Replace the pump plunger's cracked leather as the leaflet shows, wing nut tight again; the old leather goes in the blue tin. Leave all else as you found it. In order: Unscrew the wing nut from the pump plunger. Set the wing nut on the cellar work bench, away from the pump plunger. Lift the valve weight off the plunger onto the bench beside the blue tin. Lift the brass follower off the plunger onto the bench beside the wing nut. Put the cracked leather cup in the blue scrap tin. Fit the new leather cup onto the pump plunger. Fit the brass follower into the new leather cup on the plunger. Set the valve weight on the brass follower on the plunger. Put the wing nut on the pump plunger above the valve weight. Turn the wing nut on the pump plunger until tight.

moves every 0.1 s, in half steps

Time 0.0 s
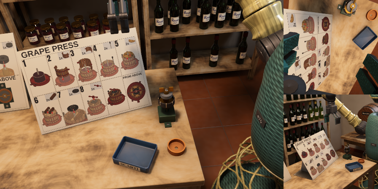C540 R483578426500600500505500400112e560528519

R500500500500500500497
R506502498
R513508494500500500486
R530518489
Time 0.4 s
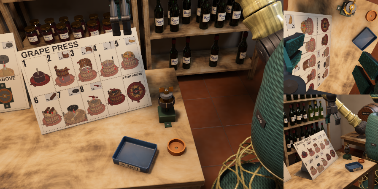C540 R485579426500600500505500400098e561528519

R546532483500502500483
R562544478e516502513
R574552474500502500480e515504516
R580558471500502500500e516500513
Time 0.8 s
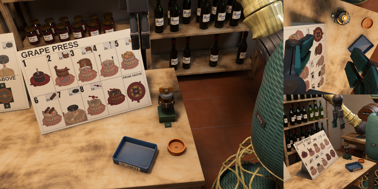C540 R499589421499600500503500400067e564528521

R581562470499504498490e515498509
R572572475e507500505
R556584480e494504502
R538586487499502498500e486508499
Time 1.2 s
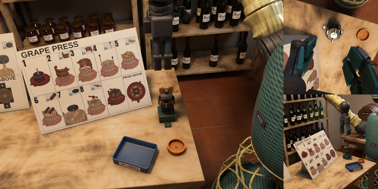C540 R513606416500600500502500400062e566528522

R524578491e482510497
R516560495e485508497
R509538498e489506499
R504518499e493506501
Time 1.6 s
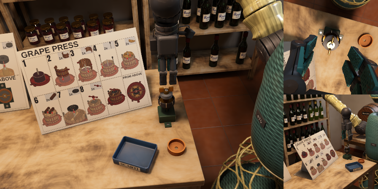C540 R516617415500600500501500400062e563529522

R502506499
hold
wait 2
R499500498500500500494
R499508498
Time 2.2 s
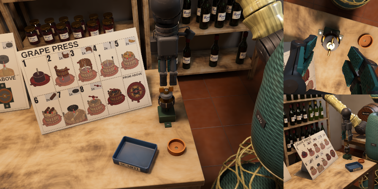C540 R516618415500600500501500400059e562529522

R499518498500498500483
R497532497500494500500
R496544498500492500492
R496548498e475512495
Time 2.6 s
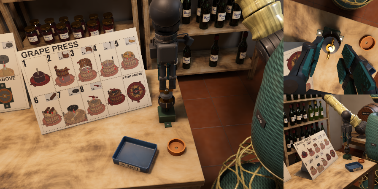C540 R516624414500600500505500400036e559530521

R499544498e478512495
R500530500e486508496
R502518499e492504496
R500508500e496502498
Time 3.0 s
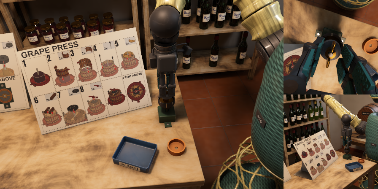C540 R516632414500600500505500400036e555532520

Re499502498
R500500500
R502500499500500500464
hold
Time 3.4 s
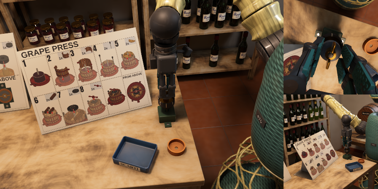C540 R516632414500600500505500400034e555532520

hold
hold
hold
hold
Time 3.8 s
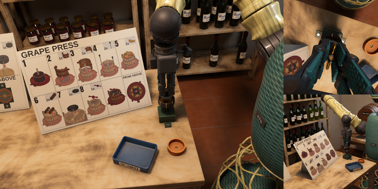C540 R516632414500600500505500400015e555532520

R499498498500476500500
R499498498500450500500e484526515
R499498498500428500500
R499498498500414500500e473542524
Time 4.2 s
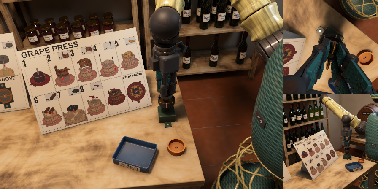C540 R516632414500600500545500410015e553537522

R499498498498408501500
R499498498498410501500e475542520
R499498498500430500500
R499498498500454500510
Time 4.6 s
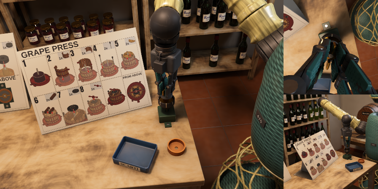C540 R516632414500600500586500449015e548545526

R499498498500476500509
hold
hold
R502498499
R502488499
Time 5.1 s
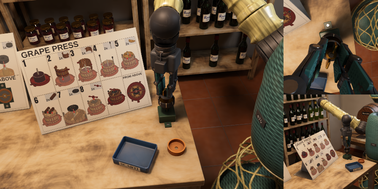C540 R515632414500600500589500455024e547546527

R500478500
R500472500e508500507
R503472500
R515482496
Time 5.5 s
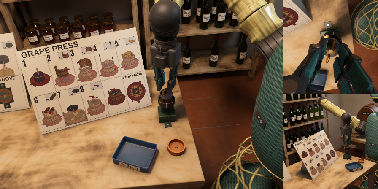C540 R516627414500600500589500455024e549545527

R532492492500500500476
R539498494
R536502499
R529506507
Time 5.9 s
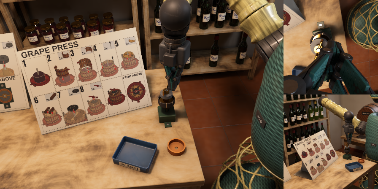C540 R523626413500600500589500455000e551543527

R521508516
R509512526e510522531
R495514532
R478510536
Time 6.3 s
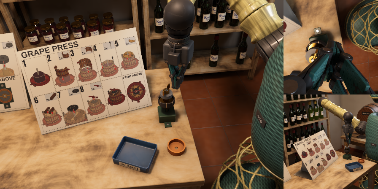C540 R525628419500600500589500455000e554546533

R465504536
R450500528
R442500511e486514501
R444500476
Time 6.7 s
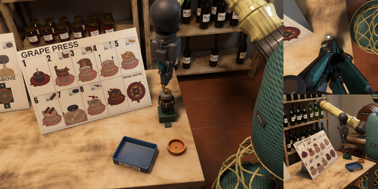C540 R515629425500600500589500455000e554551537

R452500444
R462498425
R477498424e450474432
R504498438
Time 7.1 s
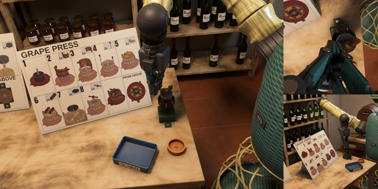C540 R507629411501600501589500455000e543545522

R532500454
R553500470
R560500488
R556500521e526504533
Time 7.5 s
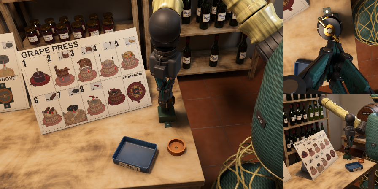C540 R516629404500600501589501455000e543540517

R550500555e540522563
R539500574e550532578
R525498575e550536578
R495498561
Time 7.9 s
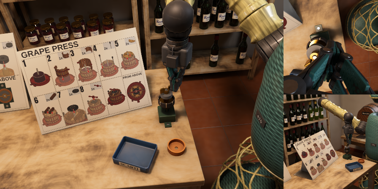C540 R524629418500600500589500455000e553546532

R467500545
R449500529
R442500511
R444500476e465494469
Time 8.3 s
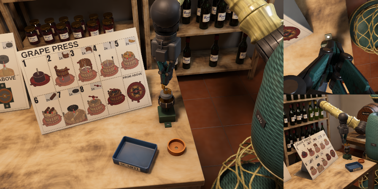C540 R515629425501600500589499455000e554551537

R450500445
R461498426
R477498424
R505498437e469476446
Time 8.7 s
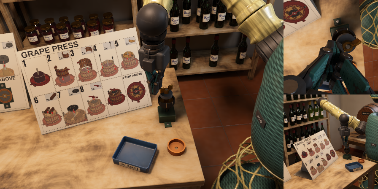C540 R507629411501600501589500455000e543545522

R532500454e484484467
R551498471
R560498488
R558500520
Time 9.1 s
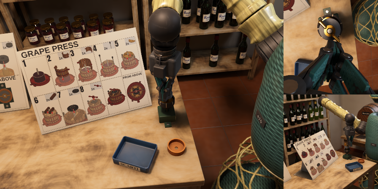C540 R516628404500600501589500455000e543541517

R548500553e540520563
R538500572
R525500575
R496498562
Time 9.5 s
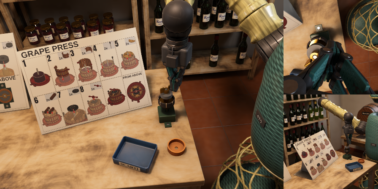C540 R524628417500600500589500455000e553546532

R468498546
R449500529e498524520
R442500511e484514500
R444498476e466492468
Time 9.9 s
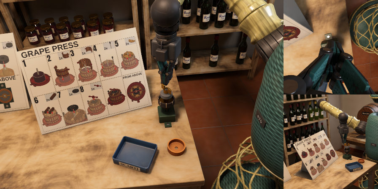C540 R515628425500600500589499455000e554551537

R450498445e451476442
R461498426e446468428
R475500422e450470429
R505500437
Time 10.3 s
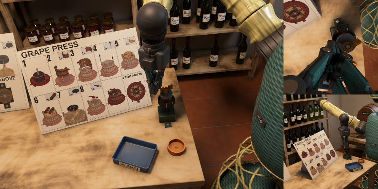C540 R507628411501600501589500455000e543545523

R533500452
R551498471
R558498486
R550500511e519500520
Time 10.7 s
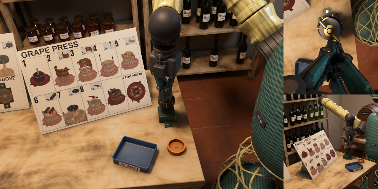C540 R516628404500600501589501455000e543540517

R538500531
R526500535
R517498527
R509498514
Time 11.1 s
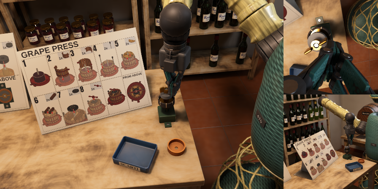C540 R522628410500600500589500455000e548542524

hold
hold
hold
R506500511
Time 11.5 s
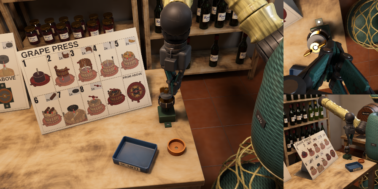C540 R522628411500600500589500455000e548542525

R512500524
R513500538
R509500546e526530548
R488500546
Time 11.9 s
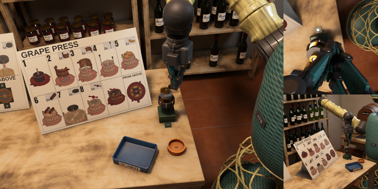C540 R525628418500600500589500455000e553546533

R466500541
R450500528
R444498510
R444498476e465494469
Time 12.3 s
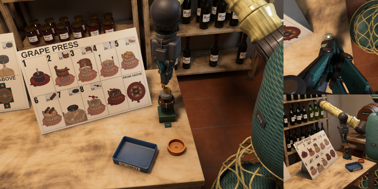C540 R515628425500600500589499455000e554551537

R452500444
R462500425
R477498424
R505498437e470476447
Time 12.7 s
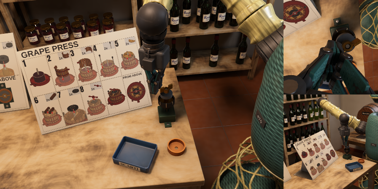C540 R507628411501600501589500455000e543545522

R533500452e485484466
R551500471e500484484
R558498489e513486500
R558498520e528500531
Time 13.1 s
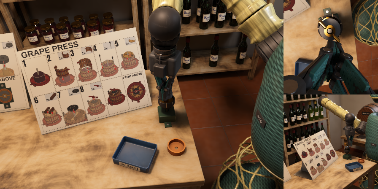C540 R516628404500600501589501455000e543541518

R550500552
R538500572
R525498575
R496498562e535538562
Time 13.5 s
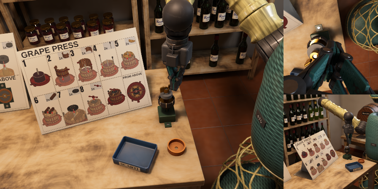C540 R524628417500600500589500455000e553546532

R468500546
R449500529
R442500511
R443500477
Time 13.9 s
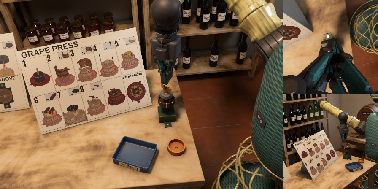C540 R515627424500600500589499455000e554551537

R450500445e449480443
R462498425e445474432
R477498424e452472431
R505498437
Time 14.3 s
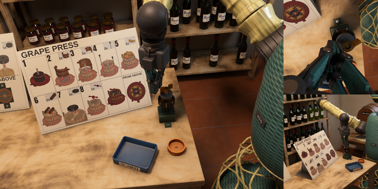C540 R507627411501600501589500455000e543545523

R533500452
R551498471
R557498487e510490500
R550500511
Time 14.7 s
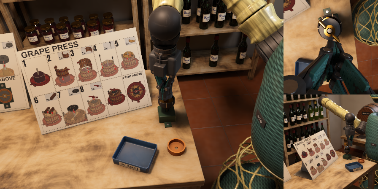C540 R516627404500600501589501455000e543541518

R538498531
R526490533499504498500
R515484524499508498500
R497484515500518500500
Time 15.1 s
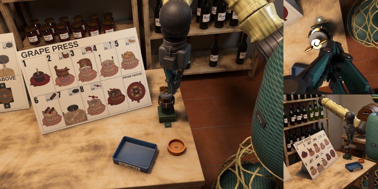C540 R522625410500600499588500452000e549542525

R482488512502528499536
R473492514502534499500e508496504
R471496515500534500539e508500507
R483498511500520500500e507500505
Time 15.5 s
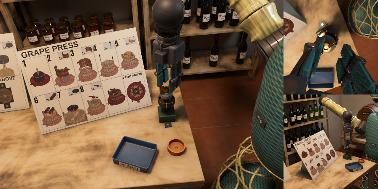C540 R517624413500600500575500433041e551541526

R495502504501510502500e503498500
R497514500501516502500
R496526501500528500500
R497530503500528500500
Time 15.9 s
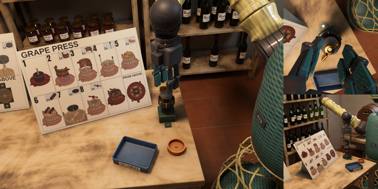C540 R516627414500600500564500423040e552540525

R500526500500522500500
R500514500
R500504500
R500500500500500500500
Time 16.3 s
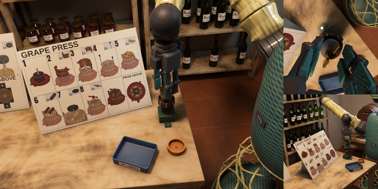C540 R516630414500600500557500418040e551539524

R502498499500500500460
hold
hold
hold
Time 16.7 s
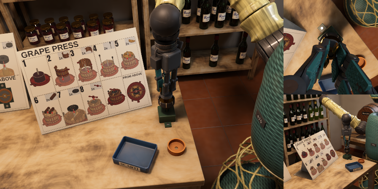C540 R516630414500600500556500417015e552539524

R499500498
hold
hold
hold
R500500500500462500500e488522510
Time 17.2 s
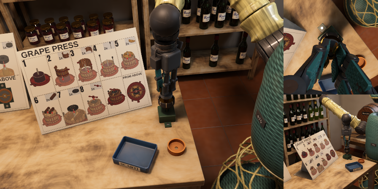C540 R515630414500600500557500418015e551539524

R500498500500422500500
R500498500500406500500e474542519
R502496499500404500500
R500498500500422500500
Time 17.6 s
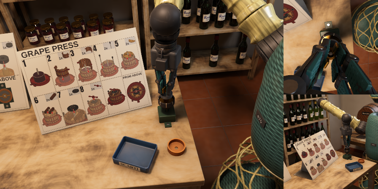C540 R516630414500600500595500468015e546547528

R500498500500446500500e488524510
R502498499500472500500
hold
hold
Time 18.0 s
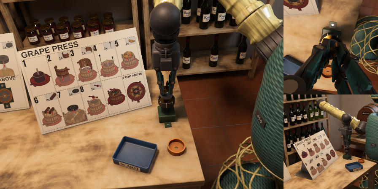C540 R516629414500600500600500493015e545551529

R499500498500500500500
hold
R500494500
R502484499
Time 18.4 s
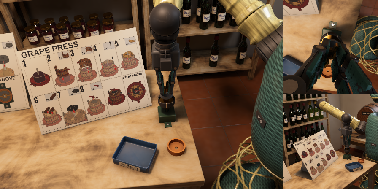C540 R515629414500600500600500493015e545551529

R500470500
R501460502
R503462516500502500500
R503476539500504500500e529516536
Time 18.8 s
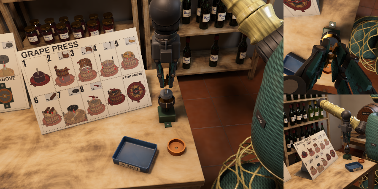C540 R516622416500600500600500493015e549549531

R504492566500506500500e539534558
R505504589500506500500e553548575
R505514599500508500500e561562582
R505528601502510499500e561572579
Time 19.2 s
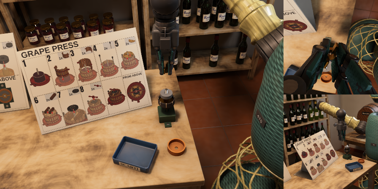C540 R517622433500600499599500488015e560559546

R506546596503510500500e558576571
R505562586503508500500
R505576570503508500500
R503590552503510500500
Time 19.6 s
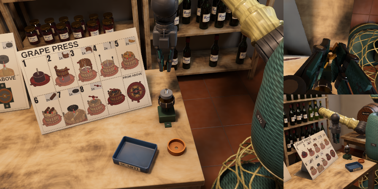C540 R518635452500600499598500481015e571576560

R502594534501508502500
R501586517500506500500e504546517
R501564507500504500500e496532508
R501542502
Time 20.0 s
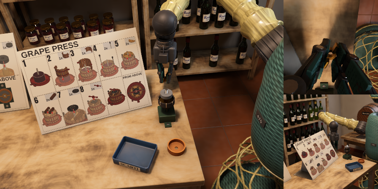C540 R518653457500600500597500477015e573586564

R502522499
hold
hold
R500498500
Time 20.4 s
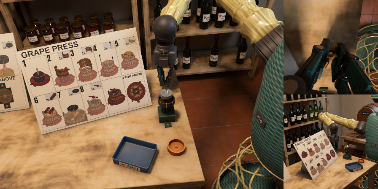C540 R518656457500600500597500476015e572587564

hold
R500502500
R499510498
R500516497
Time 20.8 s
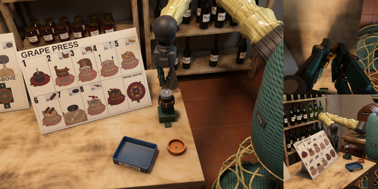C540 R518657457500600500597500476015e572587564

R502520499
R500520500
R500518500
R502512499500500500516
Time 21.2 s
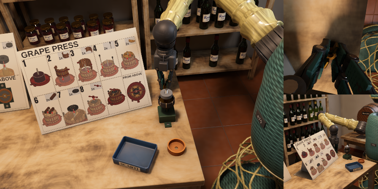C540 R518662457500600500597500476015e571588564

hold
hold
hold
hold
hold
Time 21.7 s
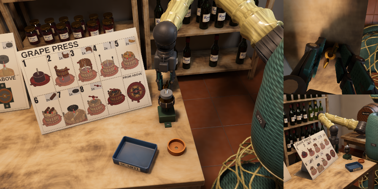C540 R518662457500600500597500476031e571588564

R500490500
R500476500
R500456497
R499438496500500500504
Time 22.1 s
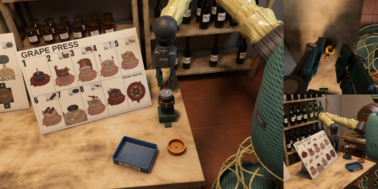C540 R518655457500600500597500476031e573587564

R498420488e501472492
R500408477502502499509e489458483
R499410457
R496418438500500500505
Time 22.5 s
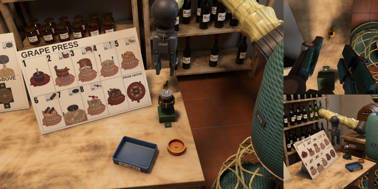C540 R518636451500600500597500476044e571577560

R495434421
R495450411500500500504e443422433
R494466404e437426422
R495478399499500498503e436432418
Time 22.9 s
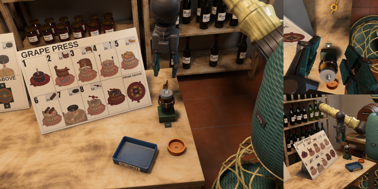C540 R517627434500600500597501476050e559560546

R494488404e440442420
R494500417e448456426
R498512440e460476447
R498522463
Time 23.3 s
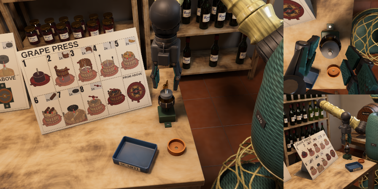C540 R516627415500600500597500476053e548549531

R497536484
R499544496
R500534500
R500520500
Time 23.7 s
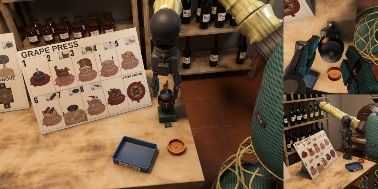C540 R515634414500600500597500476053e544550528

hold
R500504500
R500500500500500500460
R502500499500500500460
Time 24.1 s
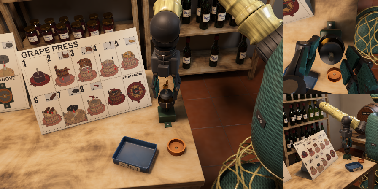C540 R515635414500600500597500476045e544551528

R502500499500500500460
R500500500500500500460
hold
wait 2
R500490500e500502500
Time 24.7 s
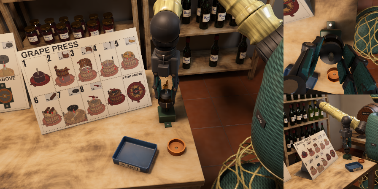C540 R515635414500600499597500476039e544551528

R500476500e504498502
R502460499e511490501
R499448496e514484499
R491454489e506484488
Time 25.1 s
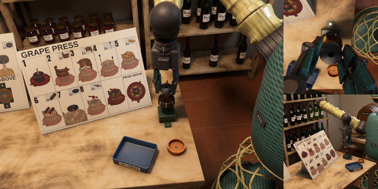C540 R515627414500600499597500476039e546549529

R480470478e491484476
R460490460e469486456
R446510446e451490439
R443540443e443500436
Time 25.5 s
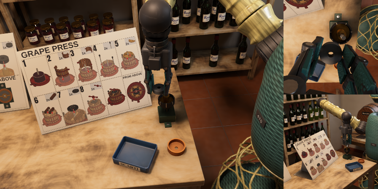C540 R508625406501600500597499476039e540546520

R449564446e441512440
R460584460e444524450
R473598473e450530463
R485600484e456534471
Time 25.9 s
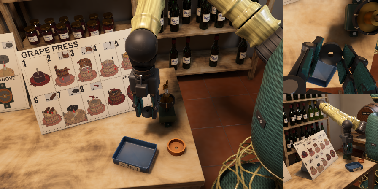C540 R499642397501600500597499476039e528550509

R492596491e462534479
R497578497e472530484
R500558500e480524491
R502534499e488516494
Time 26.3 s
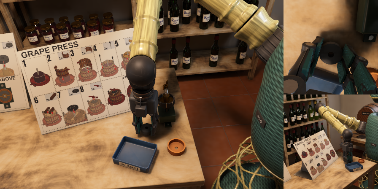C540 R497659396500600500597500476039e521556506

R502520499500500500512
hold
R501502502
hold
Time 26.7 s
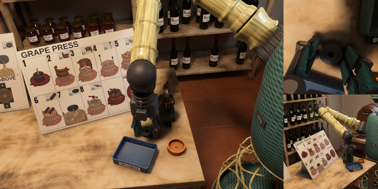C540 R497662396500600500597500476052e520558505

R500500500
hold
hold
R502490499
R502478499500500500497
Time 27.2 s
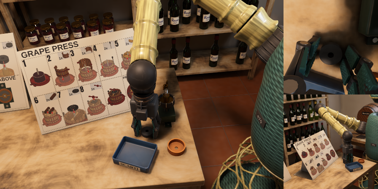C540 R497661396500600500597500476052e520557505

R500458500500500500497
R501442502500500500495e520480512
R505422503e527476517
R510408510500500500495e536470522
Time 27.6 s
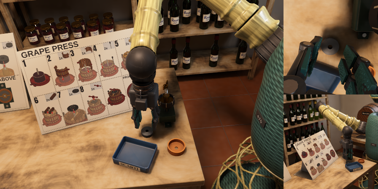C540 R498649397500600500597500476045e525553508

R517406517e544468529
R526410525502500499493e548472533
R539422538e552480545
R549440548500500500496e555490556
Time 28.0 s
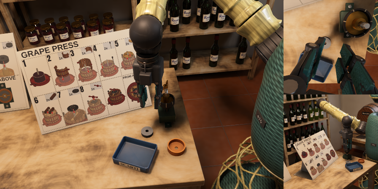C540 R504630402500600500597500476032e536547516

R554466554e553500560
R553488552e547508555
R540508540e530514540
R525522524e513514523
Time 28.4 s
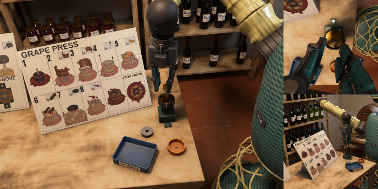C540 R514626413499600499597500476028e546548528

R510542510e495516507
R504554502502500499497e483516498
R500550500e481514495
R499540498e483512495
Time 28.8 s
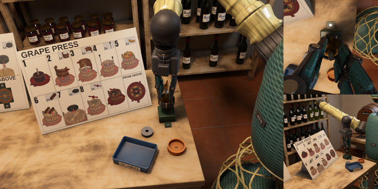C540 R515635414500600500597500476025e543551528

R502530499
R502518499
R500508500
R500506500500500500475
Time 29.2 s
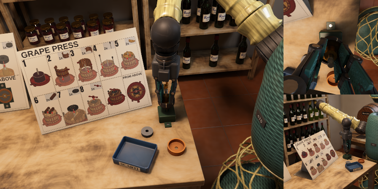C540 R516639414500600500597500476025e542552528

hold
hold
hold
hold
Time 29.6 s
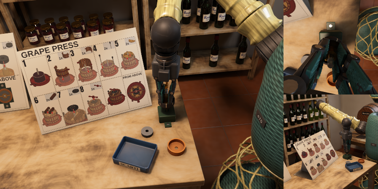C540 R516639414500600500597500476018e542552528

hold
R499498498
R499488498
R500470500
R502456499
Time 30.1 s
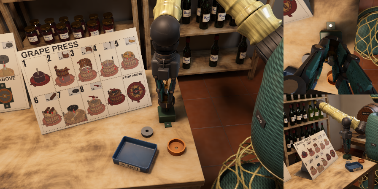C540 R515637414500600500597500476018e543551528

R502460499
R500476500e505498503
R500488500
hold
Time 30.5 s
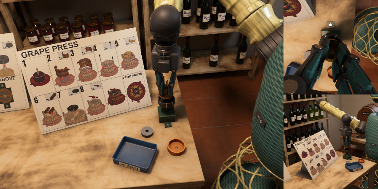C540 R516631414500600500597500476018e545550529

hold
hold
R499488498
R499476498
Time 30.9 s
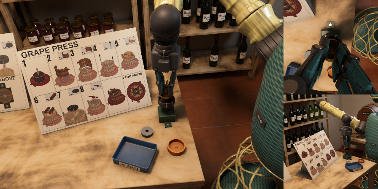C540 R516630414500600500597500476018e545549529

R502460499
R501452502
R504458515
R508472529e524512530
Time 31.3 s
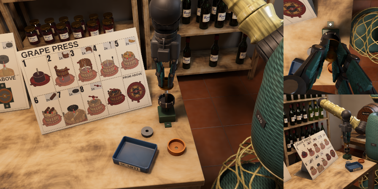C540 R516621416500600500597500476018e550547530

R514492553e532532552
R517514571
R518544573
R516568564
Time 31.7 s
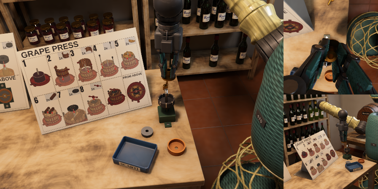C540 R519624429500600499597500476018e558556543

R511588545e511558542
R507596531e496554527
R504600517e485546517
R503592510e481536505
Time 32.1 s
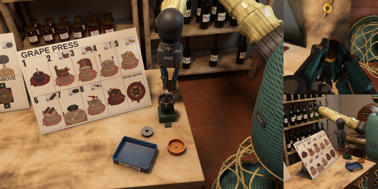C540 R521645437500600500597500476018e558568550

R503574503e481526502
R502554499
R502532499
R500518500500500500515
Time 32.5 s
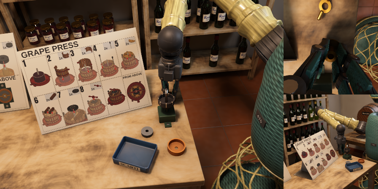C540 R521658438500600500597500476018e554572550

R500506500
hold
hold
hold
hold
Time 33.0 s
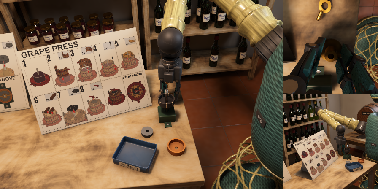C540 R521659438500600500597500476033e554572550

R502490499
R502476499500500500504
R500454497
R499434496500500500512e518480501
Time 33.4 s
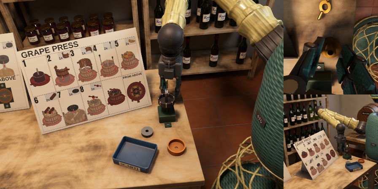C540 R521654438500600500597500476037e556570550

R497414490e516472495
R496402480500500500510e510458484
R491406461e494446467
R486418442502500499510
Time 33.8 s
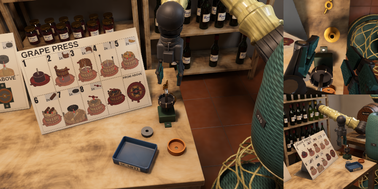C540 R520634433500600500597500476055e558562547

R482444427
R480470418500500500505
R485496430e452468438
R488516450
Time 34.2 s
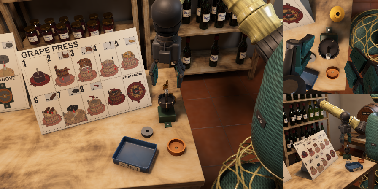C540 R517626417500600501597500476070e549550532

R493538475
R498552491
R500558500
R501556502e480524501
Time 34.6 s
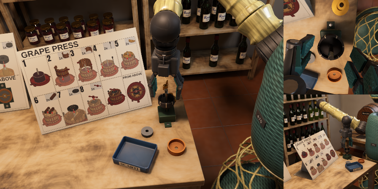C540 R515636414500600500597500476070e543551528

R500542500
R499524498
R502510499
hold
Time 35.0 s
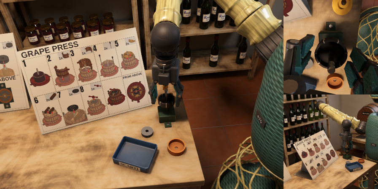C540 R516643414500600500597500476070e541553527

hold
R500498500500500500483
hold
hold
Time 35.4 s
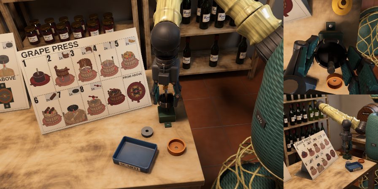C540 R516642414500600500597500476056e541553528

hold
hold
hold
R500492500
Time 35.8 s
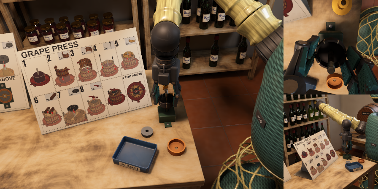C540 R516642414500600500597500476054e541553528

R500478500
R502458499
R502444499
R499436498e519484505
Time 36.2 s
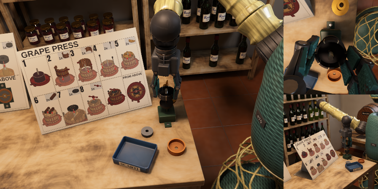C540 R516633414500600500597500476054e544550528

R499438498e515488503
R495450491
R491466482
R475482463
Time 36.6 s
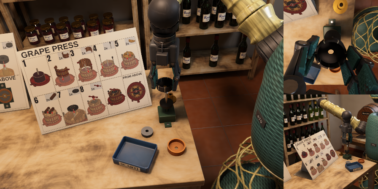C540 R514623412500600500597500475054e546547527

R463494445
R452504428e446484428
R446508418e440490420
R445514416e442492416
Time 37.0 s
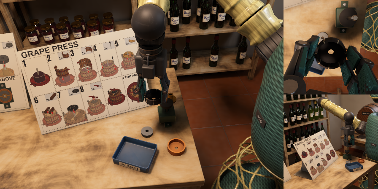C540 R503624396500600501597500476054e536543512

R445520416e445496416
R447530419e446504418
R448540424e447512422
R454556434e450520429
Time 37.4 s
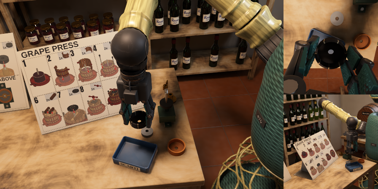C540 R492631379501600501597500476054e523544493

R464570447e455526441
R477572465e464528459
R486564483e474524477
R496548495
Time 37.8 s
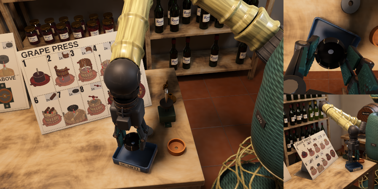C540 R487646372500600501597500476054e515549483

R500530500
hold
R502502499
hold
R500500500
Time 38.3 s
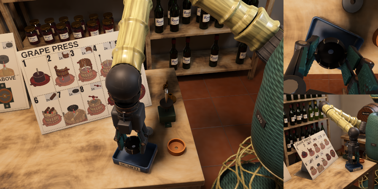C540 R487648372500600500597500476054e514550482

hold
R500506500
R502516499
R504532499
R504542499e486520496
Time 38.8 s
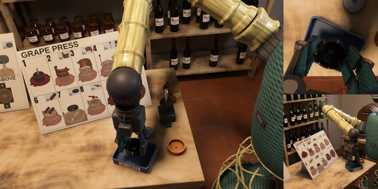C540 R487652372500600500597500476054e513551482

R503542500
R500534500
R502522499
R502514499500500500509
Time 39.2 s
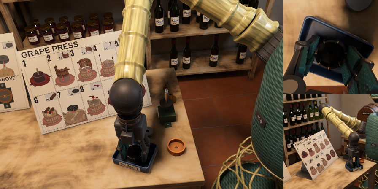C540 R488660372500600500597500476054e511555480

hold
hold
hold
hold
hold
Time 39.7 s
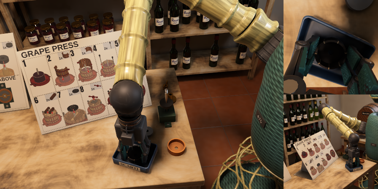C540 R488660372500600500597500476056e511555480

hold
hold
hold
hold
R500490500
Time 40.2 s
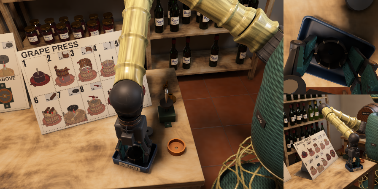C540 R488660372500600500597500476063e511555480

R500480500
R503468500
R508462501500504500500e512486511
R528466506500510500500e517482515
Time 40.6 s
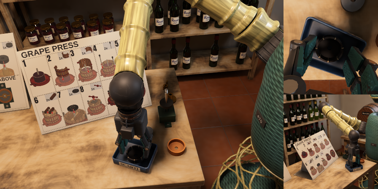C540 R489653372500600500596500473063e513552482

R550474508500516500504e523472512
R574482512500522500500e529464513
R588490516500526500500e533460512
R592498518502526499500e533462509
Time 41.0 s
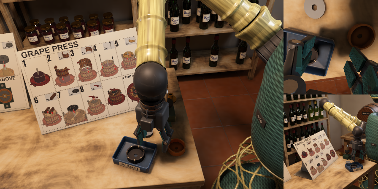C540 R506650375499600500591501457067e519545485

R589502518502524499504e531466506
R573508513500520497500e523474502
R553512508499516498500e512482498
R529516504499510498500e502496493
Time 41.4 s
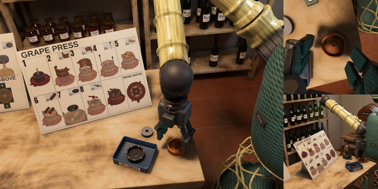C540 R520652378499600500584500445071e524539485

R510518502502504499500e495504494
hold
hold
R502500499
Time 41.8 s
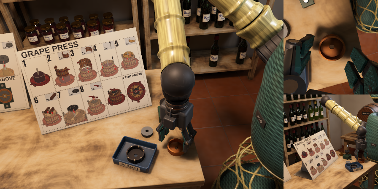C540 R520654378500600500583500444071e524539484

hold
hold
hold
R500508500
R502516499
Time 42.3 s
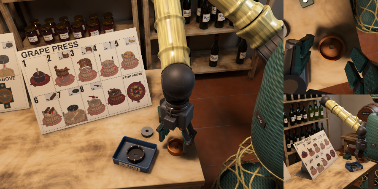C540 R520655378500600500583500445071e523539484

R502526499
R502530499
R502526499
R500516500
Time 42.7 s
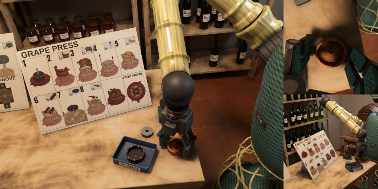C540 R521660378500600500583500445071e521540481

R500508500
Re495506504
hold
R500500500500502500482
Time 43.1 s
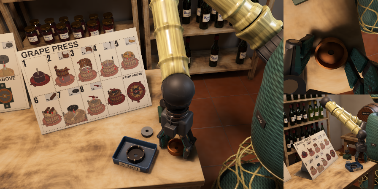C540 R521662378500600500583500445071e520541481

hold
R500500500500500500500
R500500500
hold
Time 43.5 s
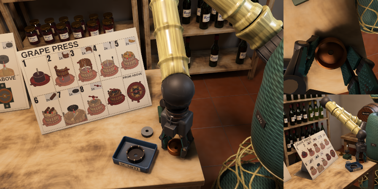C540 R521662378500600500583500444055e521541481

hold
R500490500
R500476500500498500500
R501454502500496500500
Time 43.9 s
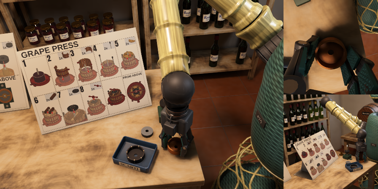C540 R521659378500600500583500445054e522540482

R501434504500492500500e524486532
R499414511500488500500e531486547
R498404523500486500500e538486559
R495404538500484500500e544492570
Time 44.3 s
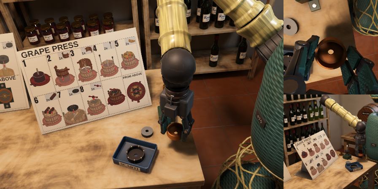C540 R520642381500600500587500451054e529537492

R493412552500482500500e544500580
R490426570500480500500e545512590
R487442585502480499500e545524597
R486464594502480499500e544536598
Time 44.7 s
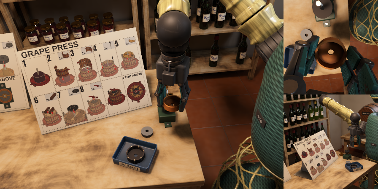C540 R518625395500600499593500464054e539539511

R486482594502482499500e542542592
R487498580502486499500e533540576
R491510559503490500500e523532554
R495518532503494500500
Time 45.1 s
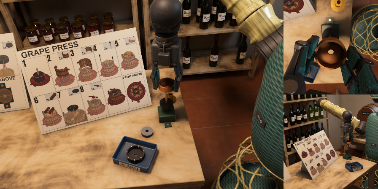C540 R516624413500600499597500475054e546548528

R499520511
R500512503
R500504500
hold
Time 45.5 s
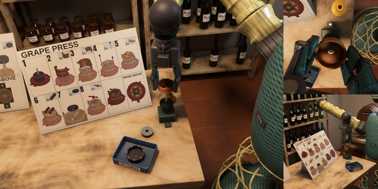C540 R516626414500600500597500476054e546549529

hold
hold
R500502497
R500506497
R500510497
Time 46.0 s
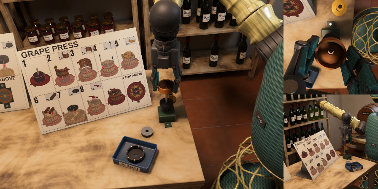C540 R515627414500600500597500476054e546549529

R502510499
R502508499
R500506500
R500504500
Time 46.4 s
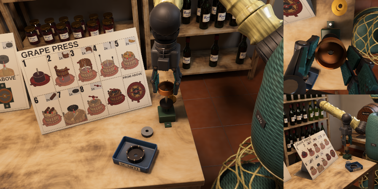C540 R516629414500600500597500476054e545549528

hold
hold
R499508498
R499520498
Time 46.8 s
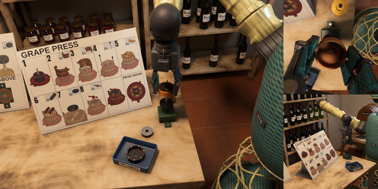C540 R515631414500600500597500476054e545550528

R500534500
R500544500e483518501
R502544499e480520501
R500540500
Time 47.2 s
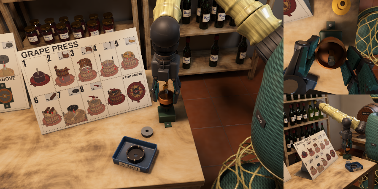C540 R515640414500600500597500476054e542553528

R502528499
R502516499498500501511
R500506500
hold
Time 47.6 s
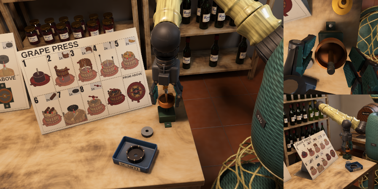C540 R516643414500600500597500476065e540554528

hold
hold
hold
R499488498
R499474498
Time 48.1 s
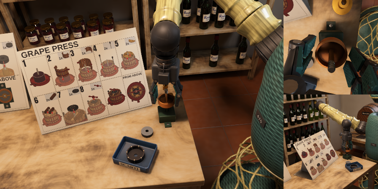C540 R515641414500600500597500476066e541554528

R502454499
R503438500e521484504
R501438502e519488505
R501450507502498499496e518492509
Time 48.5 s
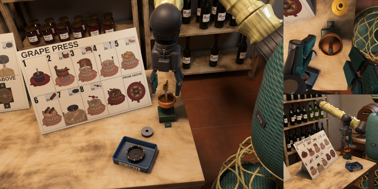C540 R516629414500600500597500476065e545550529

R506470526
R512486550500500500490
R519508575
R521530583500500500494e550558578
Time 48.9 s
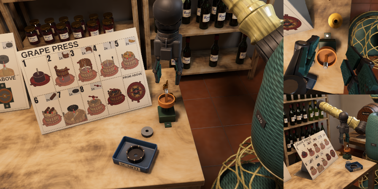C540 R519628427500600500597500476051e553554539

R518558573e536566566
R513580554502500499497e519562549
R508586532
R504576515
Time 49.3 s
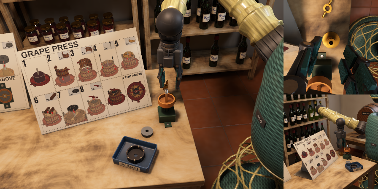C540 R521645437501600500597499476045e558567550

R503554503
R500532500
R500514500
hold
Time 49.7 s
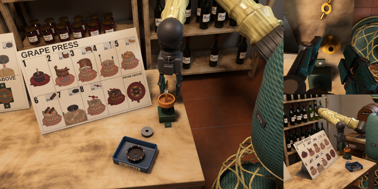C540 R521651438500600500597500476045e557570550

hold
hold
hold
R502508499500500500494
R502516499500500500492
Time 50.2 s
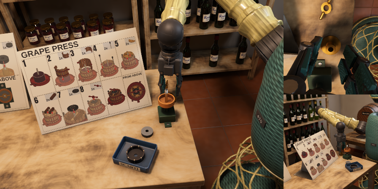C540 R521652438500600500597500476039e556570550

R502524499e490514500
R499528498
R499524498
R502518499
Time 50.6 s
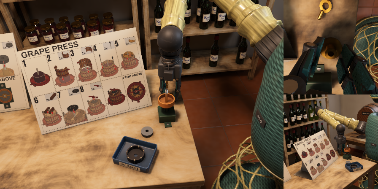C540 R521657437501600500597500476037e554572550

hold
R500502500
hold
R500500500500500500463
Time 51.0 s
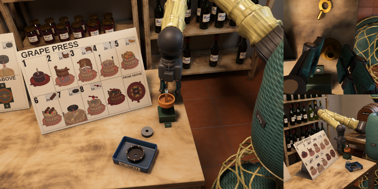C540 R521658438500600500597500476036e554573550

hold
hold
hold
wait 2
R500490497
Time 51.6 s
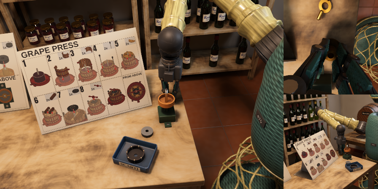C540 R521658438500600500597500476018e554573550

R500480497
R499462498
R499444498
R501424494e518478501
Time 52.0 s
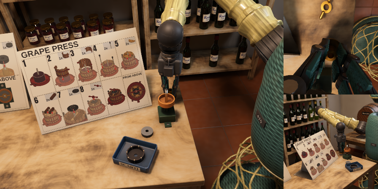C540 R521651437500600500597500476018e557569550

R500412490e516472495
R496408483e511460486
R493408472e501452476
R492416458e488448463
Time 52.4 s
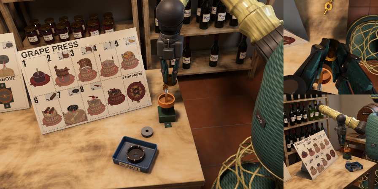C540 R520631434500600500597500476018e559562547

R487428446
R483452434
R482474430
R485494437e462470446
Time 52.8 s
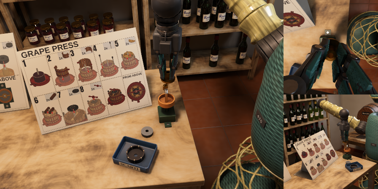C540 R517620420501600501597500476018e552549534

R489508455e467486462
R494516477e479498481
R498518491
hold
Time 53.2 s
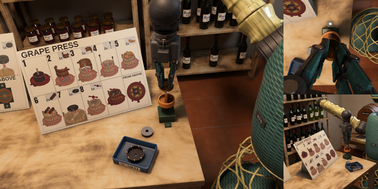C540 R516623414500600500597500476018e547548529

R500502500
hold
hold
R502502499
R502506499
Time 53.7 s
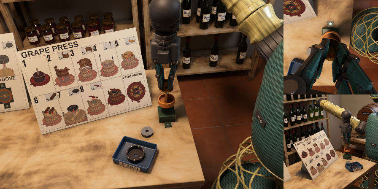C540 R516623414500600500597500476018e547548529

R500508500
R500508500
R500508500
R500508500
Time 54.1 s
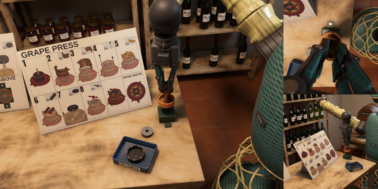C540 R516625414500600500597500476018e547548529

R500510500
R502510499
R502510499
R502510499
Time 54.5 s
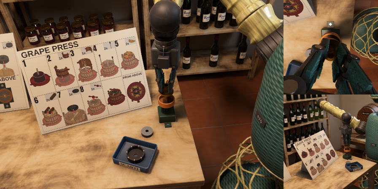C540 R516628414500600500597500476018e546549529

R500510500
R500508500
R500508500
R502510499
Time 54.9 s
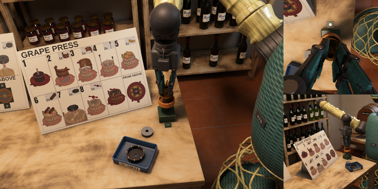C540 R516630414500600500597500476018e545549529

R500510500
R499508498
R499508498e494508502
R502510499e494508502
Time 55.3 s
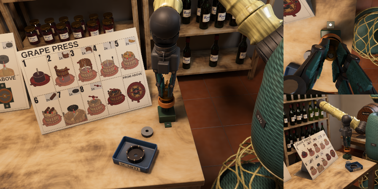C540 R516632414500600500597500476018e544550528

R502510499e496506501
R502510499
R500510500
R500508500
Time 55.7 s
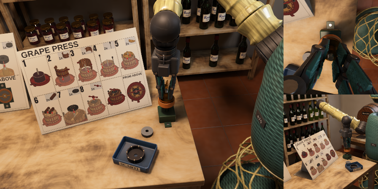C540 R516635414500600500597500476018e543551528

R500508500
R502510499
R502510499
R500508500
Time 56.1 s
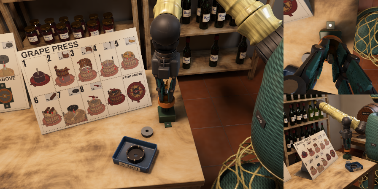C540 R516637414500600500597500476018e543552528

R500508500
R500506500
R500504500500500500515
hold
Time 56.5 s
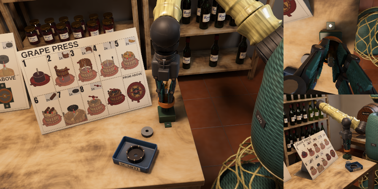C540 R516639414500600500597500476023e542552528

hold
R500500497
hold
hold
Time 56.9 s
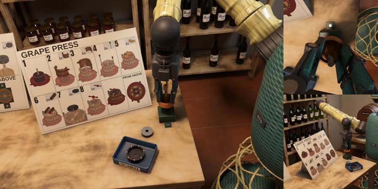C540 R516639414500600500597500476033e542552528

hold
R500488500
R500476500
R502458499e512490506
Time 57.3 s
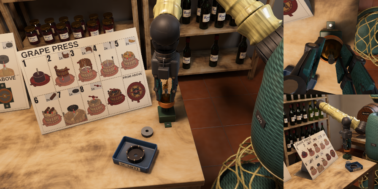C540 R516636414500600500597500476033e543551528

R500446500e515488506
R495448494e512486498
R486462486500500500506
R468482467
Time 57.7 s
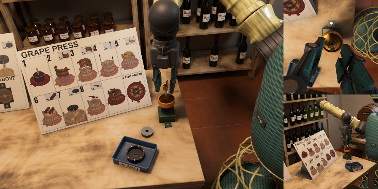C540 R514626413500600500597500476035e545549528

R451498449500500500511
R441524440e443494436
R441548440500500500505e436508436
R452574454e439518444
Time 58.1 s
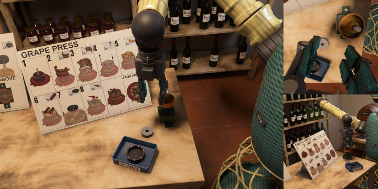C540 R502630401501600500597499476052e534547515

R468592467500500503503e448526458
R482590481e459530472
R492578491e469528484
R499556498
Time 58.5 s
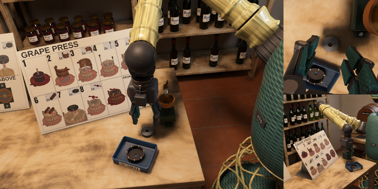C540 R498649396500600501597500476055e524553507

R500532500
R500514500
hold
hold
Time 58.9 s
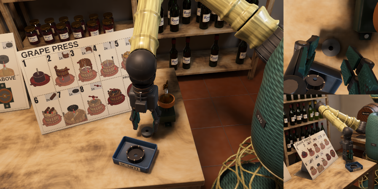C540 R497653396500600500597500476055e523554507

hold
R502508499
R502520499
R500530500
R500534500e486518496
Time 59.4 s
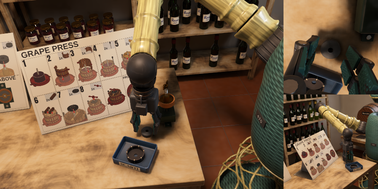C540 R497657396500600500597500476055e522555506

R502530499
R502522499
hold
hold
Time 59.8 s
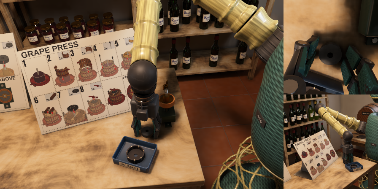C540 R498662396500600500597500476055e520558505

R500500500500502500460
R500500500500502500460
R499498498500500500460
R499498498500498500490
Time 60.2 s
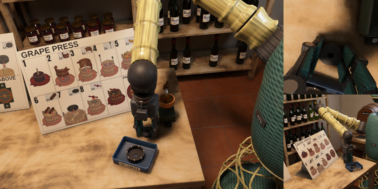C540 R498662396500600500597500476039e520558505

R500500500500500500490
R500500500500500500490
hold
hold
R502498499
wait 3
R500490500
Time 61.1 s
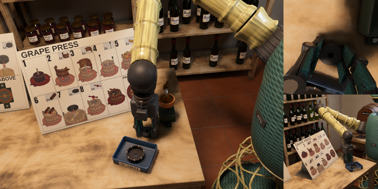C540 R498662396500600500597500476039e520557505

R500480500
R500462500
R503444500e519484510
R505424503e528478519
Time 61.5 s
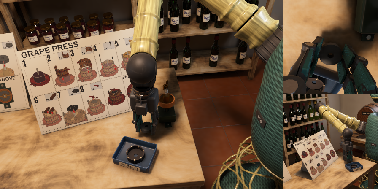C540 R498654396500600500597500476039e523555507

R509410508e535472521
R514406514e540468527
R521408519e544470529
R531418532e550476539
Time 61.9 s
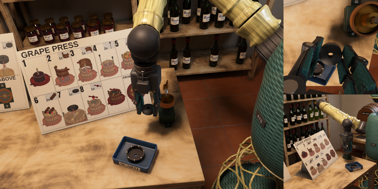C540 R501634399499600500597500476039e532548512

R541430541e553484547
R552452551e553496555
R556474553
R547496545
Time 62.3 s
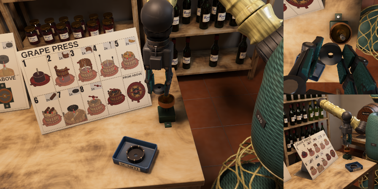C540 R511623410499600499597501476039e543547524

R535510534
R517518517
R505518506
hold
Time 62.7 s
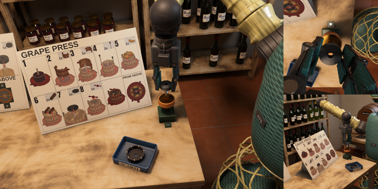C540 R516626414500600500597500476039e547548529

hold
R502500499
hold
hold
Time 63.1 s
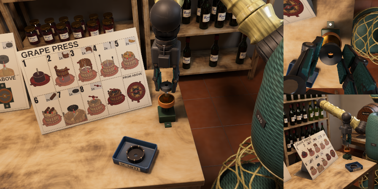C540 R516627414500600500597500476039e547548529

hold
R500500500
R500504500
R500508500
R500510500
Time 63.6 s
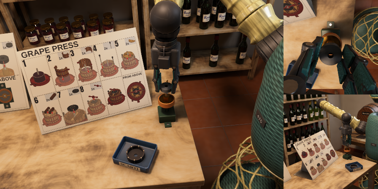C540 R516628415500600500597500476039e546549529

R500508500
R500508500e494508499
R502508499e493510501
R500510500e494506499
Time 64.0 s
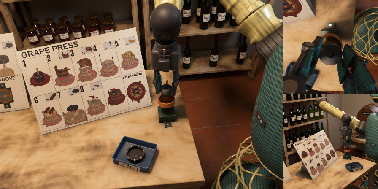C540 R516630415500600500597500476039e545550529

R499508498
R502508499
R502510499
R500510500
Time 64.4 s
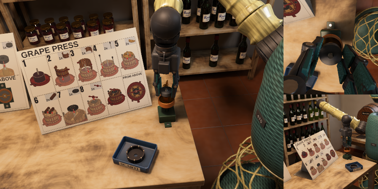C540 R516633415500600500597500476039e545551529

R500510500
R502508499
R502508499
R499506498
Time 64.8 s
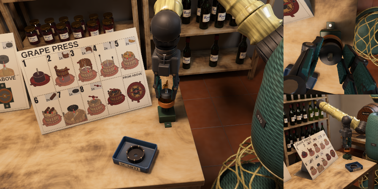C540 R516635415500600500597500476039e544551529

R499504498500500500512
hold
hold
hold
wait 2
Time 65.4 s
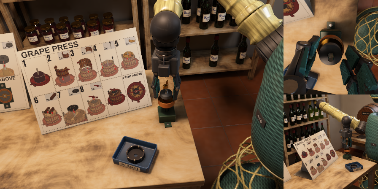C540 R516635414500600500597500476051e544551529

R500490500
R500478500
R502464499
R501458502e515494506
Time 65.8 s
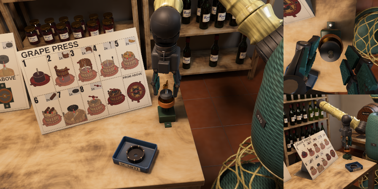C540 R516631415500600500597500476051e545550529

R501464517500502500500e521504519
R502478537500506500500e529512533
R504490562500508500500e541526554
R506500580502508499497e552542571
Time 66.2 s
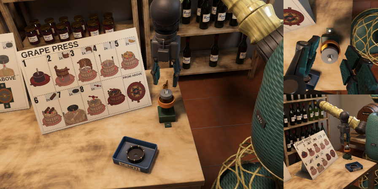C540 R516625422500600500596500473051e552552537

R506510596502510499500e561556579
R505520599500510500495e566566581
R506532596500510500500e563572575
R506544590503512500500e557576567
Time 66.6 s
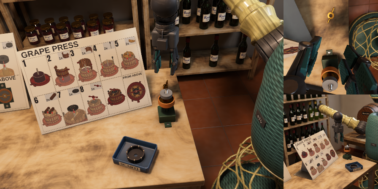C540 R517629443500600499594500466046e566567554

R505562576503512500500
R502576560502512499500
R502576537502510499500
R501568517501506502497
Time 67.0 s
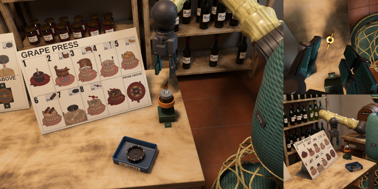C540 R518645457501600499591499458046e574581563

R501548504501504502500
R503528500
R502512499
hold
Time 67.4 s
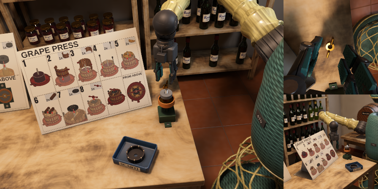C540 R518652458500600500590500456043e574584564

hold
hold
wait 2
R500506500500500500495
R498516501500500500492
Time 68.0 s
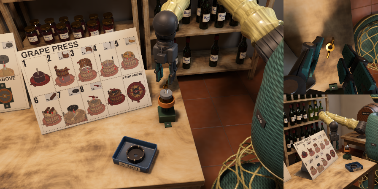C540 R518653458500600500590500456035e574584564

R498524501e496512501
R500528500e493516501
R500528497
R500526497
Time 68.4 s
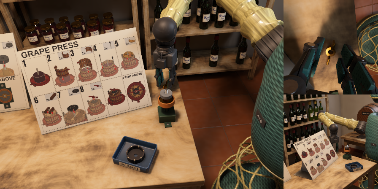C540 R518659458500600500590500456035e572587564

R500520500
R500514500
R502508499
hold
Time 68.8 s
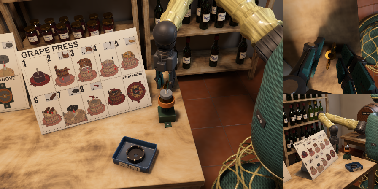C540 R518662458500600500590500456035e572587564

hold
R500500500500500500465
hold
hold
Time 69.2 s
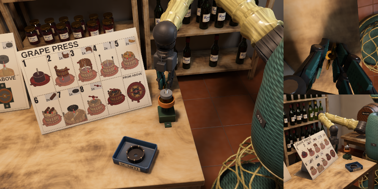C540 R518662458500600500590500456015e572587564

hold
hold
hold
R502488499
R502476499
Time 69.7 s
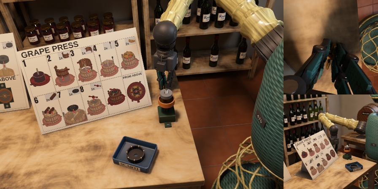C540 R518661458500600500590500456015e572587564

R500458497500498500500
R499440496500496500500
R498420488502494499500
R499410480502492499500e495458484
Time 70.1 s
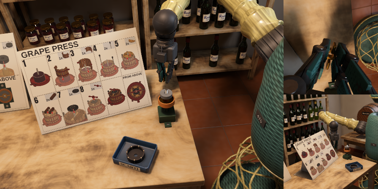C540 R518649457500600500591500459015e573582563

R499406467500492500500e487450474
R498412456500492500500e476442468
R495420440500490500500
R496434426500490500500
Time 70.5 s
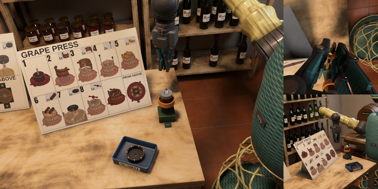C540 R517629447500600500594500465015e569569556

R496448416500490500500
R495460409499490498500e445430429
R494476404499492498500e441440424
R494488407500492500500e444448424
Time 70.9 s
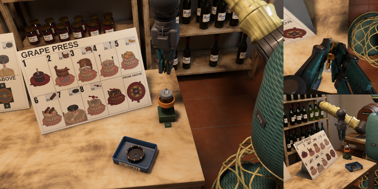C540 R516620428500600501596500471015e557553541

R495500421498492501500e453462435
R496508438497494500500e461476452
R498514466e475492472
R497518487e487504490
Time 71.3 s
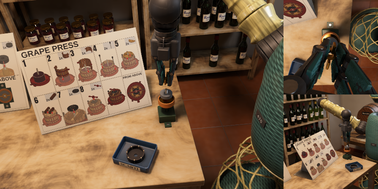C540 R516621415500600500597500476015e548547529

R499512498
hold
hold
R502500499
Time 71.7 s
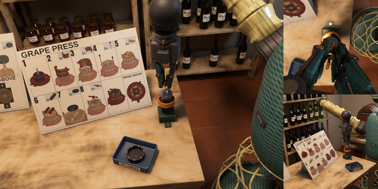C540 R515623414500600500597500476015e548548529

R502504499
R500508500
R500510500
R502510499
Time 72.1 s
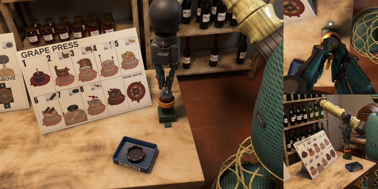C540 R516625414500600500597500476015e547548529

R502510499
R502510499
R500510500
R500510500
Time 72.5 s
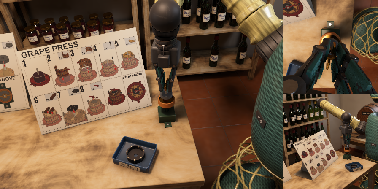C540 R516627414500600500597500476015e547548529

R500510497
R500510497
R500510500
R500500500
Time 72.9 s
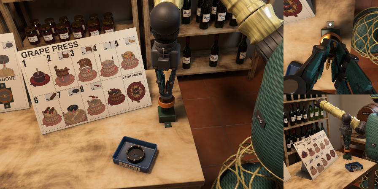C540 R516629414500600500597500476015e546549528

hold
hold
R502498499
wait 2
R500496500
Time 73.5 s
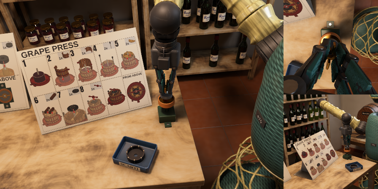C540 R516628414500600500597500476015e546548529

R500492500
hold
hold
hold
hold
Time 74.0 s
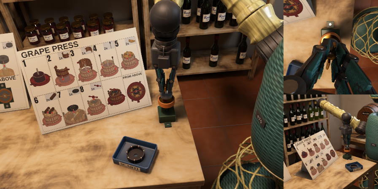C540 R516628414500600500597500476015e547548529

R500502500
R499504498
R499504498
R500504500
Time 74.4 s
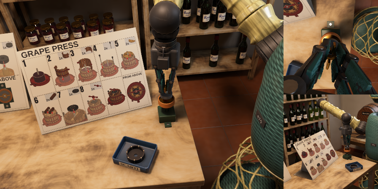C540 R515628414500600500597500476015e547548528

R500506500
R500506500
R502508499
R502506499
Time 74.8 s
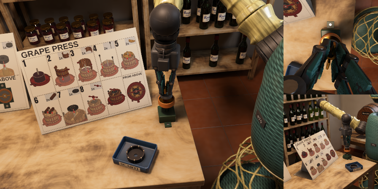C540 R516630414500600500597500476015e546549528

R500504500
R500502500
hold
hold
R500502500500524500500
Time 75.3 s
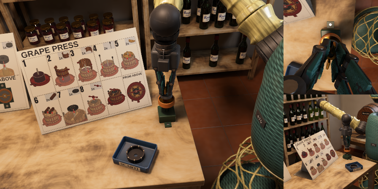C540 R516630414500600500596500474015e546549528

R500502500500552500500e512480493
R500502500500576500500e516472487
R500502500500590500500
R499502498502592499500e522460480
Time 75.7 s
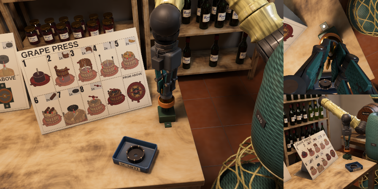C540 R516630414500600499566500425015e550542526

R499502498502586499500
R499502498500566500500e517472483
R500502500501542502510
R500502500500520500509
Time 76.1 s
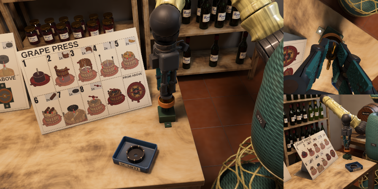C540 R516631415500600500529500404025e554536523

hold
hold
hold
R500488497
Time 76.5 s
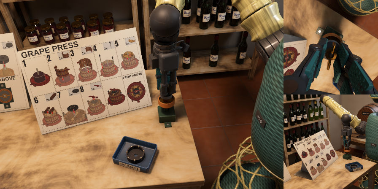C540 R516630414500600500528500404024e554536523

R502476499
R502468499
R500470497e508496501
R502482483e496492488
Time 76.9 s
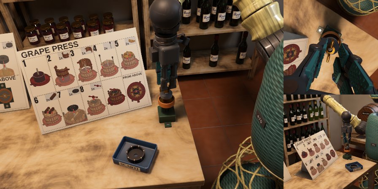C540 R516624414500600500528500404024e556534523

R500492469500500500476e486486470
R497500461e480484462
R495504463e478488464
R487506472500500500500e479494471
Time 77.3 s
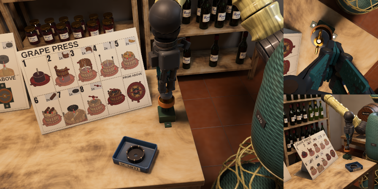C540 R515624406500600500528500404000e553531516

R478508482
R472512494500496500500
R472516507500490500500
R470514524500488500500
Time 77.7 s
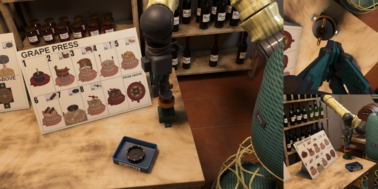C540 R509627406500600500532500405000e548532513

R470506540498488501500e500530538
R478500549498488501500e511532548
R493500555500488500500e520530550
R526500551501488502500e533524553
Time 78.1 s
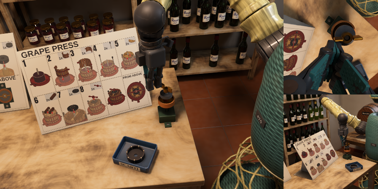C540 R506628417501600499541499409000e550539523

R555498543501488502500e541518554
R570498536501488502500e543514547
R571500525502488499500e536512538
R560502498502488499500
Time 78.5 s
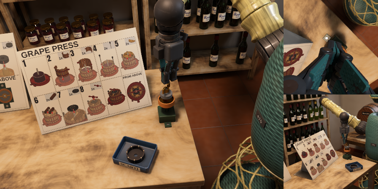C540 R520628423500600500549500413000e559543534

R547502472502488499500
R532500454502486499500
R516498446499488498500
R486500444499488498500e458482449
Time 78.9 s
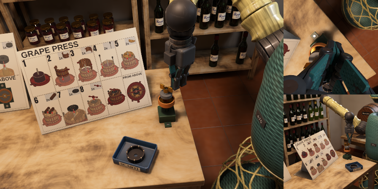C540 R526628414500600500557500418000e557538527

R456502446500488500500e447492445
R438500449500488500500e448498449
R434500460499488498500e454504460
R441500491497488500500e471514487
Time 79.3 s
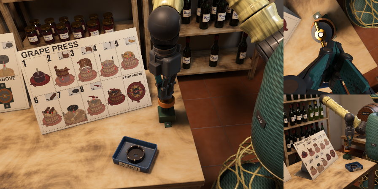C540 R513628404501600500564500423000e546537516

R448500519498488501500e490522516
R460500540498488501500e502528534
R475500549501488502500e512528544
R504500556501488502500
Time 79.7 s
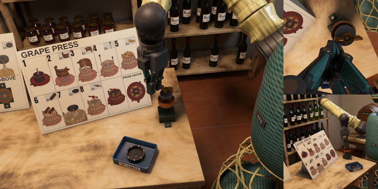C540 R506628413500600500571500429000e546542522

R535500559500488500500
R553498560501488502500
R557500549501488502500e545526559
R556500519500488500500
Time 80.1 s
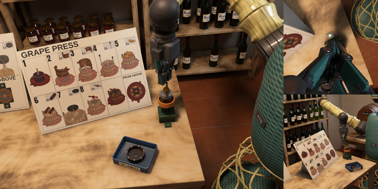C540 R517628424499600499577500436000e555548535

R552502491502488499500
R546500468502488499500
R536500455502488499500
R506500444500488500500e463476451
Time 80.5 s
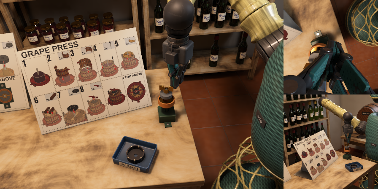C540 R525628417500600500582501443000e555544532

R477500434499488498500e447480438
R459500430499488498500e446482433
R452500438500488500500e451490439
R449500469500488500500
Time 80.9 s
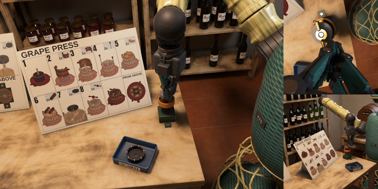C540 R516628404500600501587500451000e544540518

R446500500498488501500
R451500522498488501500
R459500536498488501500
R484502554500488500500e517534553
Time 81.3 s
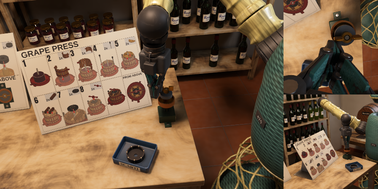C540 R507628410500600500591500459000e542544520

R510500569500488500500e533538569
R526500574500488500500e546534573
R537500565501488502500e548532569
R546500537501488502500
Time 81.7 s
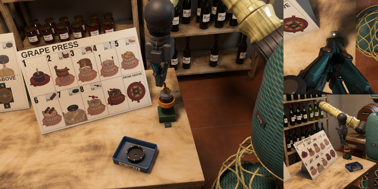C540 R513629424500600499595500467000e551552536

R553500511500488500500
R554500487502486499500
R550500472502488499500
R530500460502490499500
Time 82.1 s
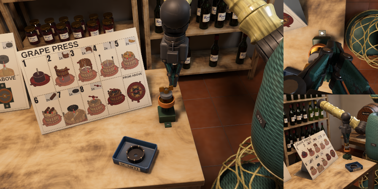C540 R524629421500600500597500476000e554551537

R509500454500490500500e470480460
R496500457
R494500467499496498500
R498500481
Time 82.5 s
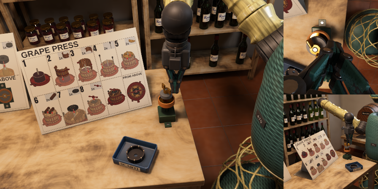C540 R523629413500600500598500481000e548547529

R501500494
hold
hold
R497500487500498500500
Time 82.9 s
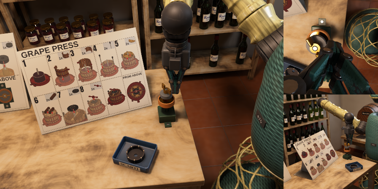C540 R523629413500600500598500481000e548547528

R494500474500496500500
R490500462500494500500
R482498458500492500500e469490458
R466500468500490500500e469502468
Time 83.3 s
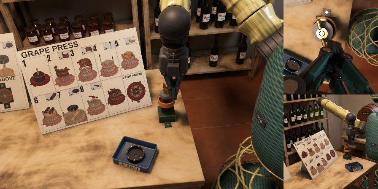C540 R520628405500600500599500486000e543544521

R452502485500488500500e473512483
R447500504500488500500e483518501
R448500519498488501500e493522513
R466500543500488503500e512528540
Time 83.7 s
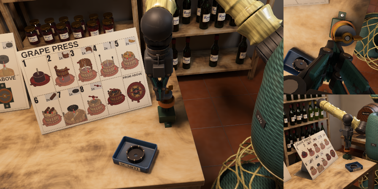C540 R509629407500600500600500495000e539548520

R485500567501488502500e529534561
R500500580500488500500e542538571
R509500575500488500500e547536570
R529500551501488502500e539526551
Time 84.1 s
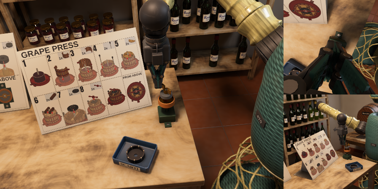C540 R509629423500600499600500504000e547556535

R545500527501488502500
R555500507502486499500
R554500490502486499500
R543500460502488499500
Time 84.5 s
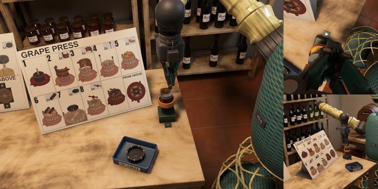C540 R520629423500600500599500514000e552557539

R530498435500488500500e462468446
R515500421500488500500e450466432
R505500424499488498500e452470431
R483500441499488498500e457484444
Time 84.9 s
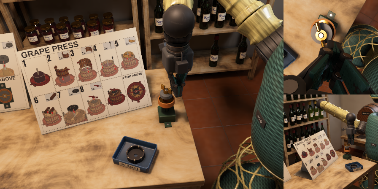C540 R523629407500600500597500523000e543549526

R461500462499488498500e465498464
R446500482500488500500e473510483
R445500498498488501500
R451498529498488501500
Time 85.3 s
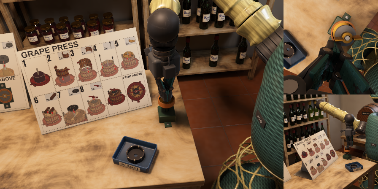C540 R512629405500600500595500532000e537550521

R461500557500488500500
R471500572500488500500
R481500572500488500500e534540565
R507500559501488502500e534536558
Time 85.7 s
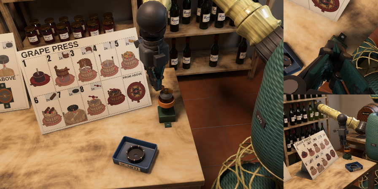C540 R507629420501600500592500540000e542558533

R531500542501488502500
R547500526501488502500
R554500513500486500500
R548500489502488499500
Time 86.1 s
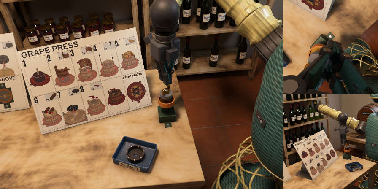C540 R517629425500600499587501549000e549561540

R537498470502490499500
R526492466502492499500
R515486475500490500500
R499484483499482498500e486500489
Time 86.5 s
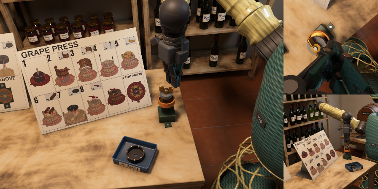C540 R522627419499600500583500556000e547557536

R483488485499472498536e480510491
R473494483500466500500
R474496480500466500536
R483498485500478500500
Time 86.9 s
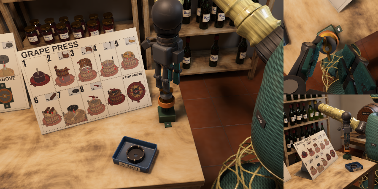C540 R516626415500600500568500573040e542558533

R492502493500490500500
R499514498500484500500
R499526496500474500500
R497530497500472500500
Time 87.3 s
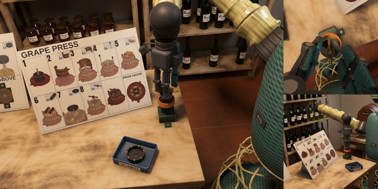C540 R516630414500600500556499583040e540560532

R499526498498478501500
R502514499498488501500e493516503
hold
hold
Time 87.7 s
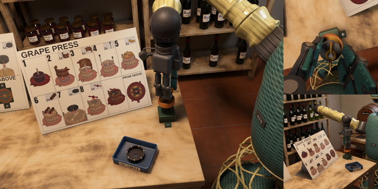C540 R516632414500600500550500587040e538563532

R500500500500500500460
hold
hold
hold
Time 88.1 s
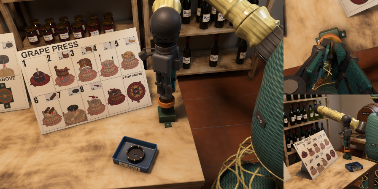C540 R516632414500600500550500587015e538563532

hold
hold
R500500500502534499500
R500500500502568499500e511476494
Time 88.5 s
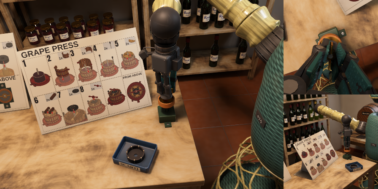C540 R516632414500600500564500577015e539562532

R502500499500580500500
R502500499500580500500e514472491
R502500499500580500500
R500500500500580500500e514474491
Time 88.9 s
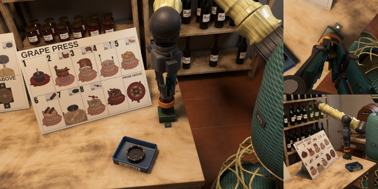C540 R516632414500600500596500527015e542555531

R500500500502572499500
R500500500502562499500
R499500498500552500500e509482492
R499500498500544500500
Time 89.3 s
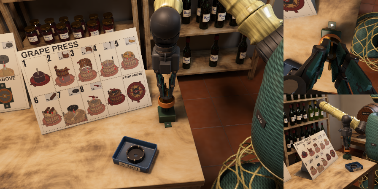C540 R516632414500600500599500483015e545551529

R499500498500536500500
R499500498500530500500
R500500500500528500500e505492496
R500500500500528500500
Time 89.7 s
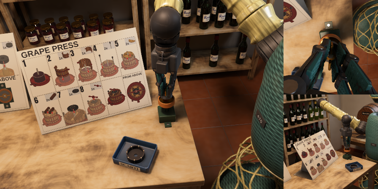C540 R516632414500600500592500460015e546548528

R499500498500528500500
R499500498500528500500
R499500498500528500500
R499500498500526500500e505492496
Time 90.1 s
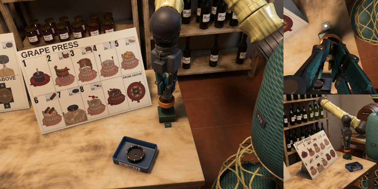C540 R516632414500600500581500442015e548545527

R499500498500526500500
R499500498500528500500
R499500498500530500500
R499500498500528500500e505490493
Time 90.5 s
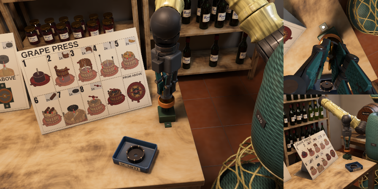C540 R516632414500600500568500427015e549542526

R500500500500528500500
R500500500500528500500
R500500500500530500500
R499500498502530499500e507488492
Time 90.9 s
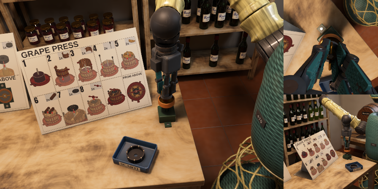C540 R516632414500600500552500415015e551540525

R499500498502532499500
R500500500500532500500
R500500500500526500500
R500500500500518500500
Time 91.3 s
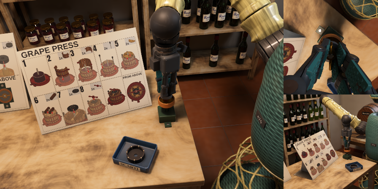C540 R516632414500600500538500408016e552538523

R500500500500516500500
R500500500500498500500
R500500500500496500500
hold
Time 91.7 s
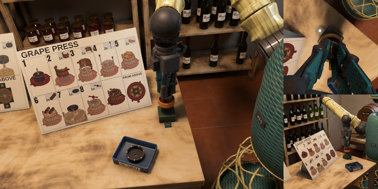C540 R516632414500600500539500408015e553537523

hold
hold
R500500500500502500527
hold
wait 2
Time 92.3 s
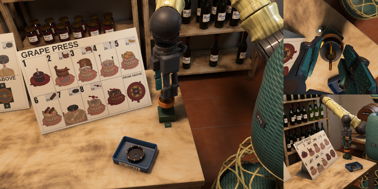C540 R516632415500600500538500408042e553537523

R502498499
R502490499
R500480500500500500505
R500464500e512496506
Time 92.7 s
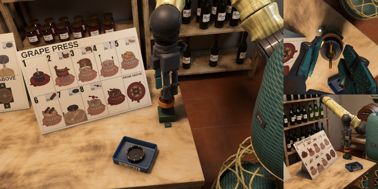C540 R516630415500600500538500408044e554537523

R502446499500500500531e518492506
R509430495e527486504
R521422494500500500538e534480504
R541426493e537478504
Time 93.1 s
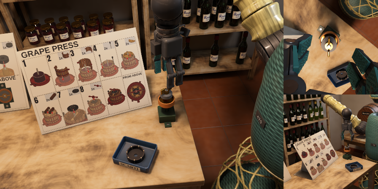C540 R518616414500600499538499408086e560534525

R556438490502500499522e537478504
R561458489
R554474490500500500506
R538486493
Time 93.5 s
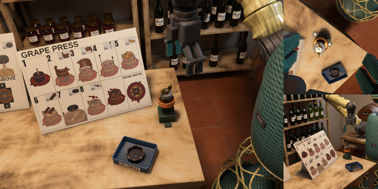C540 R530606412499600500538500407112e567529525

R525494495
R510498497
hold
hold
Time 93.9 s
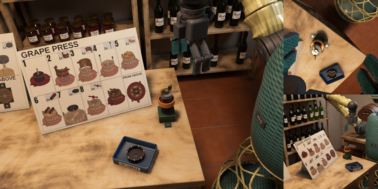C540 R533605411500600499538500408112e569529525

hold
hold
hold
hold
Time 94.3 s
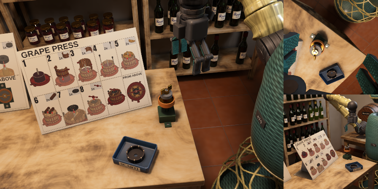C540 R533605411500600499538500408112e569529525

hold
hold
hold
hold
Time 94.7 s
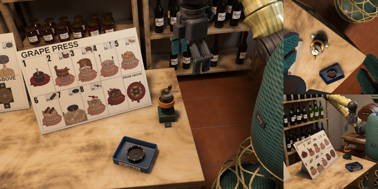C540 R533605411500600499538500408112e569529525

done
